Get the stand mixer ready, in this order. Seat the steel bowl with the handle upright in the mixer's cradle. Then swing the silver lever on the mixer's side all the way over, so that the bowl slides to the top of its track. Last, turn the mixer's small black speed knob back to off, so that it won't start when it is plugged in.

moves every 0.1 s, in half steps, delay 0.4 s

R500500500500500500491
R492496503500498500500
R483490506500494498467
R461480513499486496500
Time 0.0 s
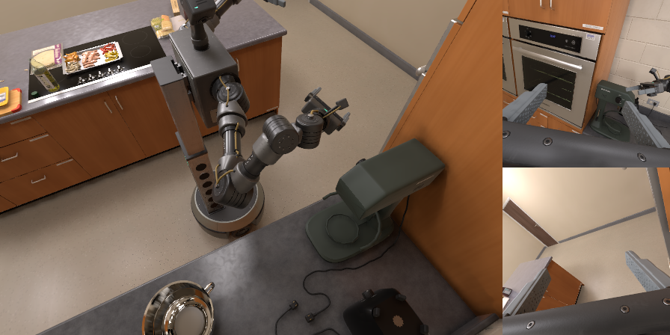C555 R556648417550529582572538443110e474674353 L532613522575507434434506425110e484635623

R440468520501478494469
R419456527501472494500
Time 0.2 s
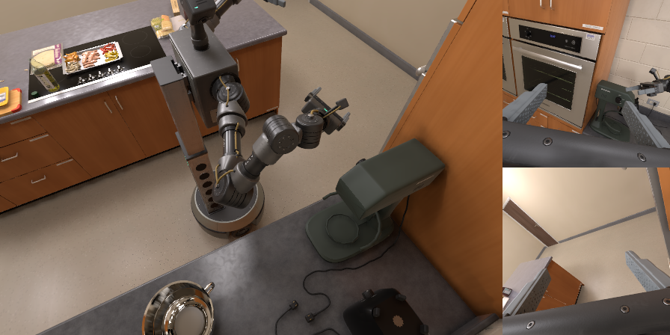C555 R555648418549529582573538443101e474674353 L532613522575507434434506425110e484635623

R405448531501466492487
R401446531498464488500
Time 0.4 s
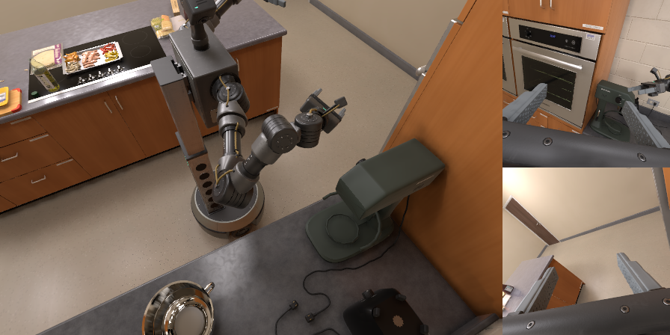C555 R552646419546529584575537446077e474674353 L532614522575507434434506425110e484635623

R399446529498464486500
R397446528498466486500e534504502
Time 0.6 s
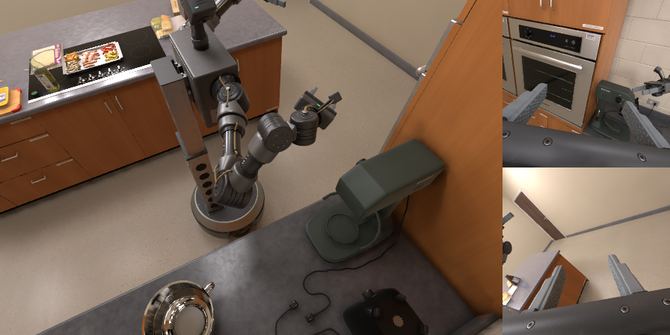C555 R544642421539527588581536454056e474674353 L532614522575507434434506425110e484635623

R396450526496468486500
R394454522494468485500
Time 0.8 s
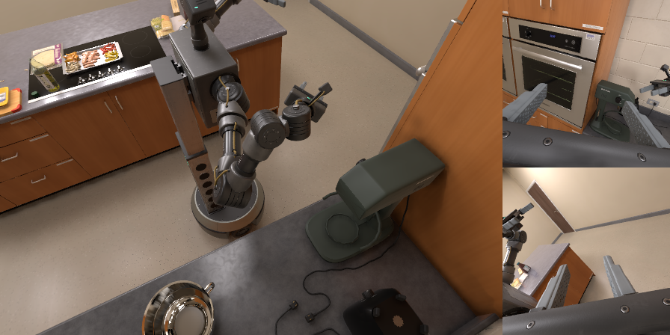C555 R534636424529526592587532464050e475674353 L532613522575507434434506425110e484635623

R393458518492468483500
R391464514491468481500
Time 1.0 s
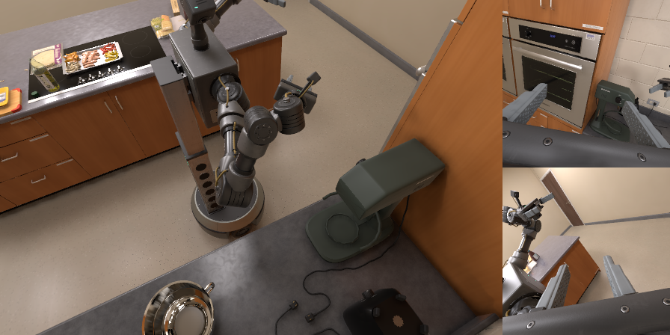C555 R523631427519526595593527474050e477674353 L532614522575507434434506425110e484635623

R389470513489470479500
R388478507489472477500
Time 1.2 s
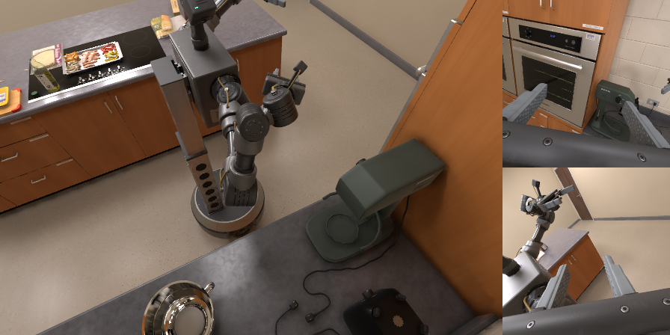C555 R513626429511527596596522483050e482673354 L532614522575507434434506425110e484635623

R387484501490474473500
R388494494492476473500e590458528
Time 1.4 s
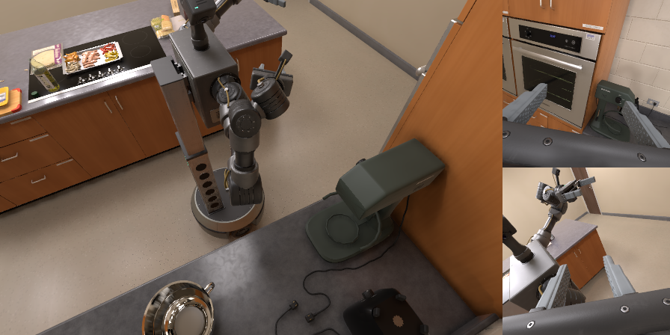C555 R501622431502530595599515493050e487672354 L532613522575507434434506425110e484635623

R388502489494476472500
R390510480500474472500
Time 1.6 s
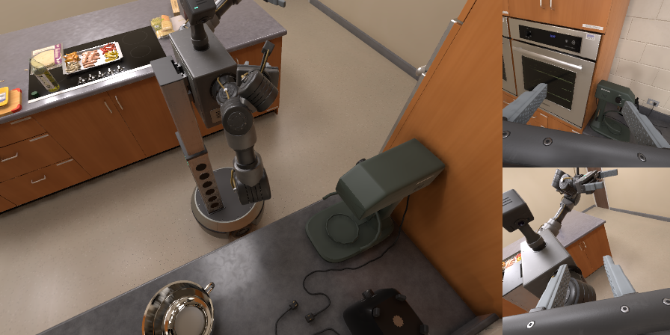C555 R490620432496534594600507502050e494669356 L532613522575507434434506425110e484635623

R397516471505472473500
R402522462509470477500
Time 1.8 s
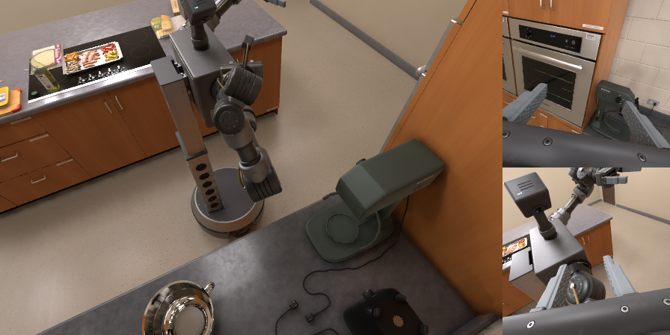C555 R478620431492537592600497509050e501666358 L532614522575507434434506425110e484635623

R409528455512470482500 L500500502
R417534448514466486500
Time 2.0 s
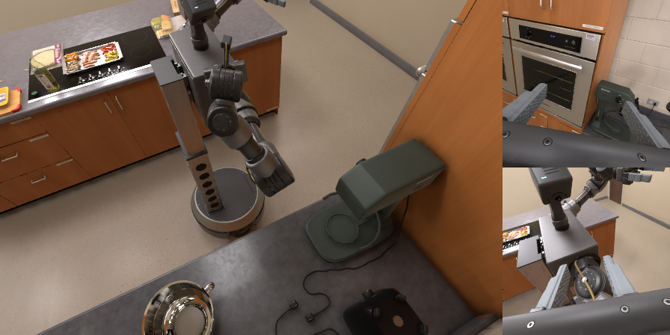C555 R467621429489539592598487517050e510661361 L532614522575507434434506425110e484635623

R424540441513464490500
R431546434512460496500
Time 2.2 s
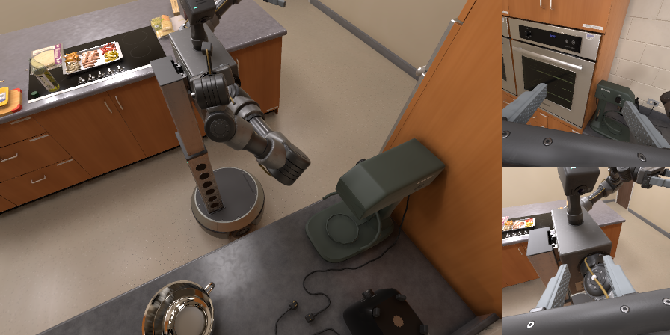C555 R457623426484537591594478526050e521652368 L532614522575507434434506425110e484635623

R441548431508460499500
R448552426506460499500
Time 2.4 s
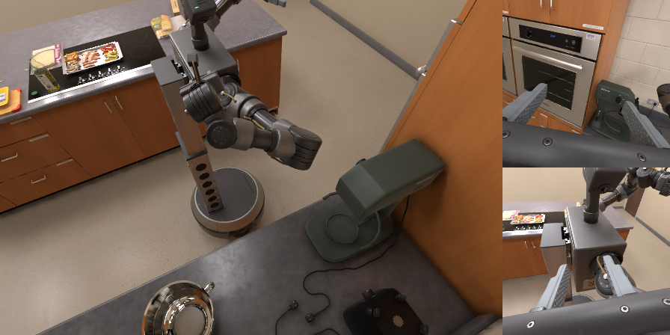C555 R451626422478535591591473532050e524648371 L532614522575507434434506425110e484635623

R454554423502460500500
R459560419498460500500
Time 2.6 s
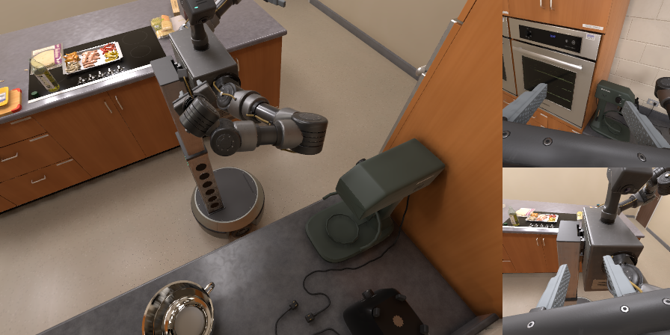C555 R443630416468531590585468541050e529640378 L532613522575507434434506425110e484635623

R465564416494460501500
R471568415492460499500
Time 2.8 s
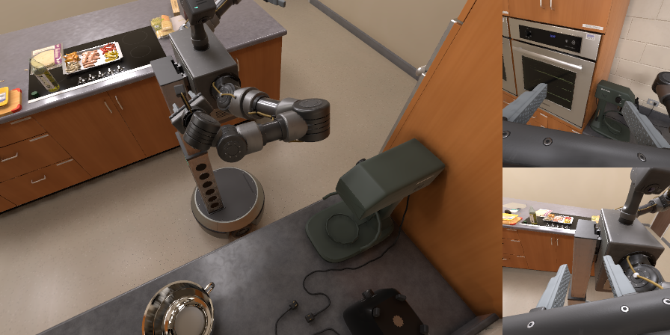C555 R437637407454528584577466554050e532630385 L532614522575507434434506425110e484635623

R477572414489462495500
R480576412485464494500
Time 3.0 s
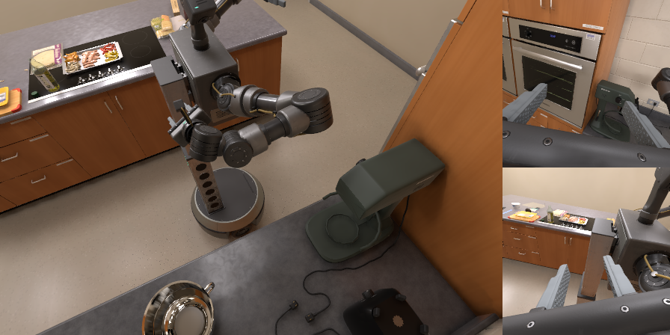C555 R433641401445527579571466561050e532628387 L532614522575507434434506425110e484635623

R484578407483464492500e468464502
R490580409481466490500e469472498
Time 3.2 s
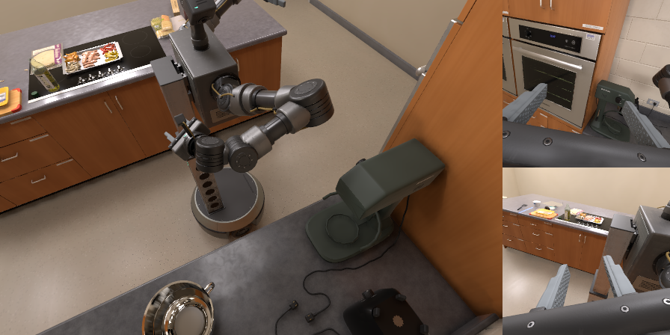C555 R429650390433529568560467573050e531621390 L532613522575507434434506425110e484635623

R494582410480468488500e485494490
R500584407480470484500e494512483
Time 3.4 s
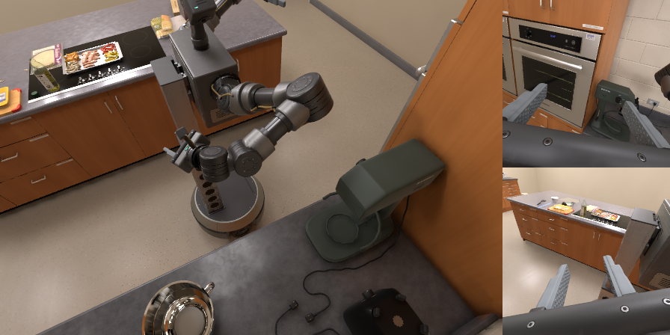C555 R427657381426533558550470581050e529618390 L532614522575507434434506425110e484635623

R504586407478472483500e495520478
R506586408477474481500e497526476
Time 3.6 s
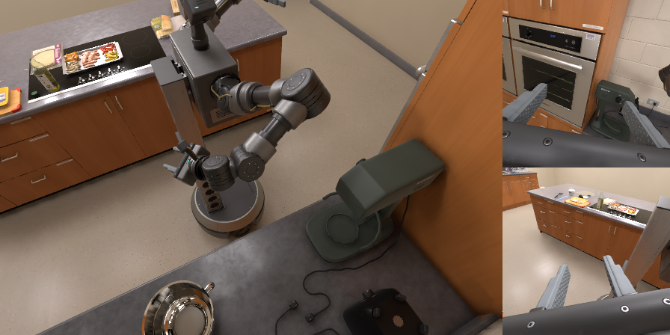C555 R426665372421539547539473588050e525615390 L532614522575507434434506425110e484635623

R506584410477476479500e496534472
R506584410479476475500e490532469
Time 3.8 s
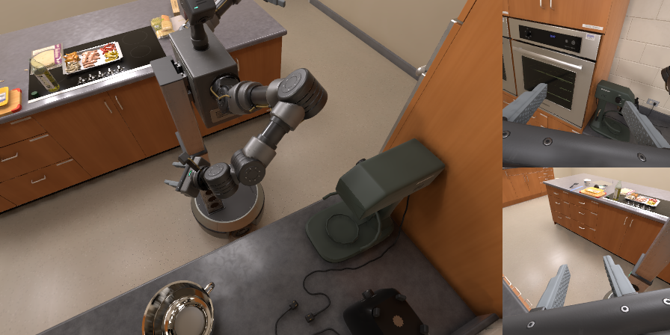C555 R426674363418545536528478593050e525617388 L532613522575507434434506425110e484634623

R509582412479478475500e485534466
R510582410478478473500e483544460
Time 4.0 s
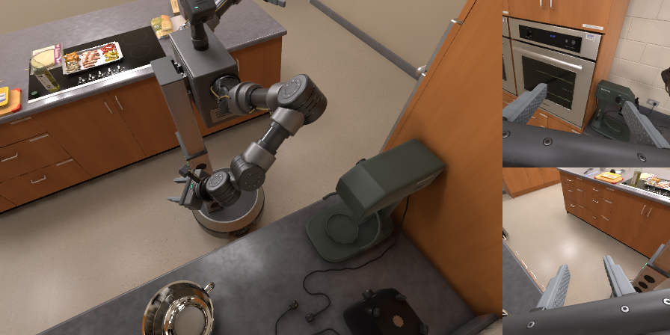C555 R427683353419553525519484597050e524620385 L532614522575507434434506425110e484635623

R512582410480480472500e482554458
R516580409482480470500e478562454
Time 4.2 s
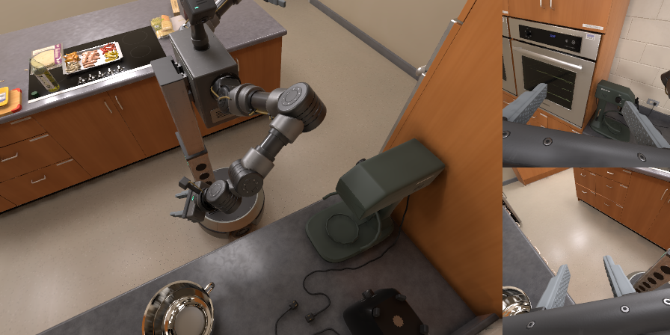C555 R428692344422561514510490599050e523624382 L532614522575507434434506425110e484635623

R519578411482480470500e476570455
R517572417484480472500e474574457
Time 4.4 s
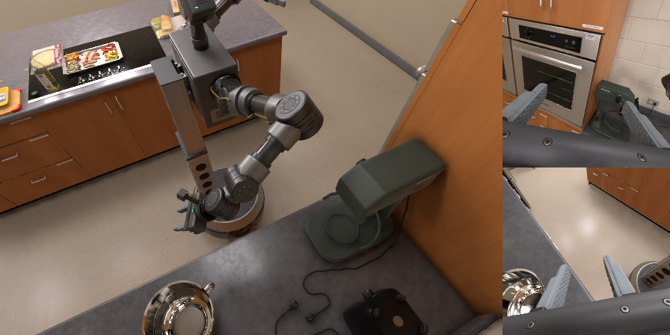C555 R429700335427568504502496600050e522628378 L532613522575507434434506425110e484635623

R517564427486482474500e473574461
R515548442489486479500e478562471
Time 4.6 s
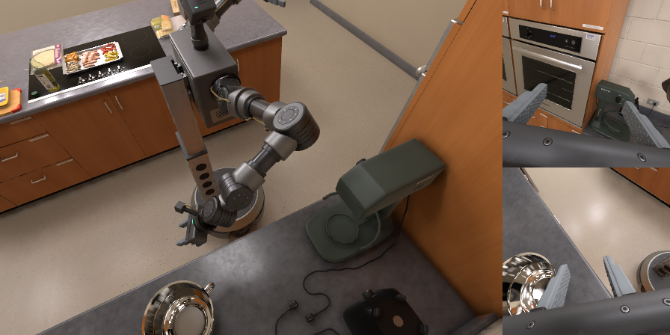C555 R430709326434575496496502600050e520634373 L532614522575507434434506425110e484635623

R511532460492490485500e483546480
R505516479495494491500e491528489
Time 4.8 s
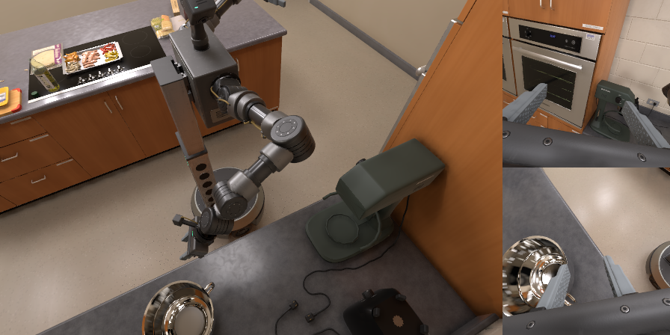C555 R432716318442581487490508599050e517642369 L532614522575507434434506425110e484635623

hold
hold
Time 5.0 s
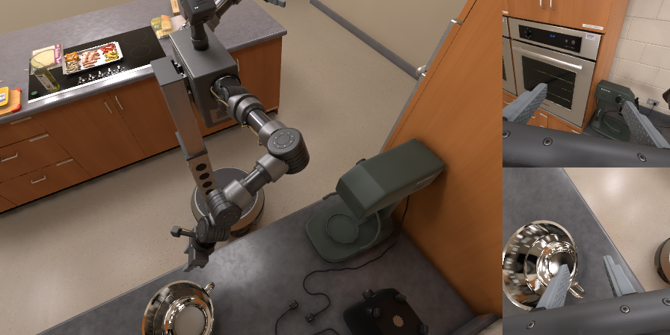C555 R434722311449584482486513598050e515649365 L532613522575507434434506425110e484635623

R500498500
hold
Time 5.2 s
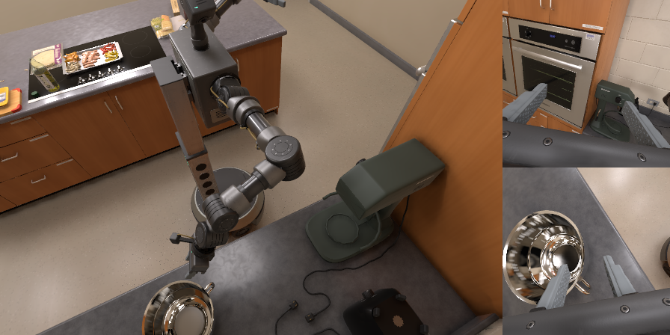C555 R435724309452585480484514598050e514651365 L532613522575507434434506425110e484635623

R498502498500498500500
R492506497500496500500
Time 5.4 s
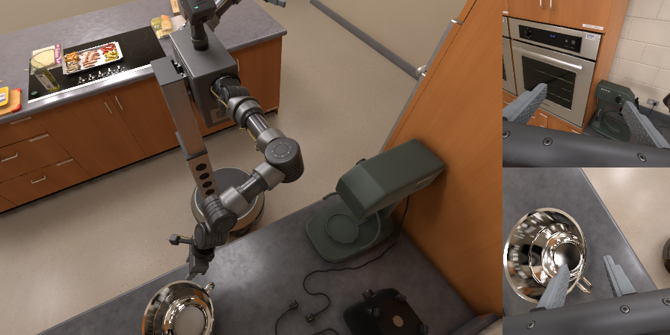C555 R435724309453586479484515597050e513652364 L532614522575507434434506425110e484635623

R483512496500492500497e491528491
R470522490500484500497e482554484
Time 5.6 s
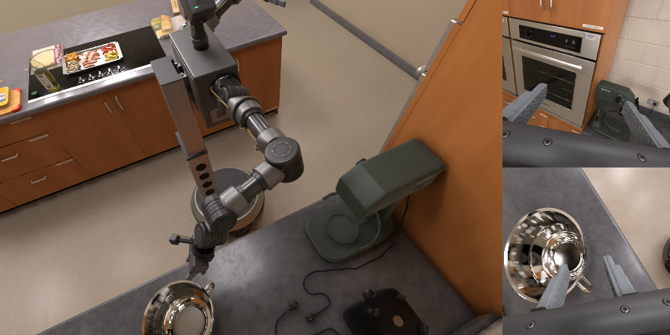C555 R435724309453586479484515597050e513652364 L532614522575507434434506425110e484635623

R458534485500478500500e469576478
R447544481498476500500
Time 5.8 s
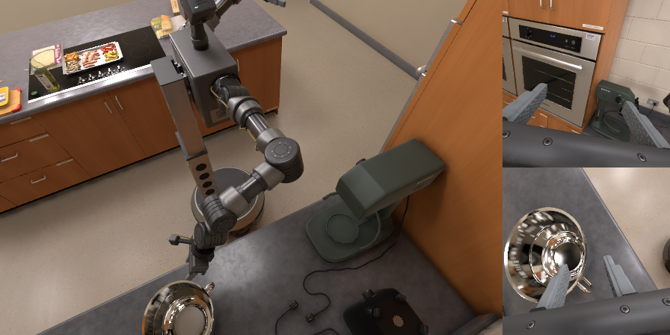C555 R434724308453586478482515597050e513653364 L532614522575507434434506425110e484635623

R441552478498474500500
R445558477500478500500
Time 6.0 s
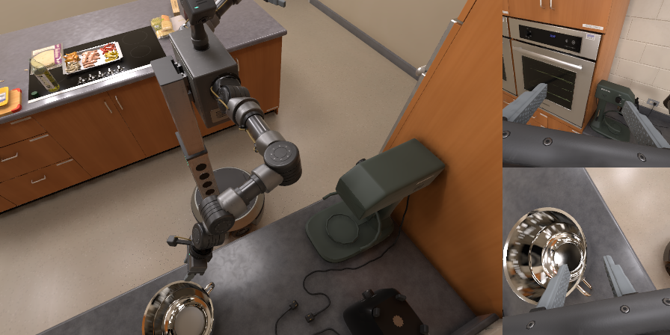C555 R432726307455586476477515596048e511658362 L532614522575507434434506425110e484635623

R450562476500484500500
R463558477498492500497
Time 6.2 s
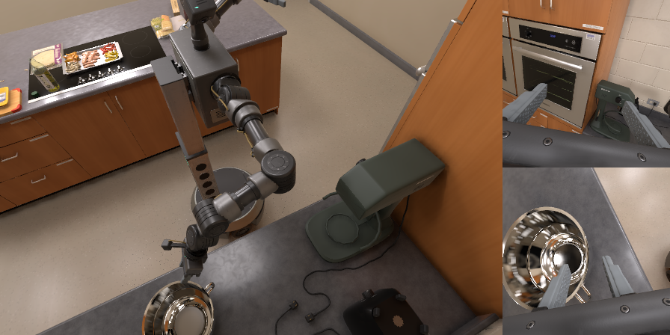C555 R426731305457586472469515594047e507667360 L532613522575507434434506425110e484635623

R471556478498496500497
R480546483498498500497
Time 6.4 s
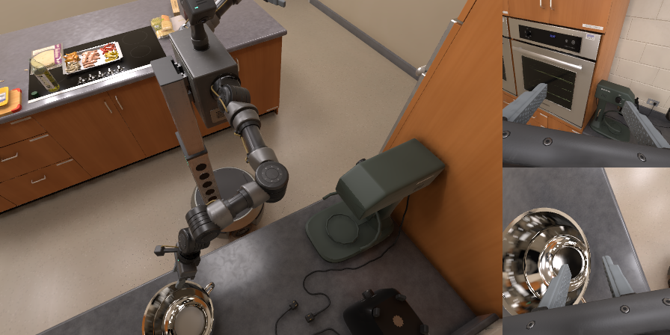C555 R422735304459585469463515592047e504672359 L532613522575507434434506425110e484635623

R482534486
R491522491
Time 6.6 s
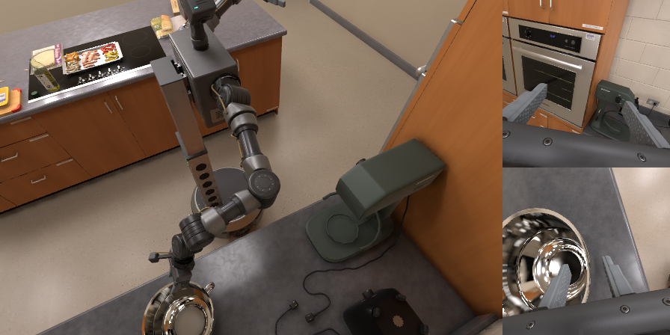C555 R416743301460586467458515590047e495683357 L532613522575507434434506425110e484635623

R493514495
hold
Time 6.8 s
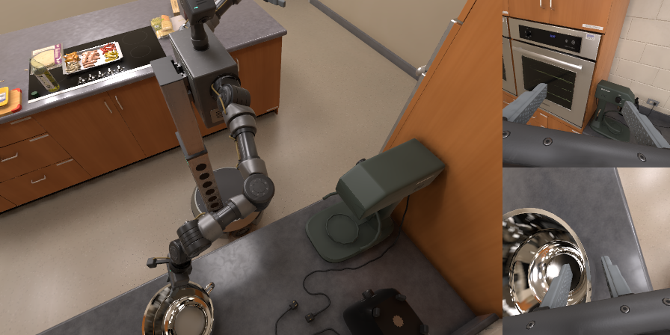C555 R414748299460585467458515589044e491687357 L532614522575507434434506425110e484635623

hold
R500498500500500500460
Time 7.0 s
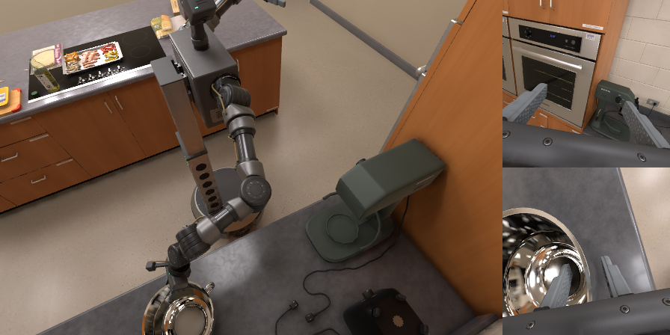C555 R413751297460585466458516589044e489689357 L532613522575507434434506425110e484635623

R500500500500500500460
R498500500500500500460
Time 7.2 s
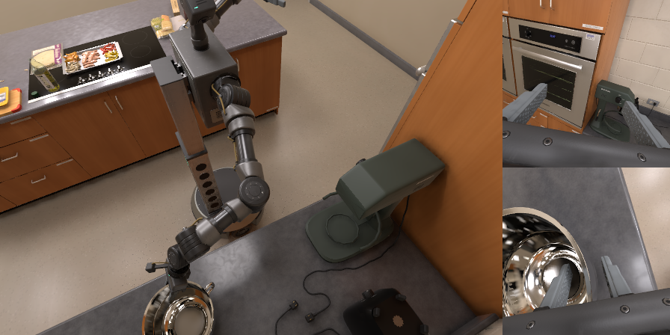C555 R412752297460585466458516589044e489689357 L532613522575507434434506425110e484635623

R498500502500500500463
hold
hold
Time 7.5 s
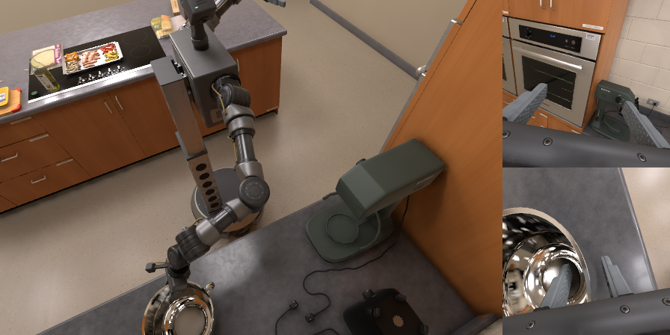C555 R412752297460585466458516589043e489689357 L532614522575507434434506425110e484635623

hold
R500492500
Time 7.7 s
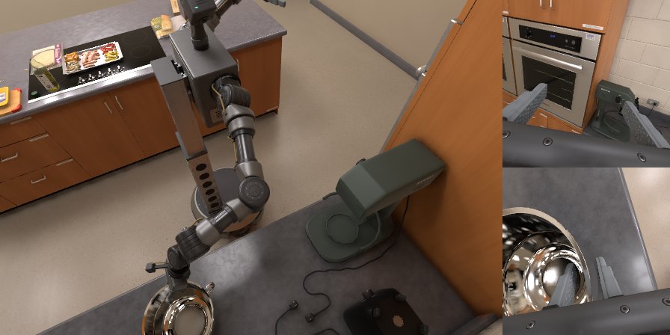C555 R412752297460585466458516589015e489689357 L532614522575507434434506425110e484635623

R500488500
R500476498
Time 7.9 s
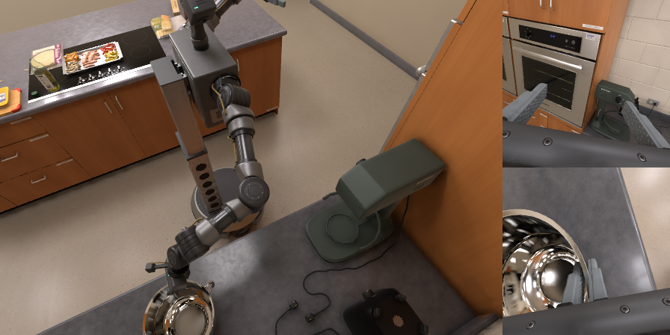C555 R412752297460585467458515589007e489689357 L532613522575507434434506425110e484635623

R500462498
R502452500
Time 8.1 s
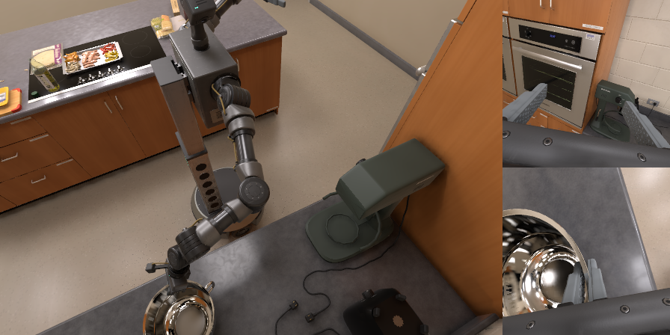C555 R412752297460585467458515589007e489689357 L532613522575507434434506425110e484635623

R502448502
R502456502
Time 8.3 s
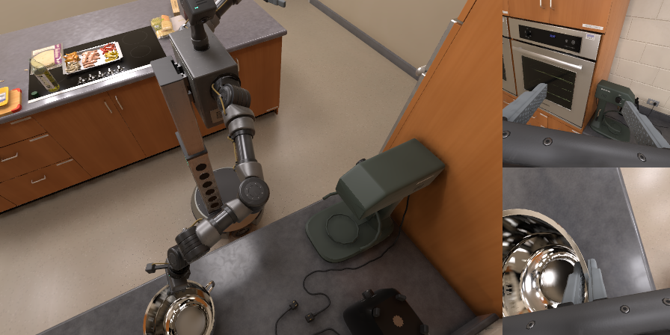C555 R412751297459586468457513590007e489689357 L532613522575507434434506425110e484635623

R500468502496502497500
R500482500
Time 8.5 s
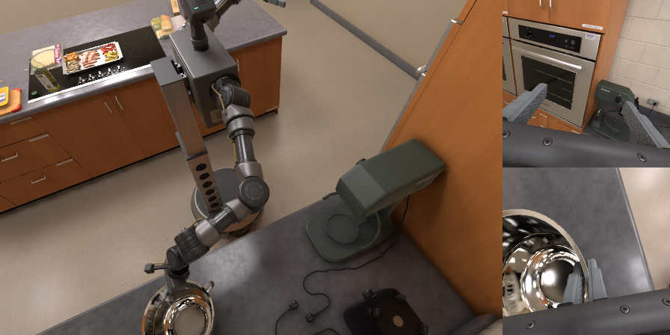C555 R412749297459586468457513590007e489688357 L532613522575507434434506425110e484635623

R500490500
hold
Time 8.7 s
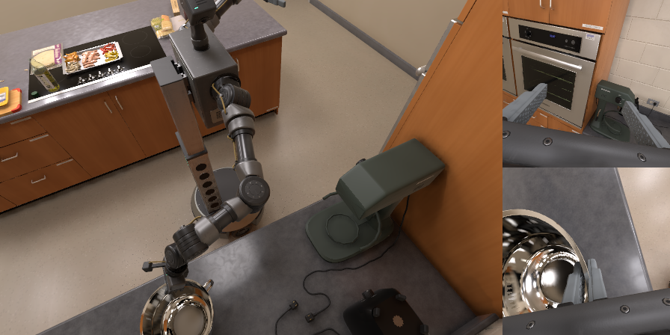C555 R412743297459586468457513589007e489685356 L532613522575507434434506425110e484635623

R500494502494500497500
R500492502492500497500
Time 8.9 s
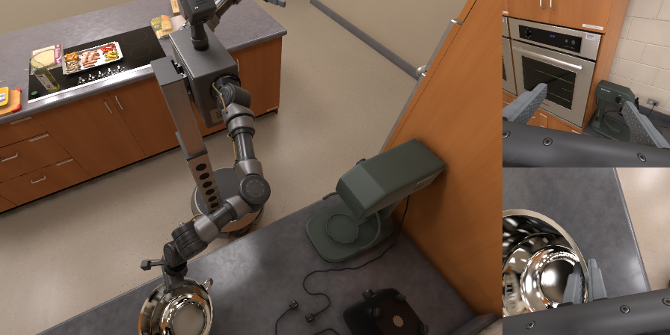C555 R412741297460586468458513590007e488685356 L532613522575507434434506425110e484635623

hold
R502494502494500497500
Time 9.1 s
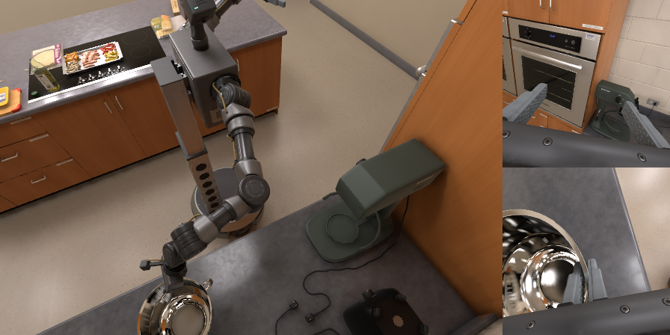C555 R412741297460586468458513590007e488685356 L532613522575507434434506425110e484635623

hold
R502494502496498497500
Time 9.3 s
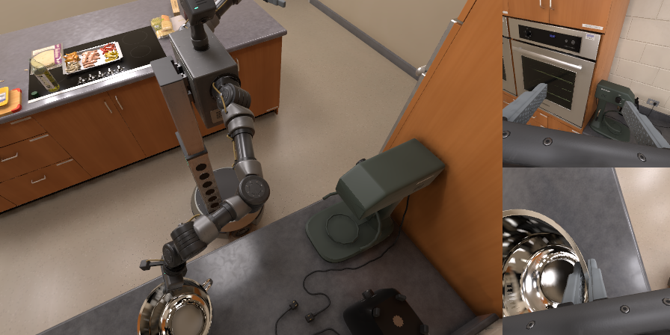C555 R412741297460586468458514590007e488685356 L532613522575507434434506425110e484635623

R507492505496496497500
R513488508494490497500
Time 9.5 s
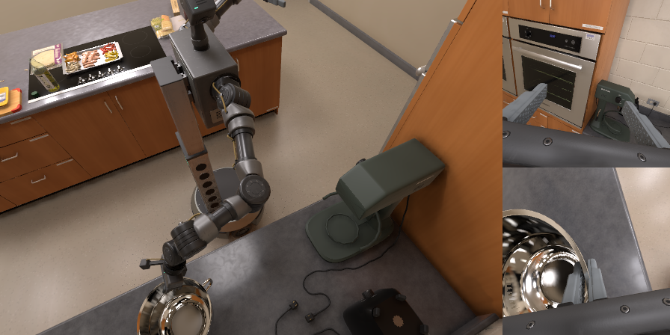C555 R412740297460585467458515590007e489685356 L532613522575507434434506425110e484635623

R526482513494482497500
R539476517494476499500
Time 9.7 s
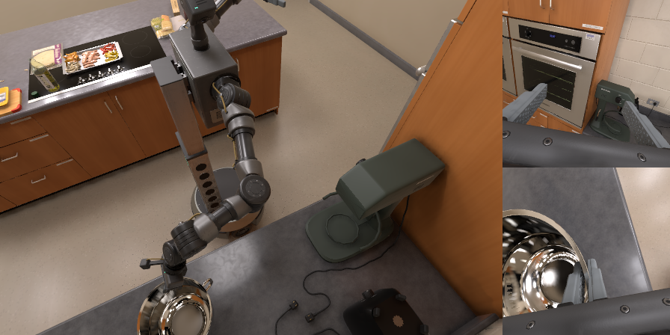C555 R412741297460585467458515590007e489685356 L532613522575507434434506425110e484635623

R548474524496470499500
R554474525496466499500
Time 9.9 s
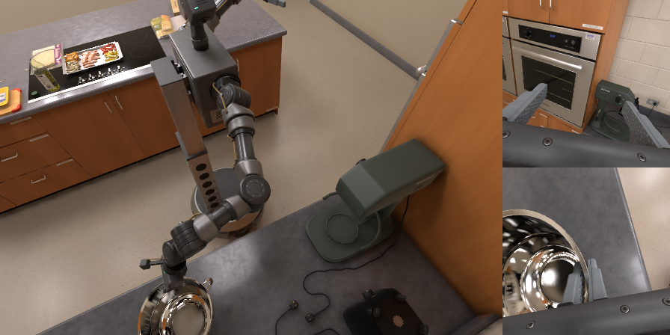C555 R413740297461586466456515589007e490684356 L532613522575507434434506425110e484635623

R558478525496466497500
R559482522496466497500
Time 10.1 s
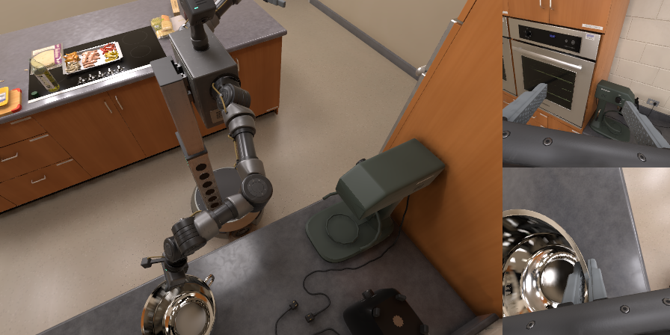C555 R416739299464585462449516585007e494682357 L532613522575507434434506425110e484635623

R561486522497464496500
R565490520497464496500
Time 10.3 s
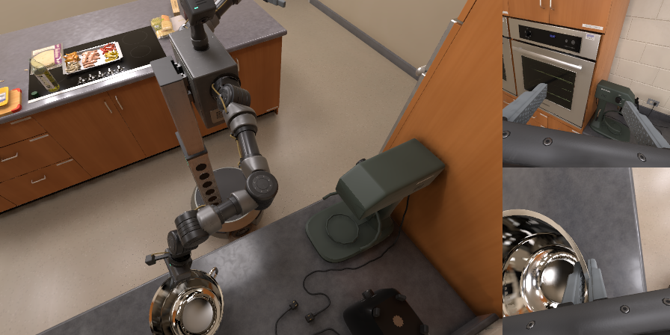C555 R421737301469585458439516578007e498678357 L532614522575507434434506425110e484635623

R567494519496464497500
R569496519496464497500
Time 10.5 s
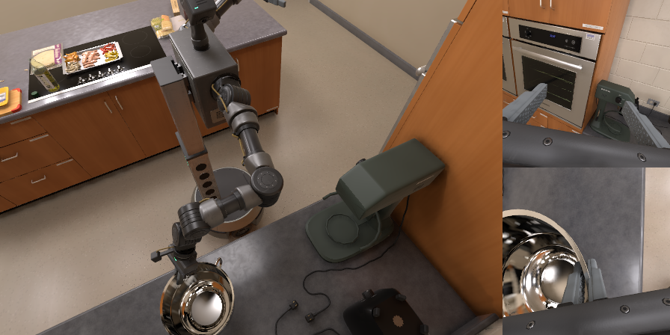C555 R427735303474585454430516569007e502674358 L532613522575507434434506425110e484635623

R571494519497466496500
R575496516499464494500
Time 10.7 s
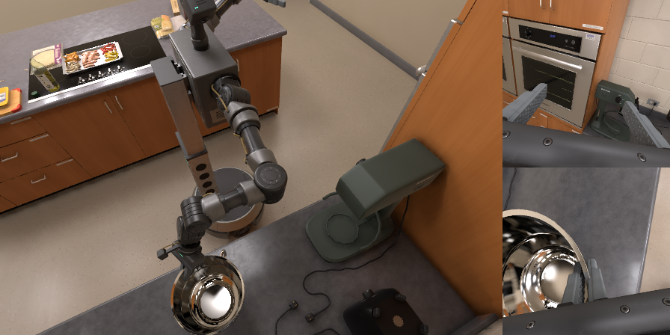C555 R433734306480585451421515559007e504670359 L532613522575507434434506425110e484635623

R577496516497464494500
R575496516497464494500
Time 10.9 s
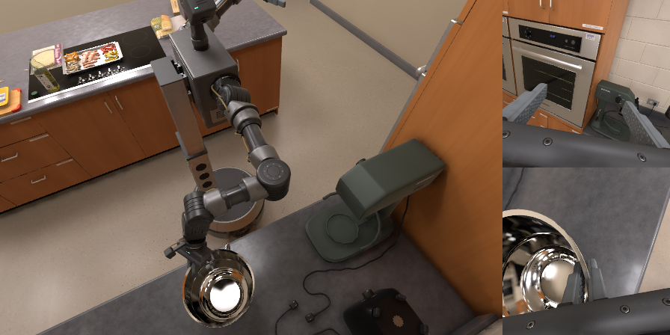C555 R440734307486585449413515548007e507667360 L532613522575507434434506425110e484635623

R581494516499464494500e513460510
R581494518499464494500e516460512
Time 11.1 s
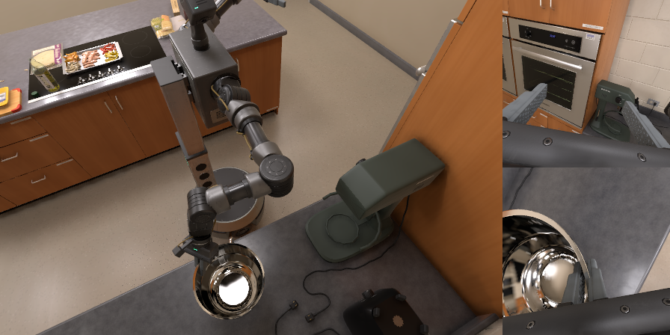C555 R445734309491585448409514539007e509665360 L532614522575507434434506425110e484635623

R585494517499464494500
R587496517499464494500
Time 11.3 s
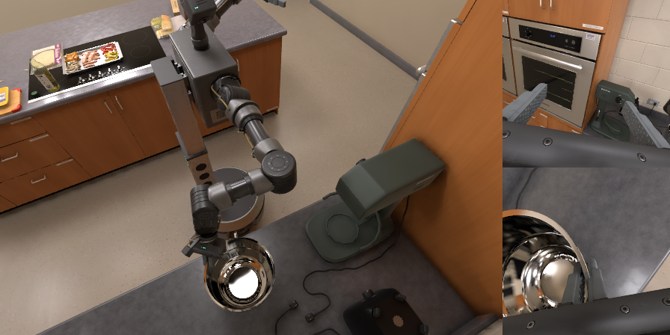C555 R454734311500585447404514523007e512659362 L532614522575507434434506425110e484635623

R589496517501464494500
R593496518501464494500
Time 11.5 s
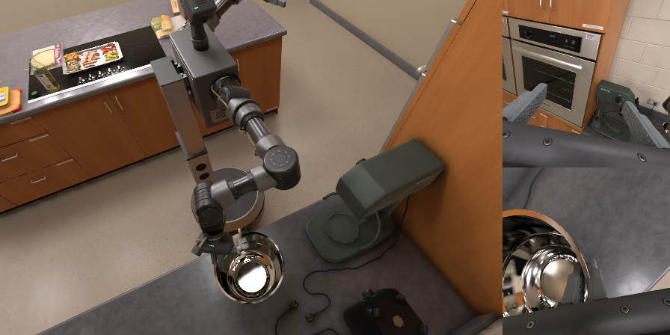C555 R460734312505585447402514514007e512657363 L532614522575507434434506425110e484635623

R593494518501464494500
R595494518501464494500
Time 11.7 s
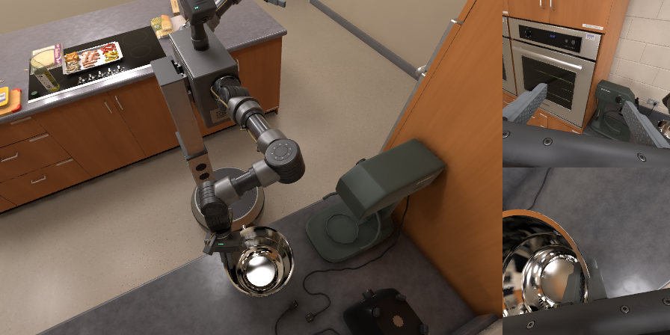C555 R469734313512585448401514500007e514652364 L532613522575507434434506425110e484635623

R597494520501464494500
R599496519501464494500
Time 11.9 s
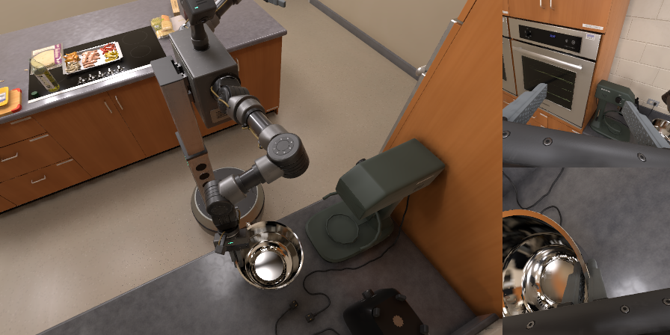C555 R480734315520585451402513484007e517646367 L532614522575507434434506425110e484635623

R602496521501464494500
R600496521503466494500
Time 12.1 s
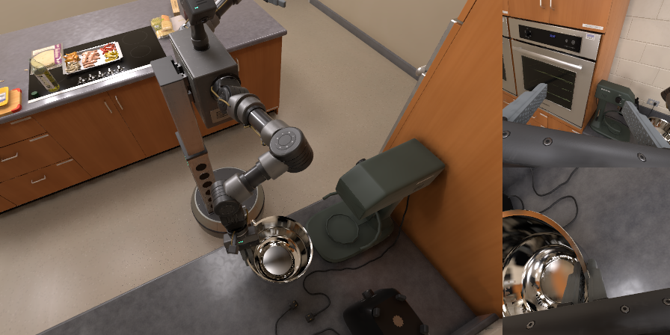C555 R490734317526585454405513471007e519643370 L532614522575507434434506425110e484635623

R596494526503474494500
R595494530503482496500
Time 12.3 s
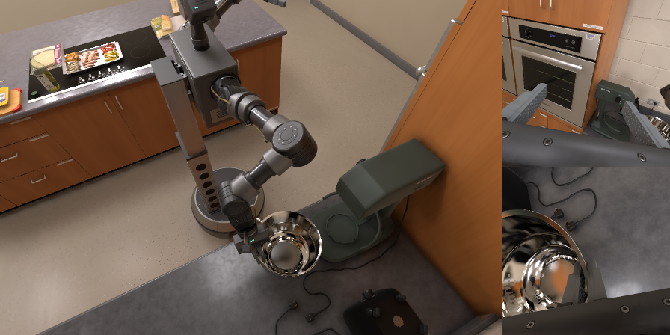C555 R497734318530585456408513462007e521641371 L532614522575507434434506425110e484635623

R588494537503490496500
R582494542
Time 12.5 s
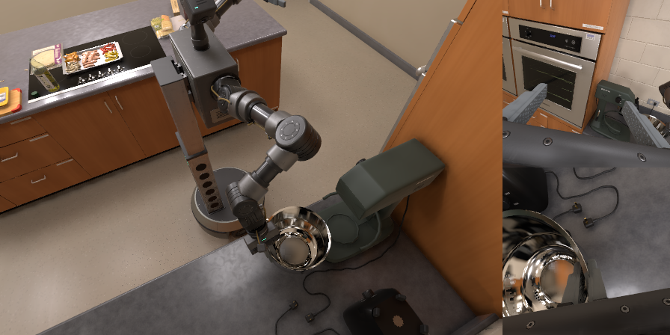C555 R510735320537585462416513447007e524637375 L532614522575507434434506425110e484634623

R578494540
R574494539
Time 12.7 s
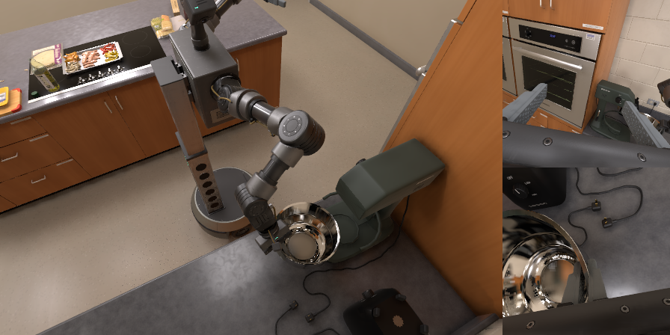C555 R520735323540585465421513440007e527635379 L532614522575507434434506425110e484634623

R567494536
R565494536
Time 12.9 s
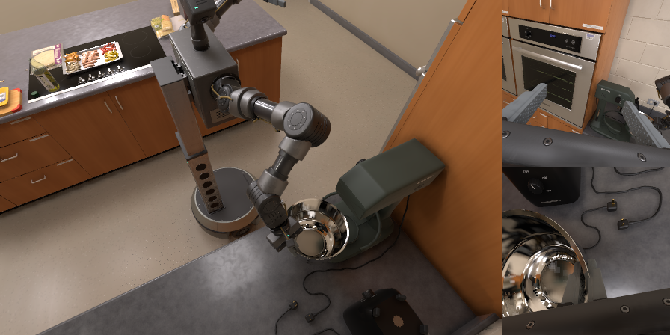C555 R529735326541585466423512438007e531632383 L532614522575507434434506425110e484634623

R563494534e514486526
R563494534e511486525
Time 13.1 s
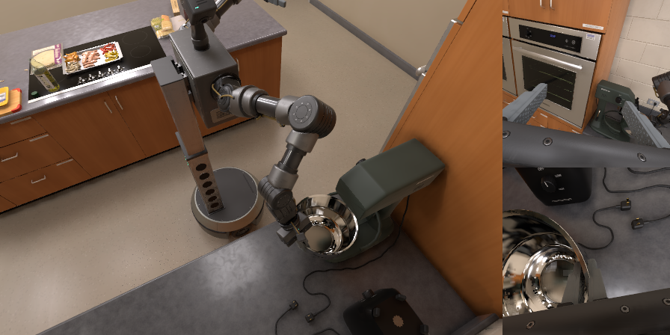C555 R537735330541585466422512438007e535630388 L532614522575507434434506425110e484634623

R557492531
R546492526
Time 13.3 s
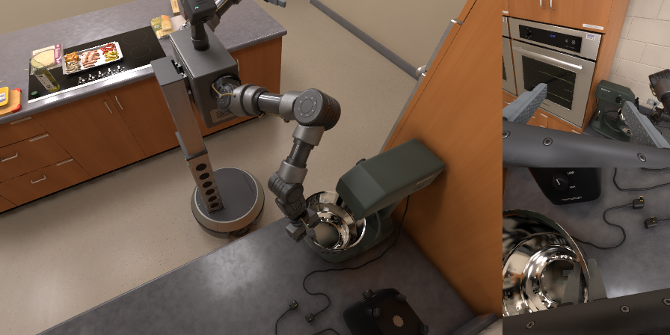C555 R544735333541585466422512438007e538629392 L532614522575507434434506425110e484634623

R531494518
R518494512
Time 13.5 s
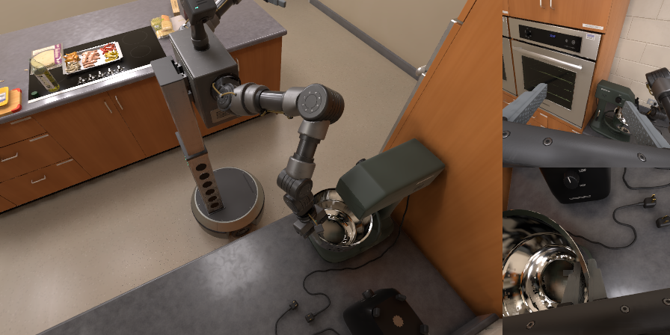C555 R551735336541585466422512438007e540627396 L532614522575507434434506425110e484634623

R509494507
R503492504505498495500
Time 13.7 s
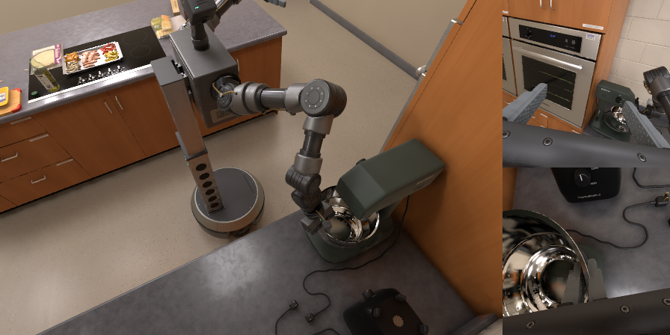C555 R557735339541585466422513438007e542627399 L532614522575507434434506425110e484634623

R498494502507500495500
R498494502507500495500
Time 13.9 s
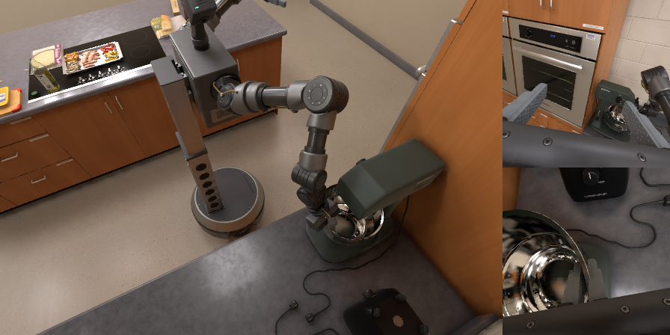C555 R560735341541585466423513438007e543627401 L533614522575507434434506425110e484635623

hold
R499494504505500495500
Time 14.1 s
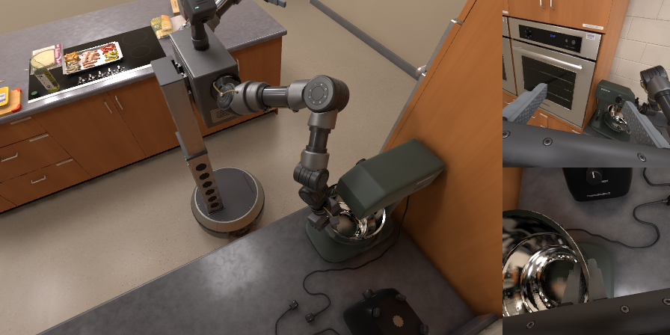C555 R561735341541585467423513438007e543627401 L532614522575507434434506425110e484635623

hold
hold
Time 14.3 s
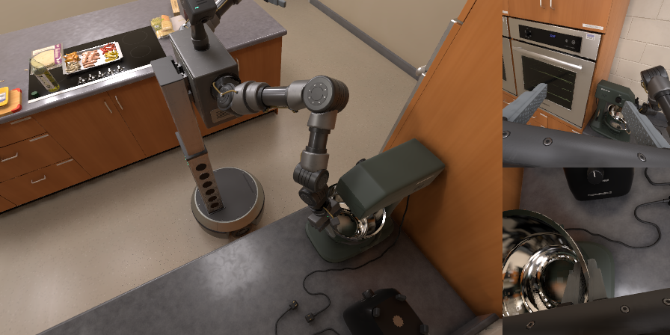C555 R561735341542585468423514438007e543627400 L532614522575507434434506425110e484635623

R501496504
R501500504
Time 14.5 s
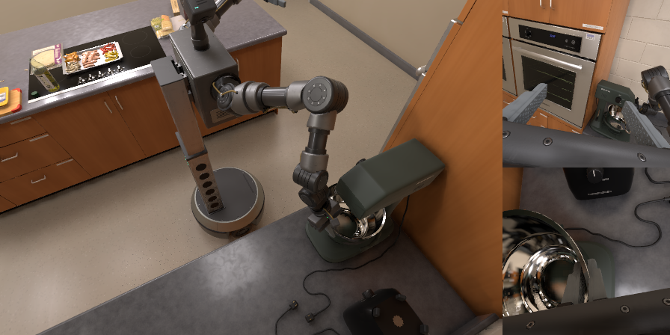C555 R561735341542585469423515438007e542627400 L532614522575507434434506425110e484635623

R500504502
R500506502
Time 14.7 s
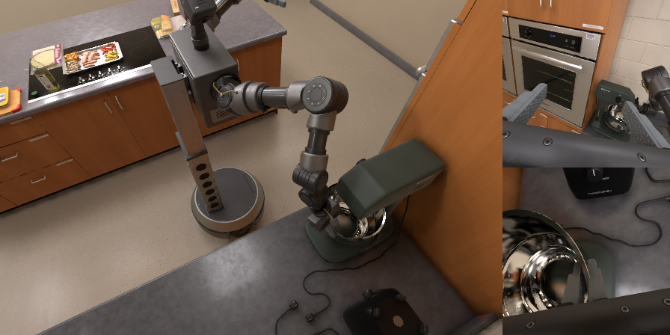C555 R561735341542585469423515438007e542627399 L532614522575507434434506425110e484635623

R500506502505500495500
R501506504
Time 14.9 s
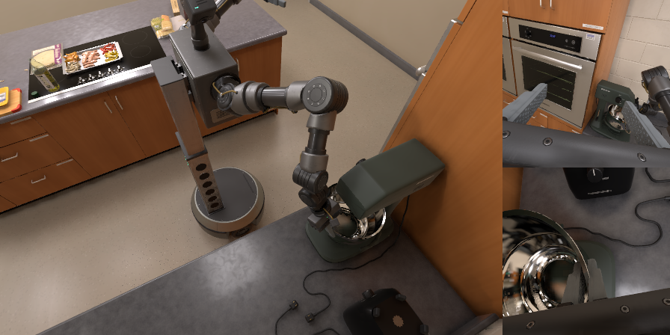C555 R561736341542585469423515438007e542627399 L532614522575507434434506425110e484635623

R499506504
R498506502
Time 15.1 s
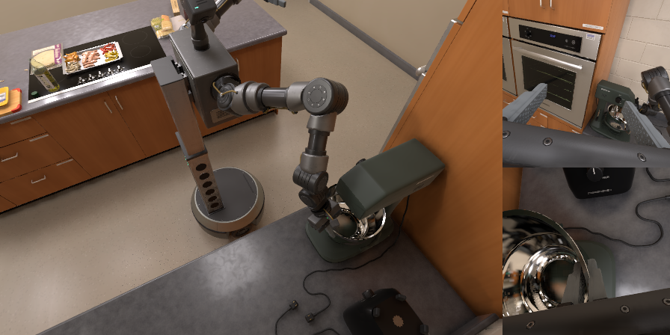C555 R561737341542585469423515438007e543628399 L532614522575507434434506425110e484635623

R500506502
R501506504
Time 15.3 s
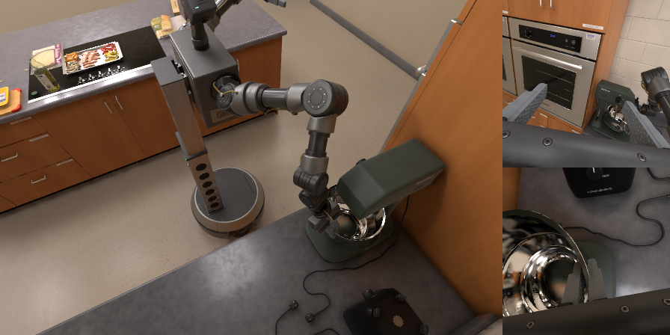C555 R561738341542586470423516438007e542629398 L532614522575507434434506425110e484635623

R501506504
R499506504
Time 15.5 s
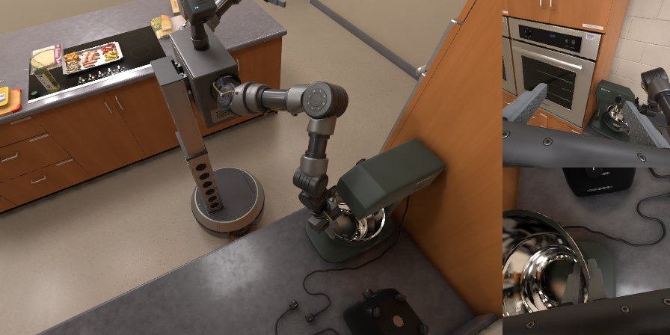C555 R561740341542586470423516438007e543630397 L532614522575507434434506425110e484635623

R498506502
R496506503
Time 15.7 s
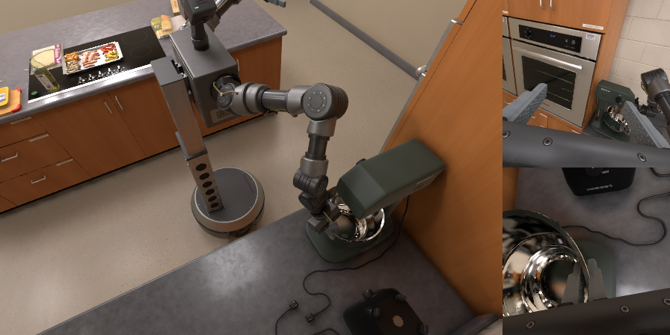C555 R561741341542585470423516438007e543631397 L532614522575507434434506425110e484635623

R498506502
R499506504
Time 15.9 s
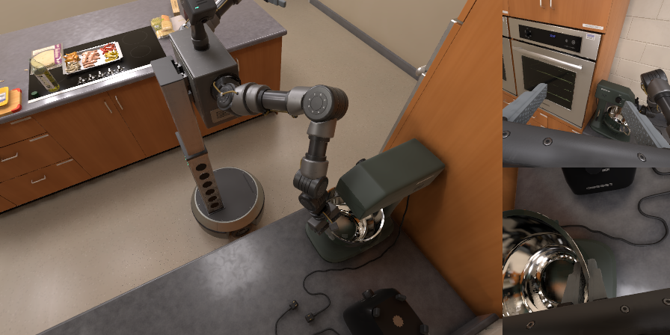C555 R561742341542585470423516438007e543631397 L532614522575507434434506425110e484635623

R498494502
hold
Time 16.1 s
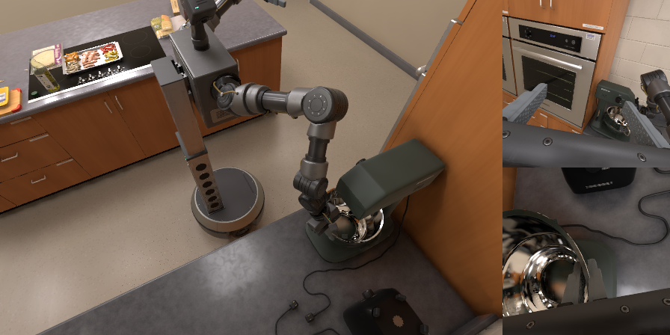C555 R561743341542585470423516438007e543632396 L532614522575507434434506425110e484635623

R502494502
hold
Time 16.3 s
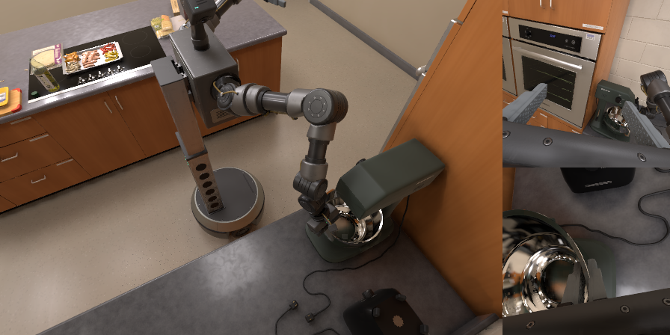C555 R561744341542585470423516438007e543633396 L532614522575507434434506425110e484635623

hold
hold
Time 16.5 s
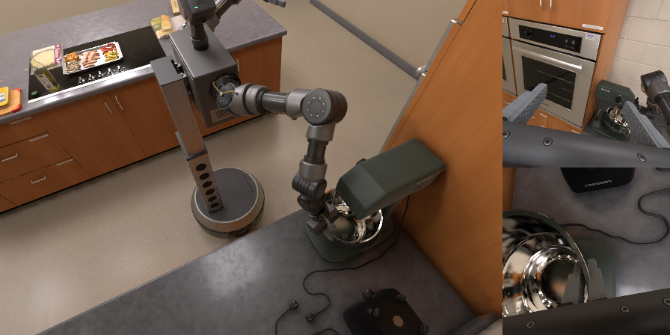C555 R561744341542585470423516438007e543633395 L532614522575507434434506425110e484635623

R498494502503500496523
R500498502500500500500
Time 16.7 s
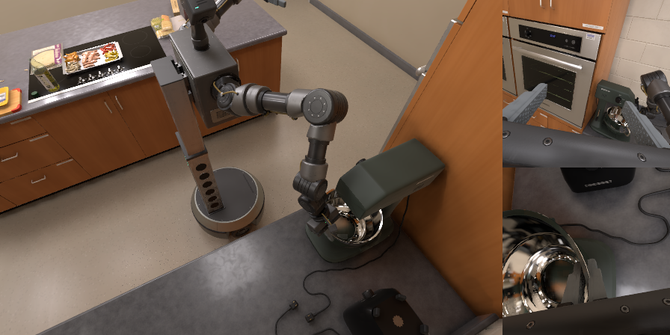C555 R561744341542586470423516438007e543633396 L533614522575507434434506425110e484635623

hold
hold
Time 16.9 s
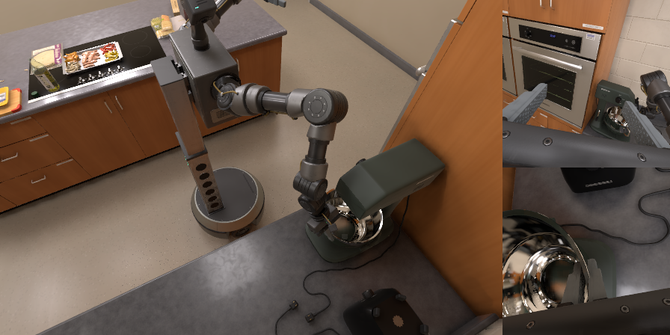C555 R561744341542585470423516438007e543633396 L532614522575507434434506425110e484635623

R500500502
R498496502
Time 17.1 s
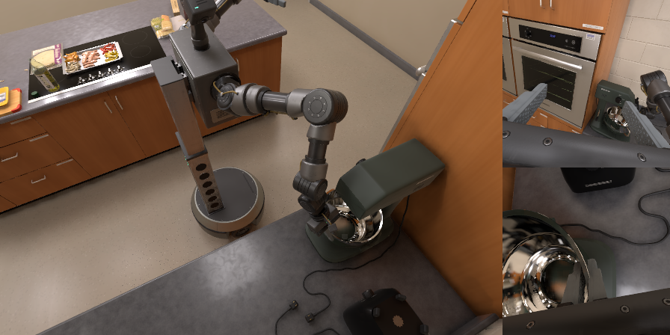C555 R561744341542585469423516438021e543633396 L532613522575507434434506425110e484634623

R493486505
R483468510
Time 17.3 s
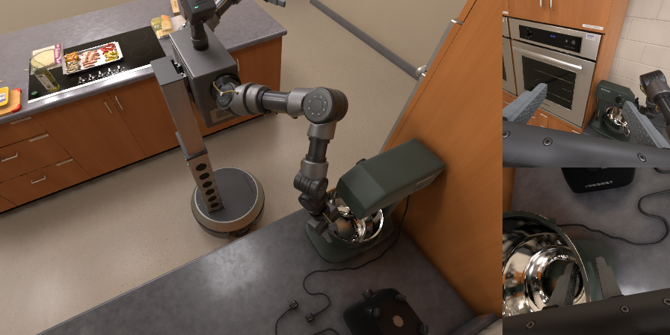C555 R561744341542585469423515438030e543633396 L532614523575507434434506425110e484635623

R476452517498500500503
R469438526496500501500
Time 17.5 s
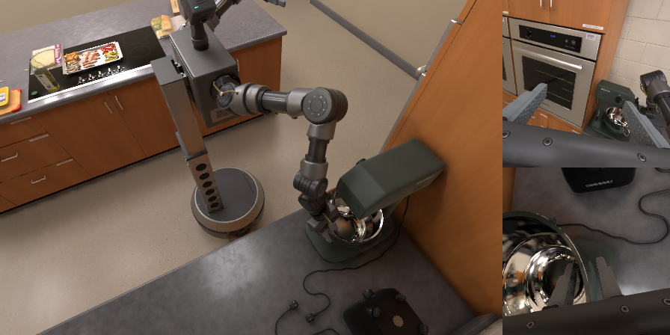C555 R561744341542585470423516438030e543632396 L532614522575507434434506425110e484635623

R464430533492500503505
R465430543482500504500
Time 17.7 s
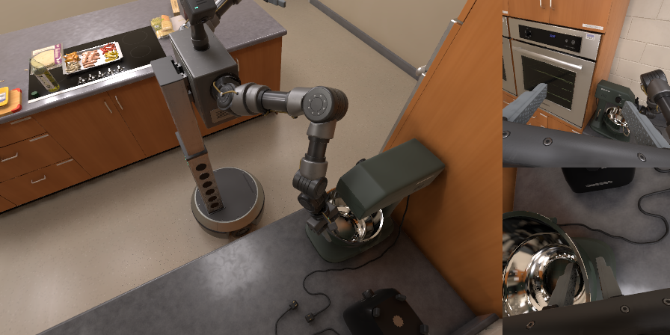C555 R560742342542586470423516438030e543632396 L532614522575507434434506425110e484635623

R471438552474500505500
R480452563469500508500
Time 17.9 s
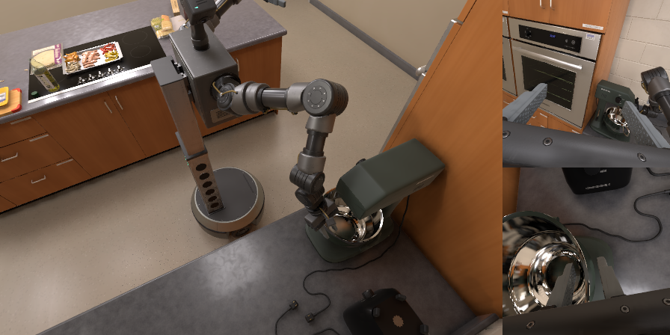C555 R557735344542585468423515438033e543626401 L532614522575507434434506425110e484635623

R489468572465498509500e549500629
R501482583463498509500e566538663
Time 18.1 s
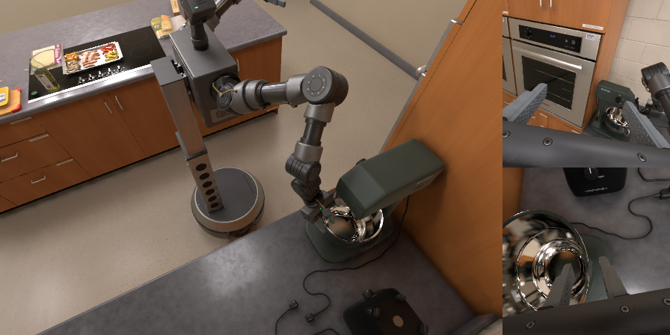C555 R553727348541584464423511437038e543620407 L532613522575507434434506425110e484635623

R511492587461500507503e575592706
R520504590462500505500e570656753
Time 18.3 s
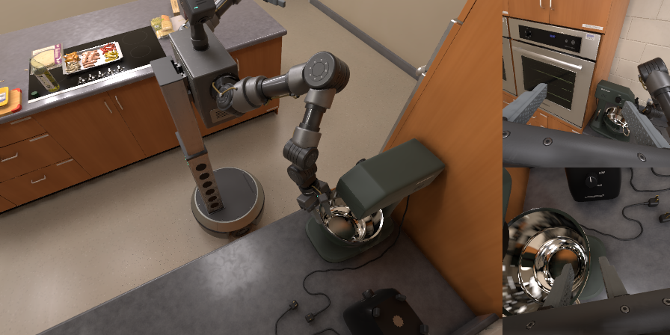C555 R550722355539580455423502437038e546617418 L532613522575507434434506425110e484635623

R526514591464498505500e528712777
R532522587464498505500e469744770
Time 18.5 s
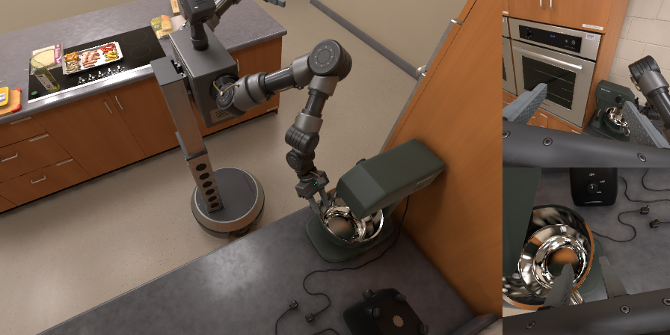C555 R550720363537575445423491437038e552620434 L532613522575507434434506425110e484635623

R535526584464498505500e404736740
R536528578468498502500e375692688
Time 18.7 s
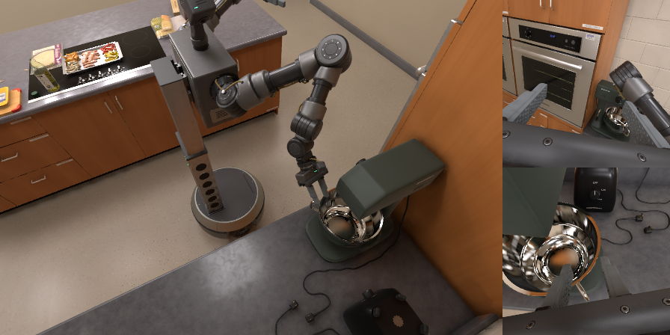C555 R552720372536567435423481439041e560634459 L532613522575507434434506425110e484634623

R534526562472498500500e402586614
R533524550476498499500e453484555
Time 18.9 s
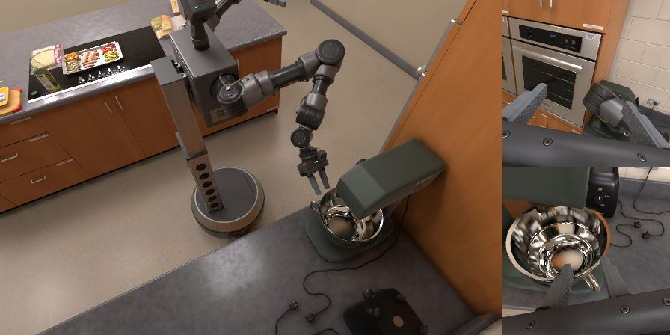C555 R555722381535559427424472441041e558658487 L533614523575507434434505425110e484634623

R543526551476498499500e485442524
R556532559472498500500e492460513
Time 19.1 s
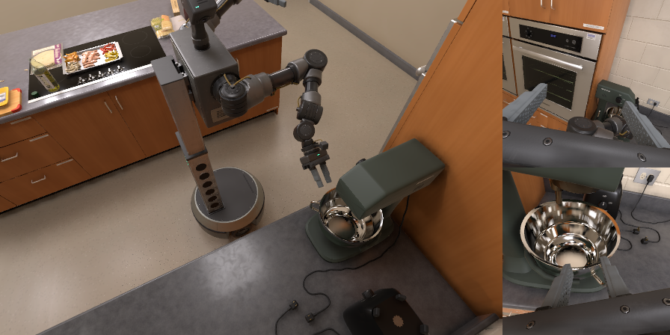C555 R559725390535550421425464444041e545679508 L532614523575507434434505425110e484635623

R567536564469496498500e493496507
R573538563469496496500e493526505
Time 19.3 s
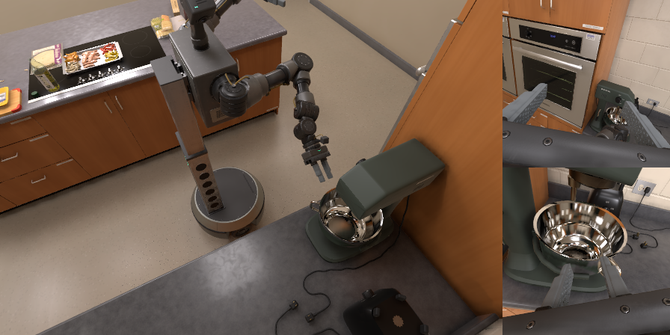C555 R562727395536543417426459447041e540679514 L532613523575507434434506425110e484635623

R575538551469496496500e494554499
R581540536471494496500e497574490
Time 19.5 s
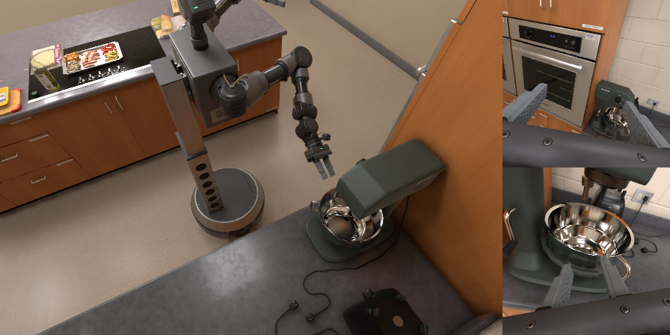C555 R567730401536536414426455450041e539674515 L532613522575507434434506425110e484635623

R585540521473494497500
R584534511475496497500
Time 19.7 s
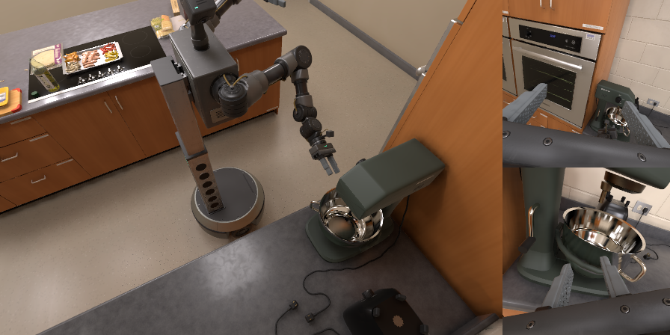C555 R575734408538525411426450455041e538676516 L532613523575507434434506425110e484634623

R571526503479496497500
R550518499486496498500
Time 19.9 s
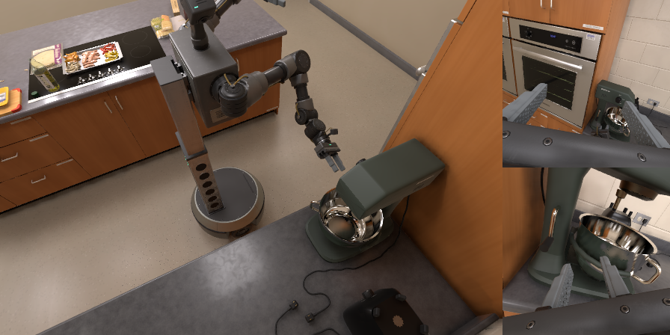C555 R583738412539515409426447459041e538683515 L532613523575507434434506425110e484634623

R530508496492496499500
R514502498
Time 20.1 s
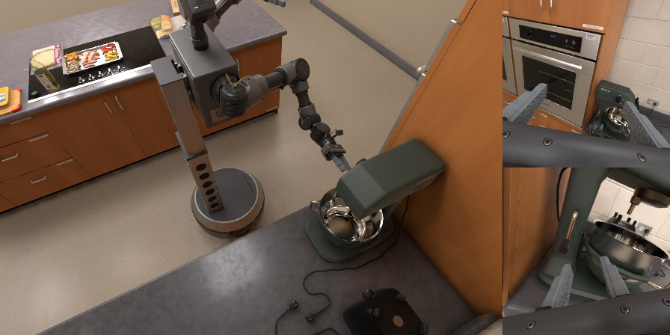C555 R592742413540507409426444463041e538692512 L532614522575507434434506425110e484635623

hold
hold
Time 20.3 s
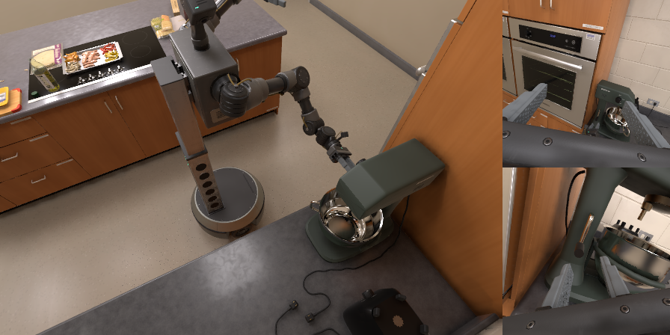C555 R598745414541501409426443466041e538698509 L532614522575507434434506425110e484635623

hold
R505500491500500500497
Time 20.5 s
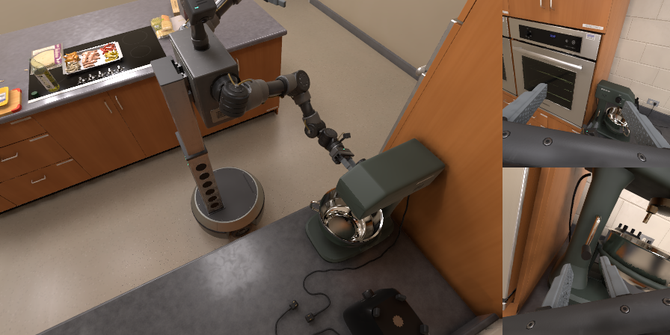C555 R599745413542500409426442466041e539700508 L532613522575507434434506425110e484635623

R509500479500500498496
R515500462
R520500451
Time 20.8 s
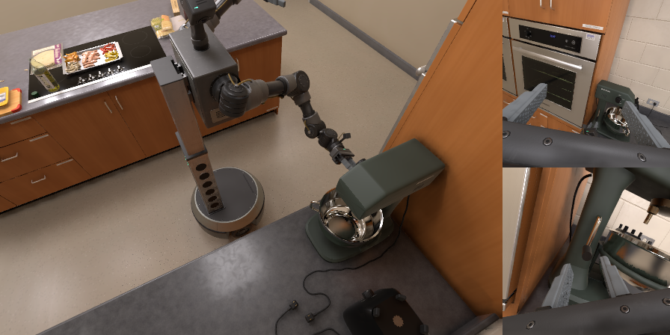C555 R599745413542500409426442466041e539700508 L532613522575507434434506425110e484635623

R522500451
R519500457
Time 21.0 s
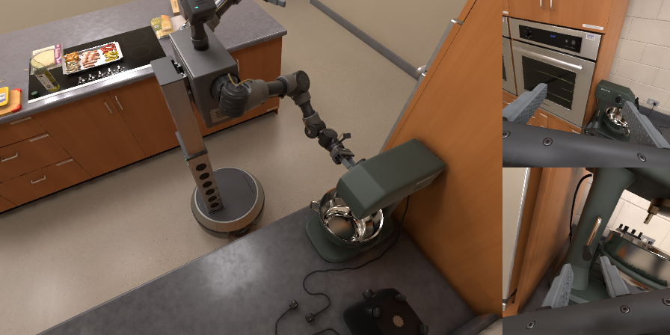C555 R600745412542500409426442466037e540700507 L532614523575507434434506425110e484635623

R512498468
R508498481
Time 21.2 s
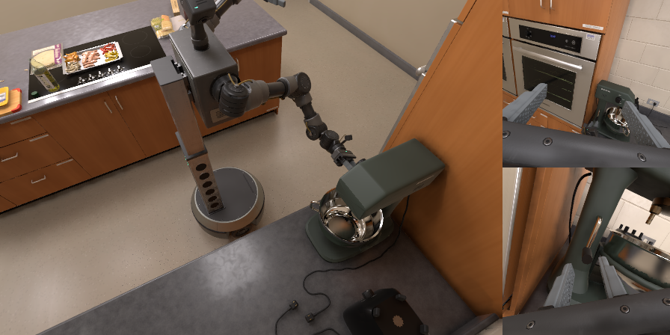C555 R602745408542499409425443466037e542702503 L532613523575507434434506425110e484635623

hold
R502500498
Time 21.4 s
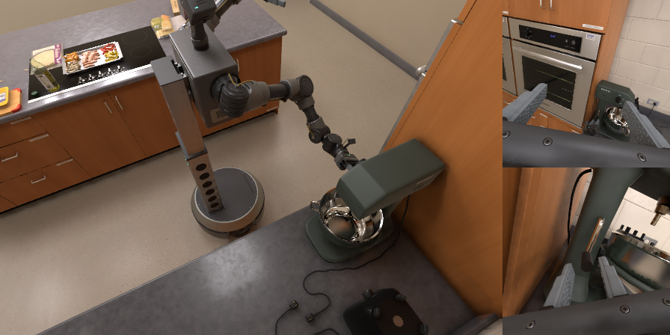C555 R604745403542499409425443466037e544703500 L532614522575507434434506425110e484635623

R500500500502500500478
hold
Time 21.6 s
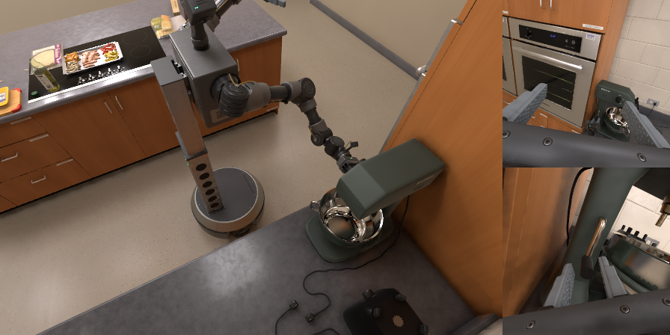C555 R605745400542499409426443466037e545703498 L532614522575507434434506425110e484635623

hold
hold
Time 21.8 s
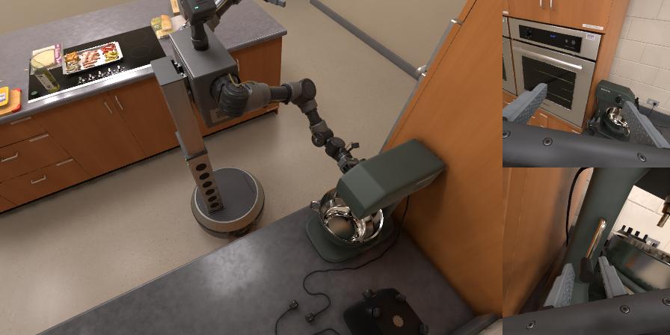C555 R606745399542499409426443466037e545703498 L532613522575507434434506425110e484635623

hold
hold
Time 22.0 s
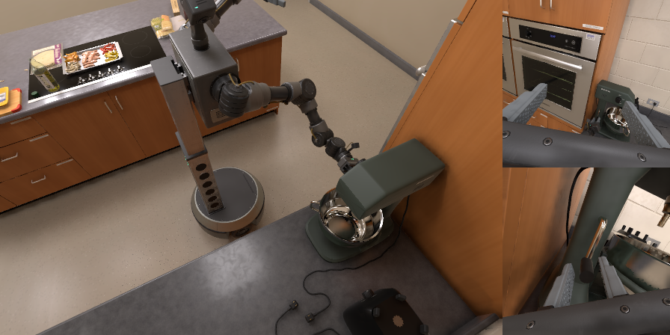C555 R606745399542500409425443465037e545703498 L532614522575507434434506425110e484635623

R500500500498500500500
R498498498497500504496
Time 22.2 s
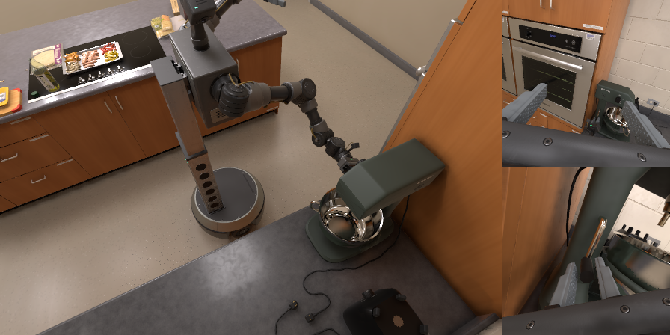C555 R606745399542500409425443465020e545703498 L532614522575507434434506425110e484635623

R494498497495500509500
R485498494492500515500
R476496489489500524500
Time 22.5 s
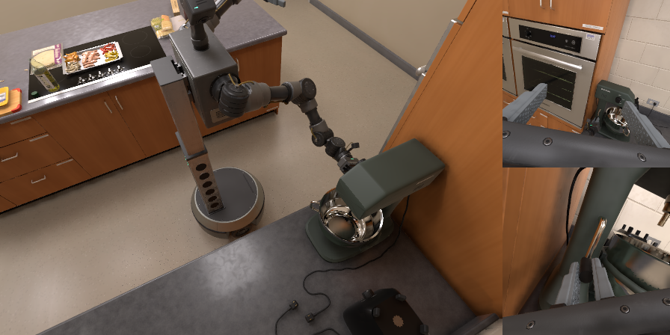C555 R606745399542500409426443465018e545703498 L532613522575507434434506425110e484635623

R468492486488502530500
R461488483484502532500
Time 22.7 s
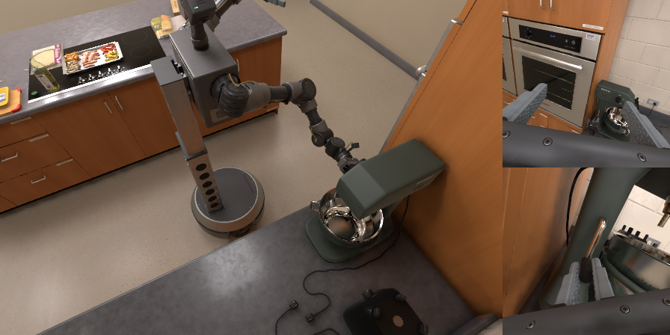C555 R606745399543500410427441465018e545703499 L532614522575507434434506425110e484635623

R457482481484502534500
R457478481484502534500
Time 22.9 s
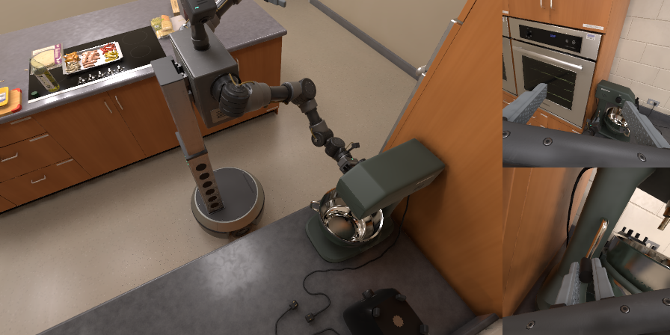C555 R605745399543500410429438466018e544704499 L533614523575507434434506425110e484635623

R461472483484502534500
R466468484482502533500e497488510
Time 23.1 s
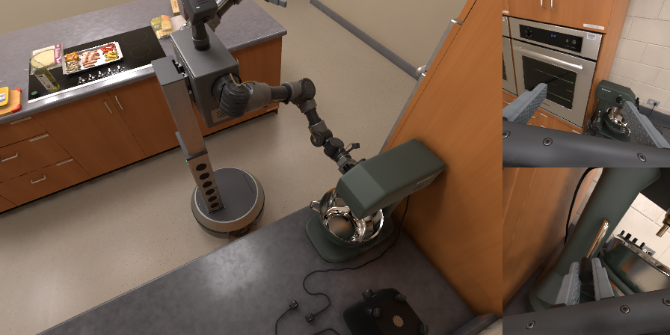C555 R603745398543500410438427470018e543704501 L533614523575507434434505425110e484635623

R470464488482502533500e497488510
R474460489484502532500e496488513
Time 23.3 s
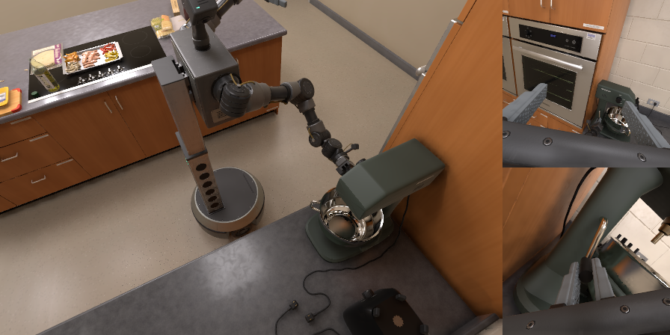C555 R600744397543501410448419474018e542705502 L533614522575507434434505425110e484635623

R476458489484500532500e496488513
R481448490482500533500e499486508
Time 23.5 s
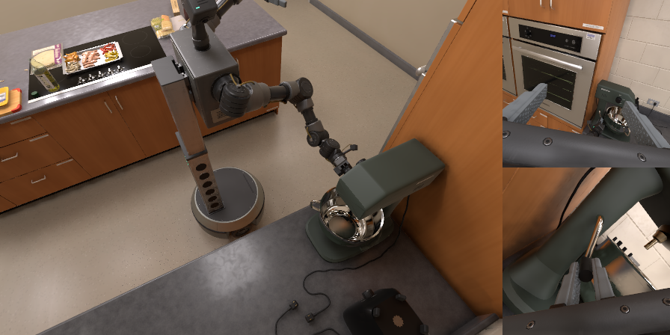C555 R597742395543501410458411479018e541704503 L533614522575507434434505425110e484635623

R485452494482500533506e499484510
R492448497482500531505e501484508
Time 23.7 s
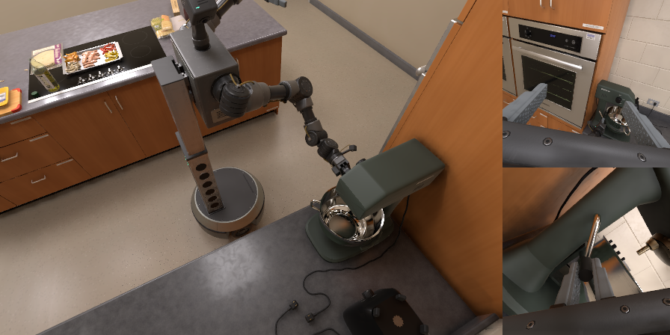C555 R595741394543501410470406485018e540704504 L533614522575507434434506425110e484635623

R498450498482500531500e501482508
R502448502482500531500e501478510
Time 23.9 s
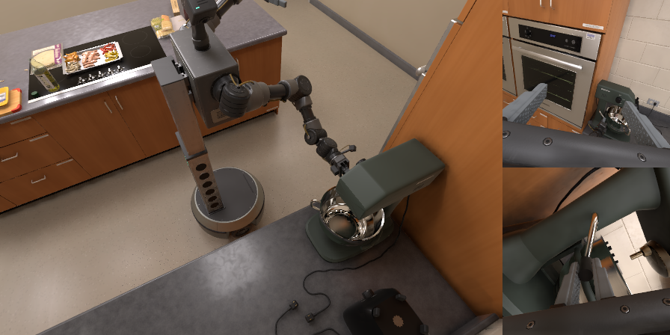C555 R593739393543501410479403488018e540703504 L533614522575507434434506425110e484635623

R509450505484500530500
R513452506484500532500
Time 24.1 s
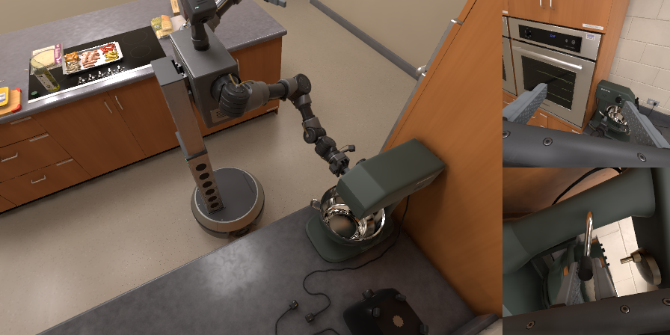C555 R591734392543501410494400496018e540702506 L532614522575507434434506425110e484635623

R515456508484498532500
R519458510484498532500
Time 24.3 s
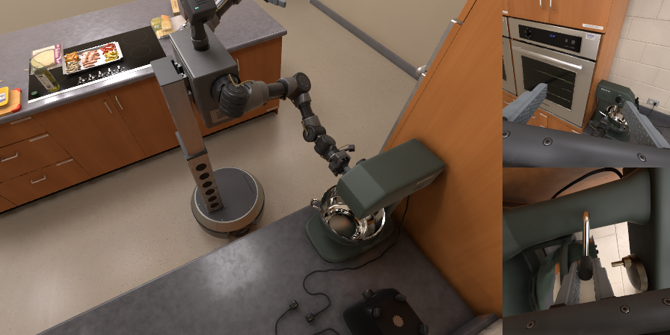C555 R590732392542501409503400500018e539701507 L532613522575507434434506425110e484634623

R522460511484498532500
R524462513484500532500 L500500502
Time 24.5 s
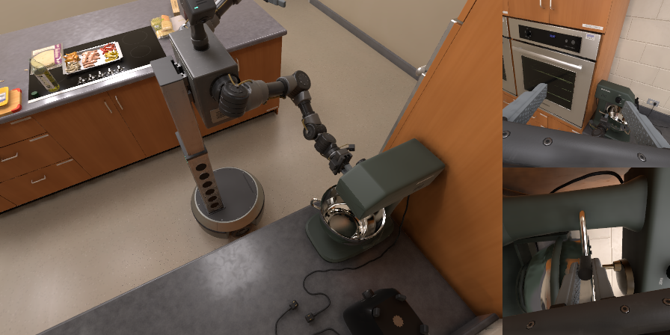C555 R590727392542501409518402507018e539699508 L532613522575507434434506425110e484634623

R526466513484500532500e504478503
R530474514484500530500e506478503
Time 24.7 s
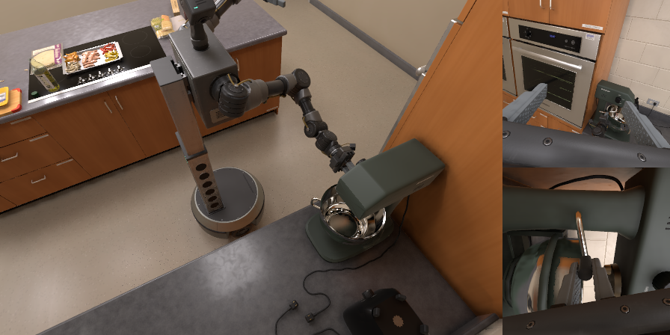C555 R590724392542501409527404512018e539698508 L532613522575507434434506425110e484634623

R532470516484498532500
R534472516486498532500
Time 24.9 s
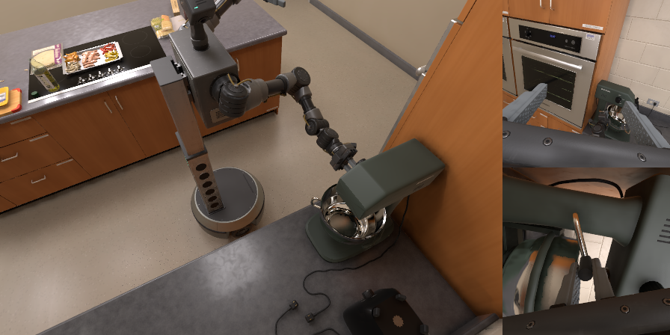C555 R592721393542501409538409517018e539696509 L532613522575507434434506425110e484634623

R532478516488500530500
R528484514487500524500
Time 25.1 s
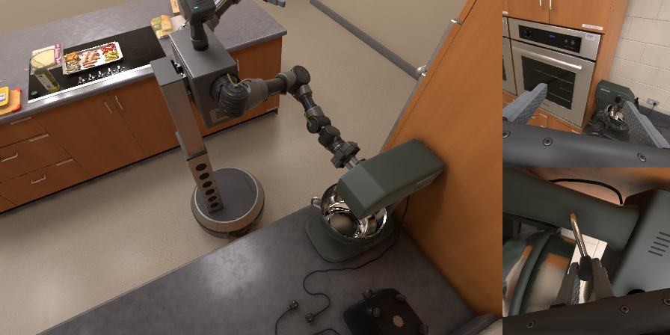C555 R593718393542500409552418523018e540694510 L532613522575507434434506425110e484634623

R524488513490498517500
R519492510495498511500
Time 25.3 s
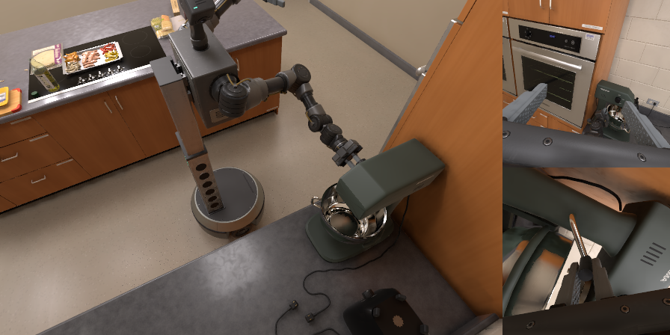C555 R595716394542500409561426528018e540693510 L531613522575507434434506425110e484634623

R519492510499498504500
hold
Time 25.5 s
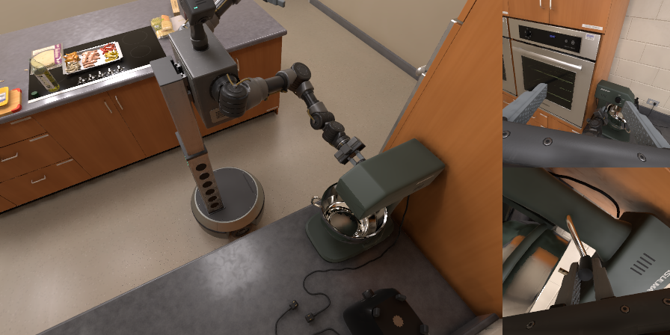C555 R597714395542501409567432530018e540692511 L532613522575507434434506425110e484634623

hold
R504496503500500500500
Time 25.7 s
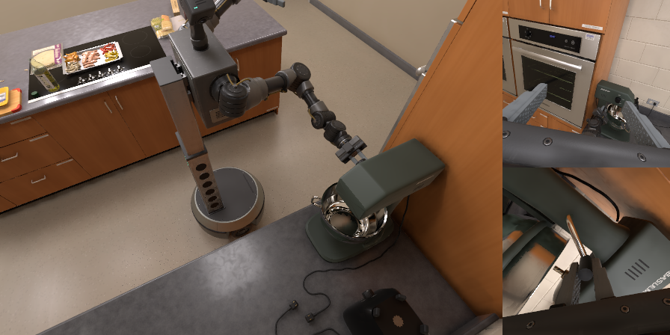C555 R598714395541500409572439533018e539692511 L532613522575507434434506425110e484634623

hold
hold
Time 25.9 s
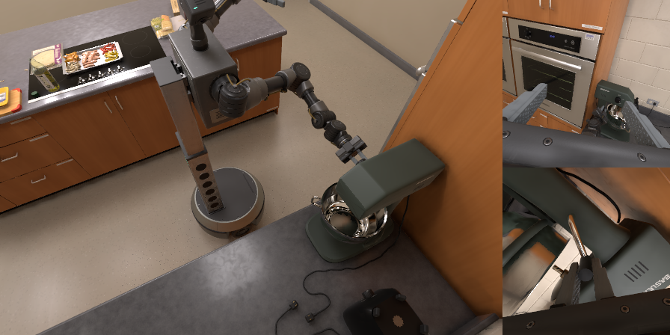C555 R598714395541501409573440533018e539692511 L531613522575507434434506425110e484634623

hold
R505500505500500500518 L500500502
hold
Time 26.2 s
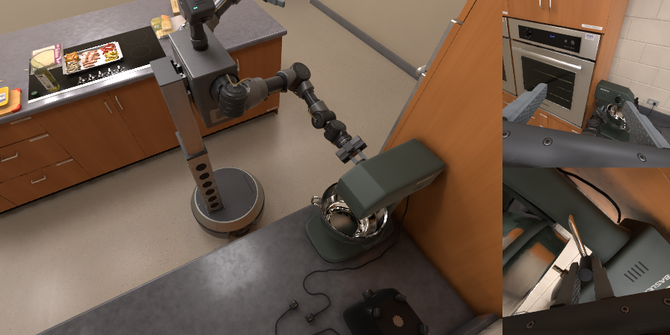C555 R598714395541500409573441533018e539693511 L532613522575507434434506425110e484634623

hold
L500500502
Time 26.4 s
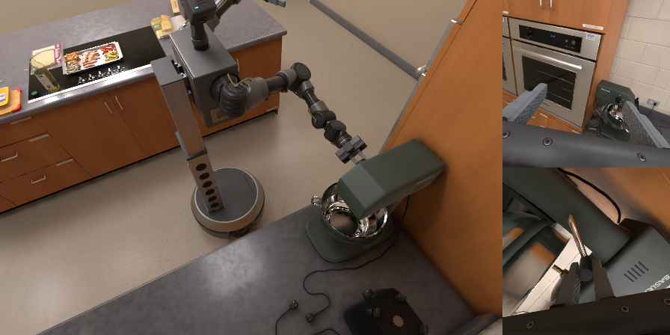C555 R598714395541500409573441533018e539693511 L532613522575507434434506425110e484634623

hold
R501500508
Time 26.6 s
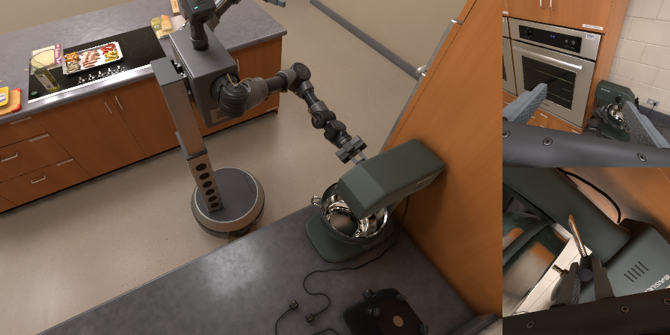C555 R598714395541500409573441533018e539693511 L532613522575507434434506425110e484635623

R503498522502498498510
R495490535501498496500e494460519
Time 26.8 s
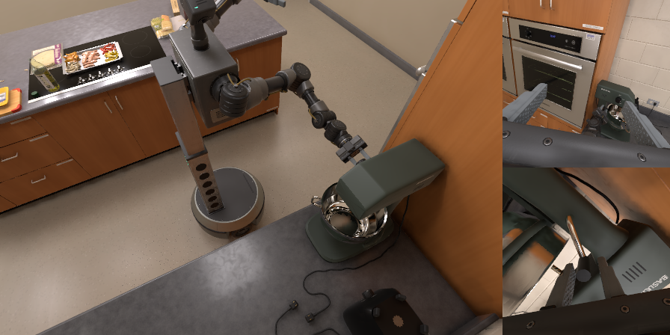C555 R599714396541500409573441533036e539693511 L532614523575507434434506425110e484635623

R479482539501498494512e505420520
R464466533505498489500e506402517
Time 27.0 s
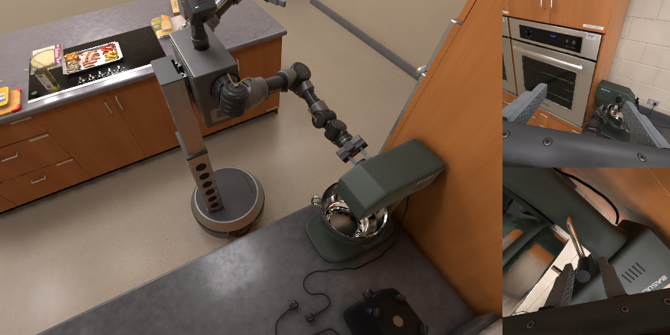C555 R598714396541500409574441533036e539692511 L532614523575507434434506425110e484635623

R454452518508500483500e505408507
R447436493511500476500e503420506
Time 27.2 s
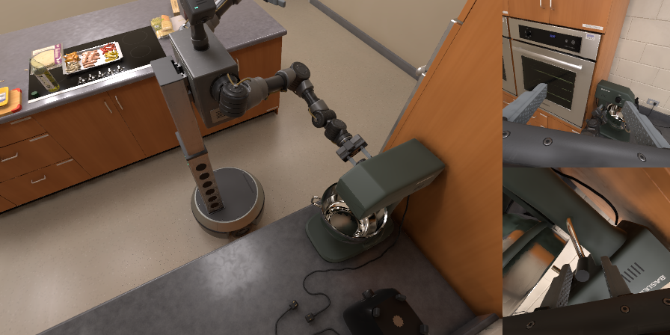C555 R599714399542500409573440534046e538690513 L532614522575507434434506425110e484635623

R446430473512500472500e504442497
R453432464510500472500e505456495
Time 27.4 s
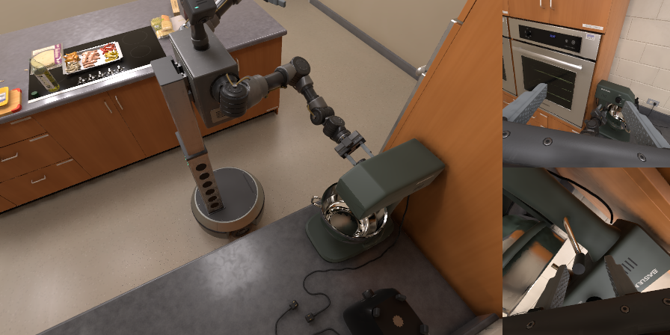C555 R596711403543500410571438533058e539680515 L532614523575507434434506425110e484635623

R461438465511500476500e509458489
R474454473508500483500e509466489
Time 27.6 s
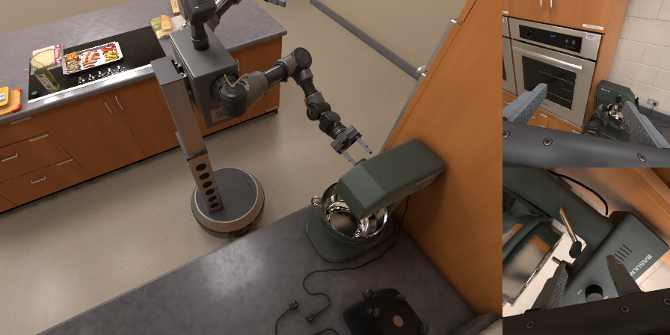C555 R591706405543500410566432531058e539671516 L532613523575507434434506425110e484635623

R486470482505500489500
R493482491501500494500
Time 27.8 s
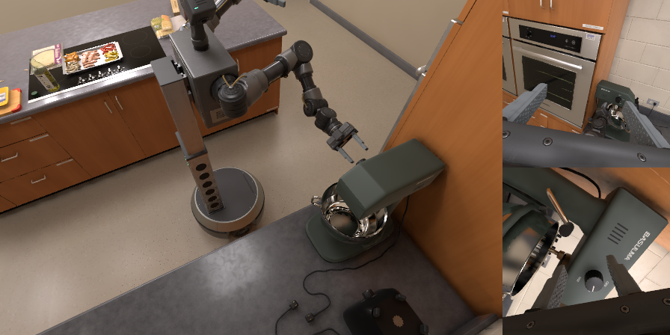C555 R585698401543500410559424528058e539666515 L532613522575507434434506425110e484635623

hold
hold
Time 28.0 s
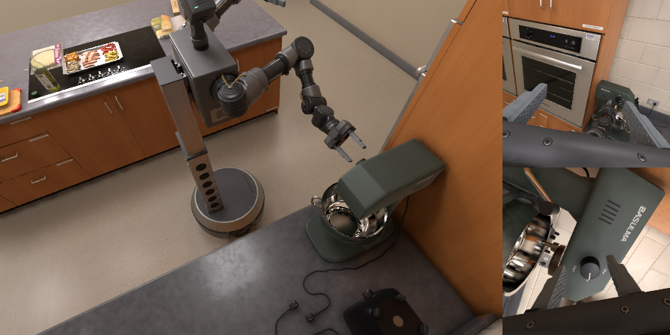C555 R582692398543500410553419525058e540662514 L532613522575507434434506425110e484635623

hold
R501500490
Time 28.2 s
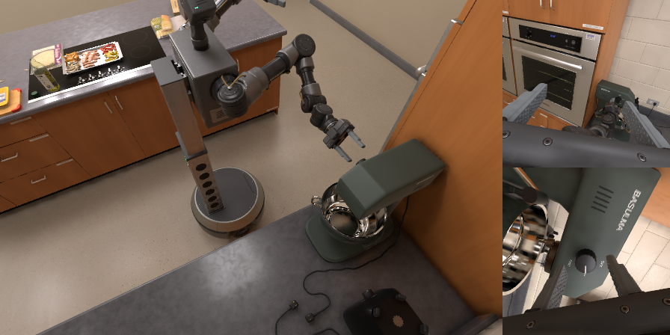C555 R581690396543500410550417524058e541661513 L532613522575507434434506425110e484635623

R501500480500502500500
R504502467
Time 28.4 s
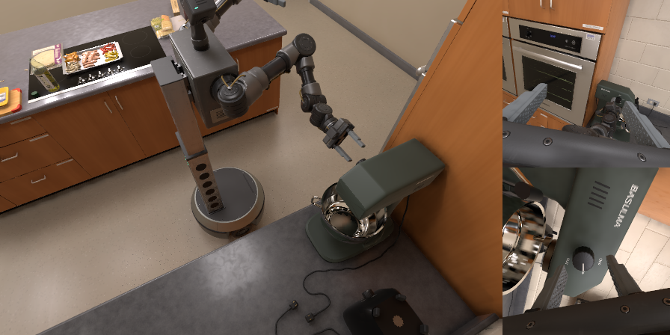C555 R580689396543499410549417524058e541661513 L532613522575507434434506425110e484635623

R507504459502502502500
R510502454
R513498458
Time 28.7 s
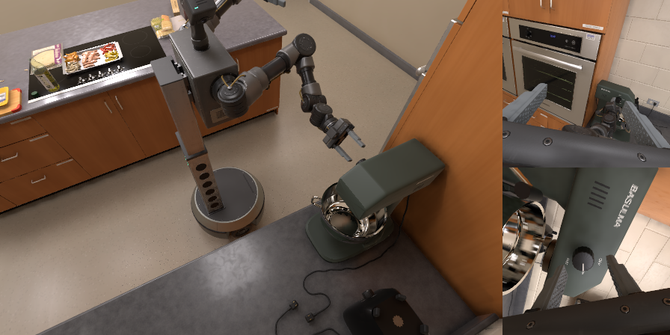C555 R580689395543499410549417525058e541661513 L532613523575507434434506425110e484635623

R510500470e522498469
R506500483
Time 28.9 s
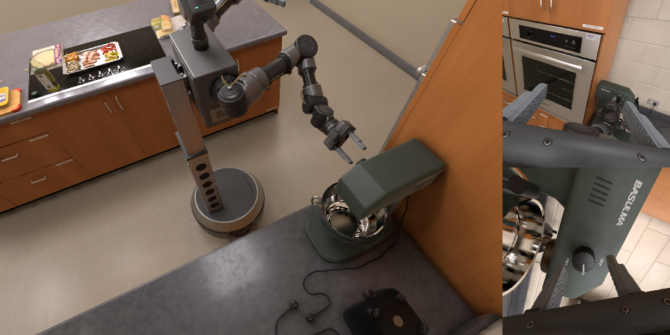C555 R581690391543499409550417524058e545662509 L532613523575507434434506425110e484635623

hold
hold
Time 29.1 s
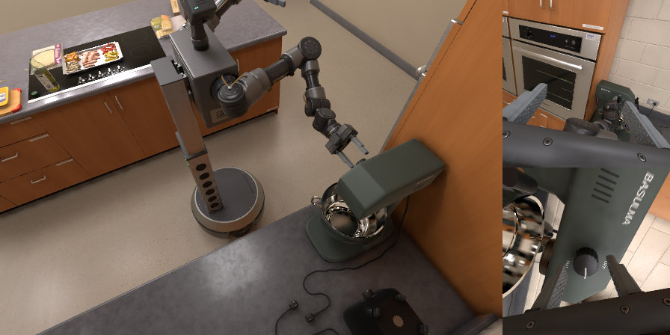C555 R582690386542500409550417523058e548662505 L532613522575507434434506425110e484635623

R500498500
R500498500500500500479
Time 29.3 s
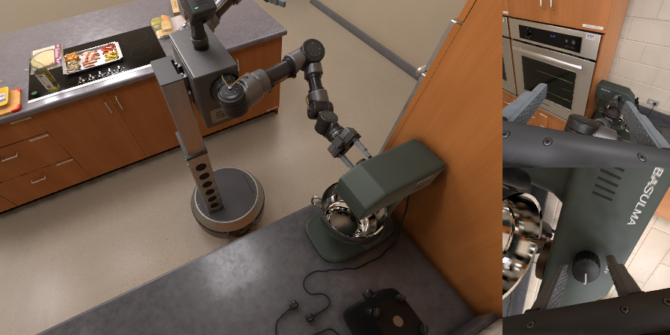C555 R583690384542500409550417523058e549661503 L532613522575507434434506425110e484635623

hold
hold
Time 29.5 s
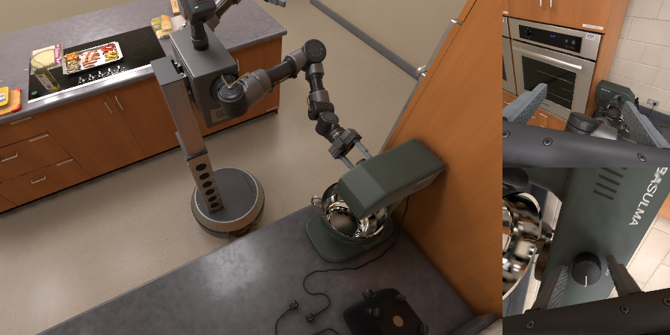C555 R584690383542500409550417523058e550661502 L532614522575507434434506425110e484635623

R500500500
R500498500497500506500
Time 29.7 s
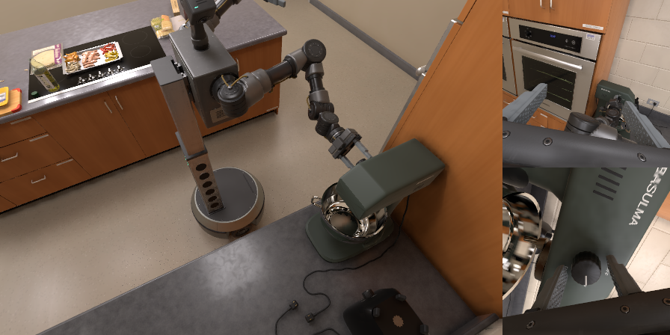C555 R584690383542500409550417523058e550661502 L532614523575507434434506425110e484635623

R500500500490500517500
R500500500484500532500
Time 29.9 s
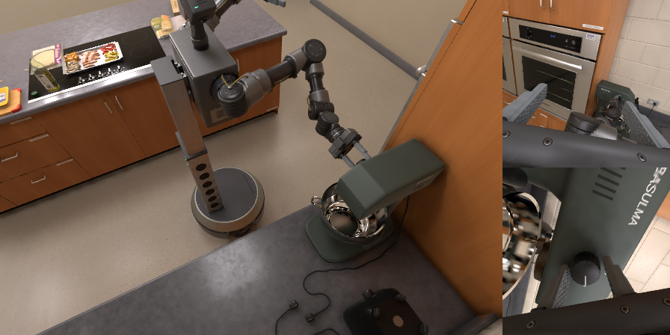C555 R583690383542501409550417523040e550661502 L532614522575507434434506425110e484635623

R500498500478500547500e500500498
R500498500475500556500
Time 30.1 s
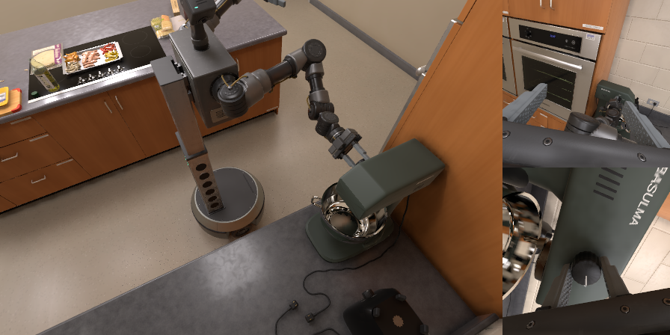C555 R583690383542500409551417523041e550661502 L532613522575507434434506425110e484635623

R500498500473500558500
R500498500473500558500
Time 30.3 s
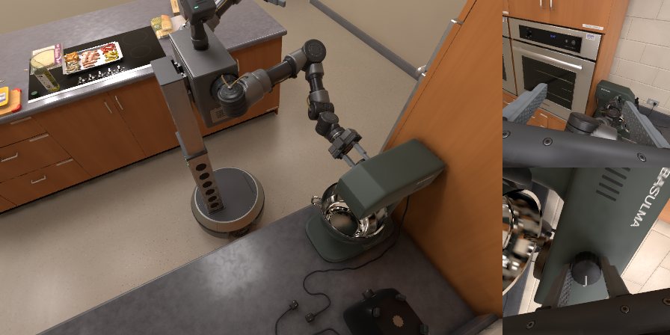C555 R583690383542500409557422526041e550662503 L532613522575507434434506425110e484635623

R500498500473500556500e500504500
R500498500473500556500
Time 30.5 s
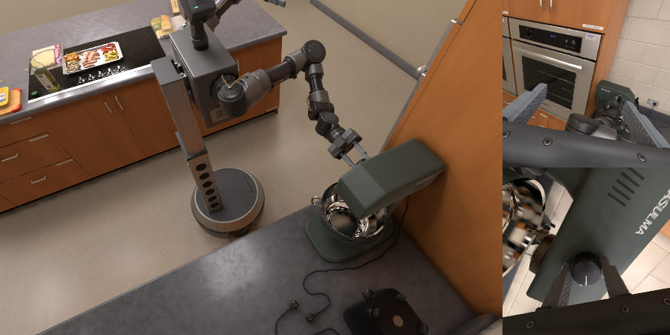C555 R583690383542500409567432531041e550662503 L532613522575507434434506425110e484635623

R500498500473500558500
R502498500473500556500
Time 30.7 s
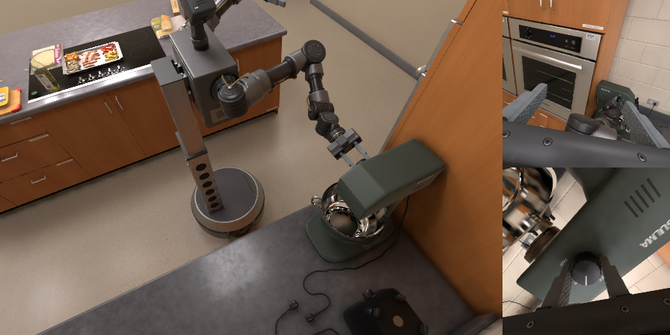C555 R583690383542500409581456538041e549663503 L532613522575507434434506425110e484635623

R502498500475500554500e500502500
R502498500478500545500
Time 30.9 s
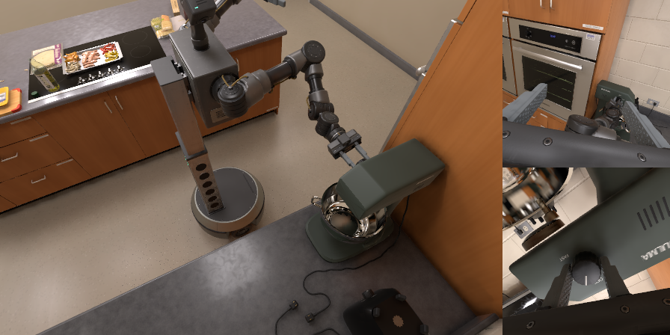C555 R583690383542500409588477541041e549663503 L532613522575507434434506425110e484634623

R502498500482500535500
R502498500489498524500
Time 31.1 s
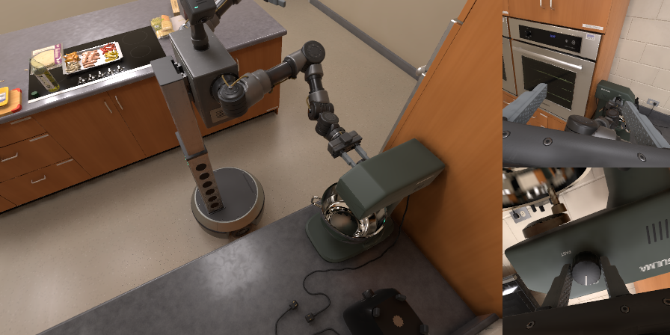C555 R583690383542500409591500542041e549664504 L532613522575507434434506425110e484635623

R502500500494498513507
R500500500499500504506
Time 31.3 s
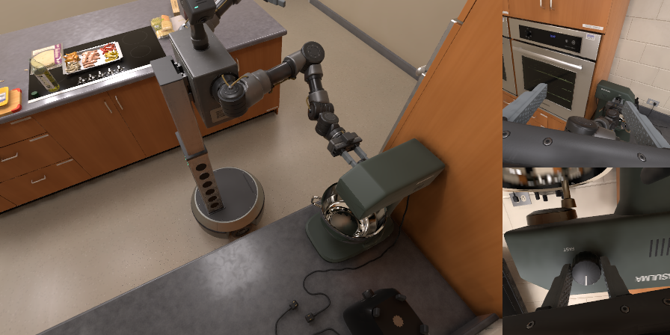C555 R583690383542500409589520541041e549664504 L532613522575507434434506425110e484634623

hold
R500500500500500500500
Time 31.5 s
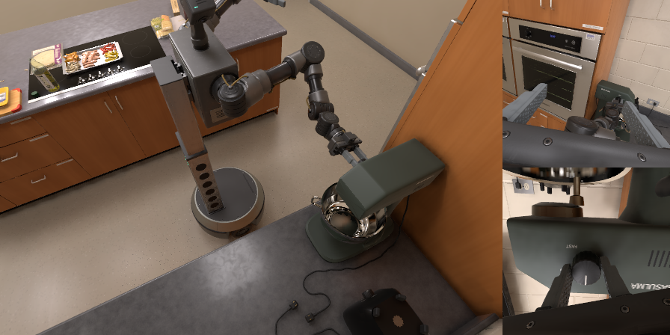C555 R583690383542500409586532539041e549665504 L532613522575507434434506425110e484634623

hold
hold
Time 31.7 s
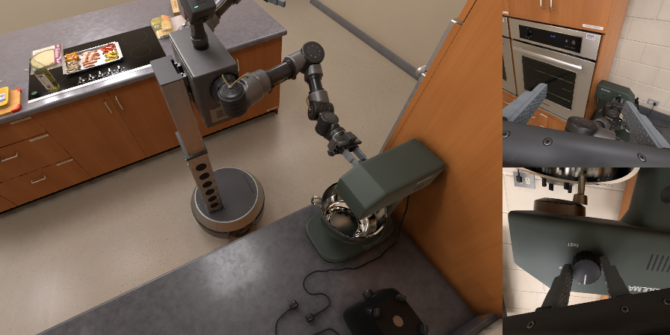C555 R583689383542500409585535540041e549665504 L532613522575507434434506425110e484634623

R500500500500500500519
hold
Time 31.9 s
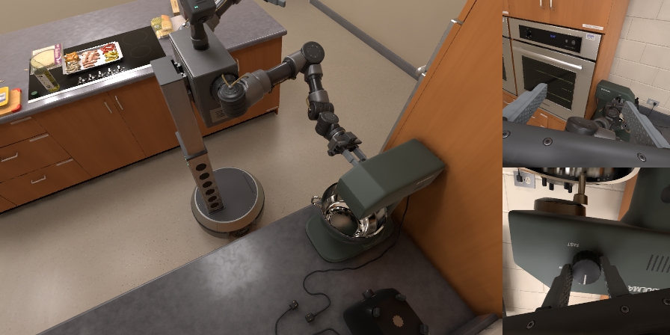C555 R583689383542500409585535540041e549665504 L532613522575507434434506425110e484634623

hold
hold
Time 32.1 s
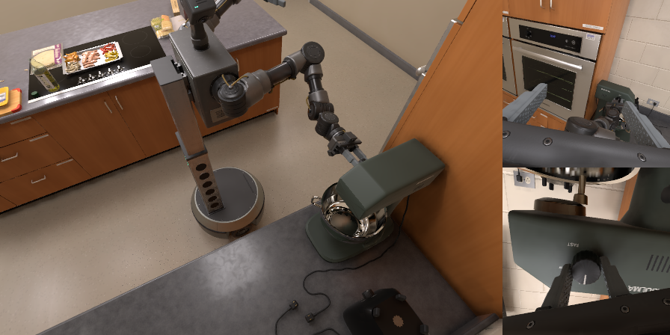C555 R583689383542500409585535540041e549665504 L532613522575507434434506425110e484634623

R500500502
R495500511
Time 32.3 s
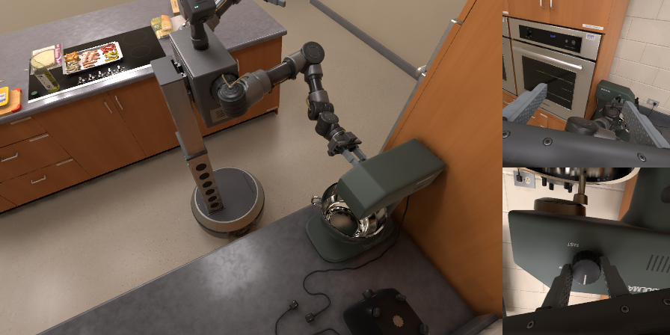C555 R583689383542500409585535540047e549665504 L532613522575507434434506425110e484634623

R489500524500500500505e485494522
R478500545e469492540
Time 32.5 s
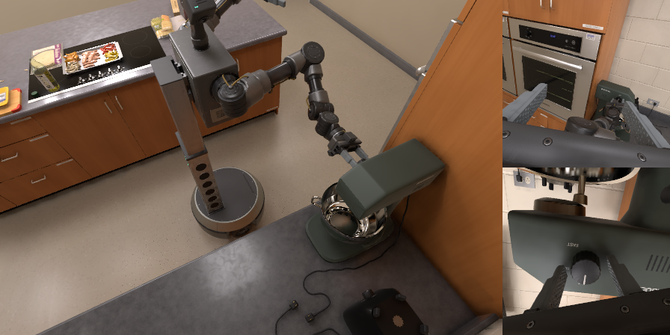C555 R584689383542500409585535540060e549665504 L532613522575507434434506425110e484634623

R470498562500500500504e453494555
R465500571e450476553
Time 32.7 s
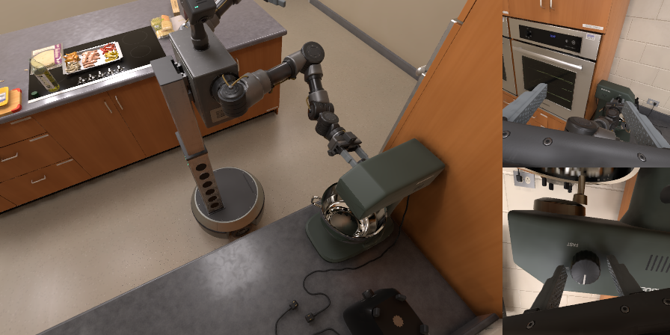C555 R583690384542500409585535540060e548665505 L532613522575507434434506425110e484634623

R467500569e464442531
R475498554e479432511
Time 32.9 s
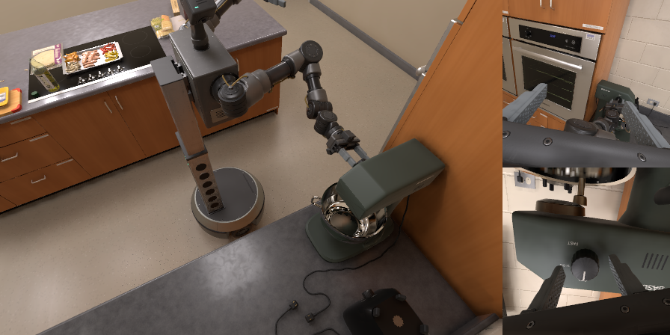C555 R581690388542500409585535540065e546664508 L532614522575507434434506425110e484635623

R486500532e490452501
R494502513e497480496
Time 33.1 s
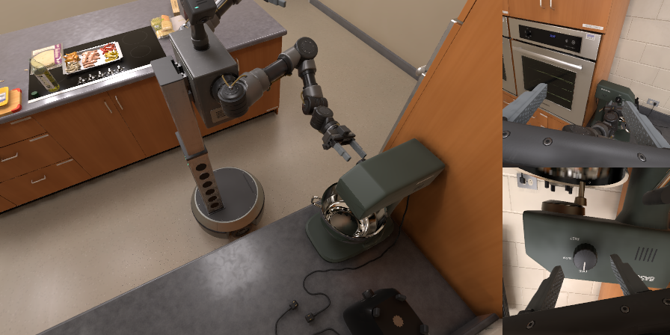C555 R578690395543500409585535540069e540662514 L532614522575507434434506425110e484635623

Re501494496
R500500500
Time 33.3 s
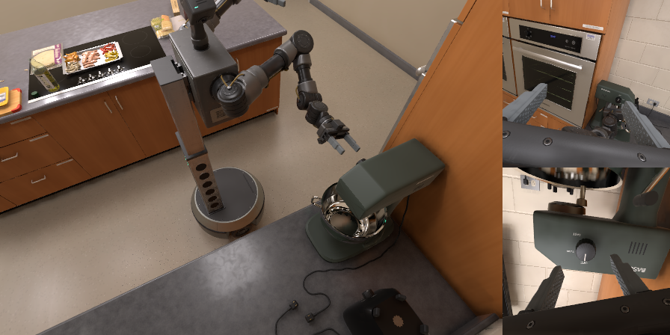C555 R575689402542500409585535540069e538655516 L532613523575507434434506425110e484635623

hold
hold
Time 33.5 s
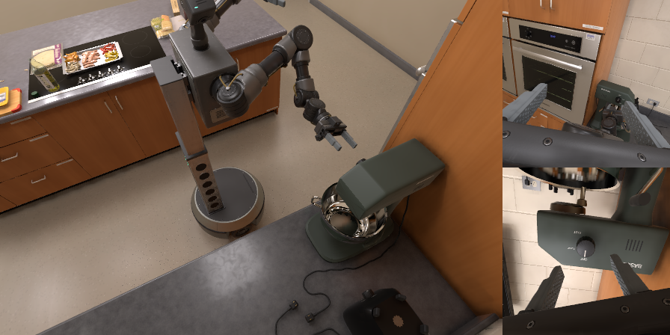C555 R574690403543500409585535540069e537653516 L532613522575507434434506425110e484635623

hold
hold
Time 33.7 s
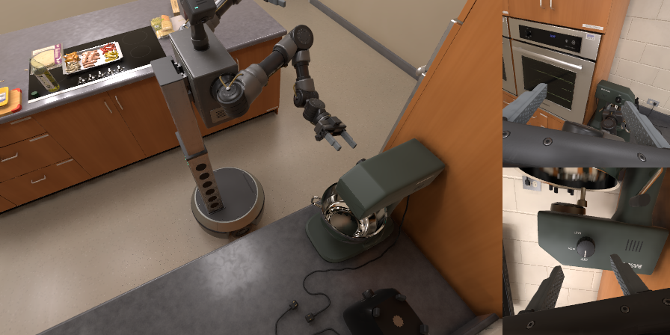C555 R574690403542500409585535540069e537652515 L532614522575507434434506425110e484635623

hold
hold
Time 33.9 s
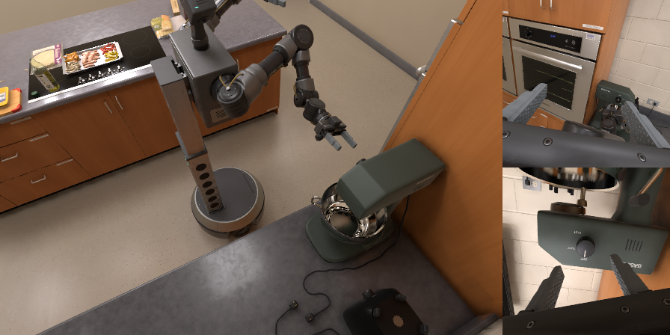C555 R574690404542500409585535540069e537652515 L532613523575507434434506425110e484635623

hold
hold
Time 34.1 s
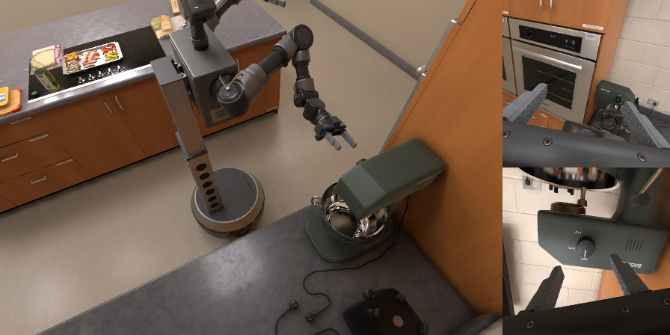C555 R574690404542500409585535540069e537652515 L532613522575507434434506425110e484635623

hold
hold
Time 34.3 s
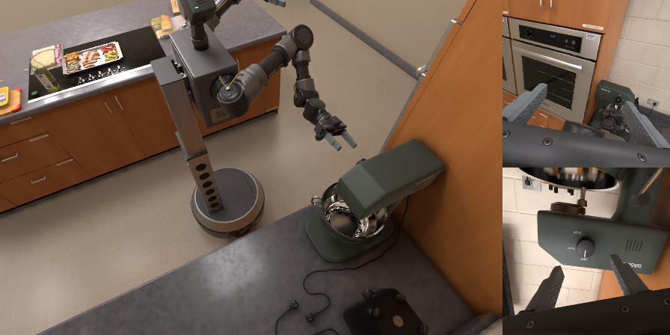C555 R574690403542500409585535540069e537652515 L532613522575507434434506425110e484635623

hold
hold
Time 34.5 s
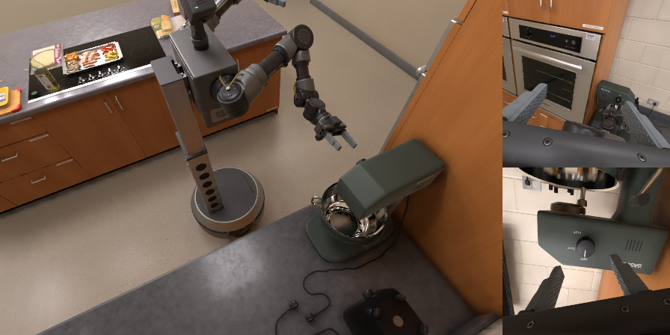C555 R574690404542500409585535540069e537652515 L532613522575507434434506425110e484635623

done
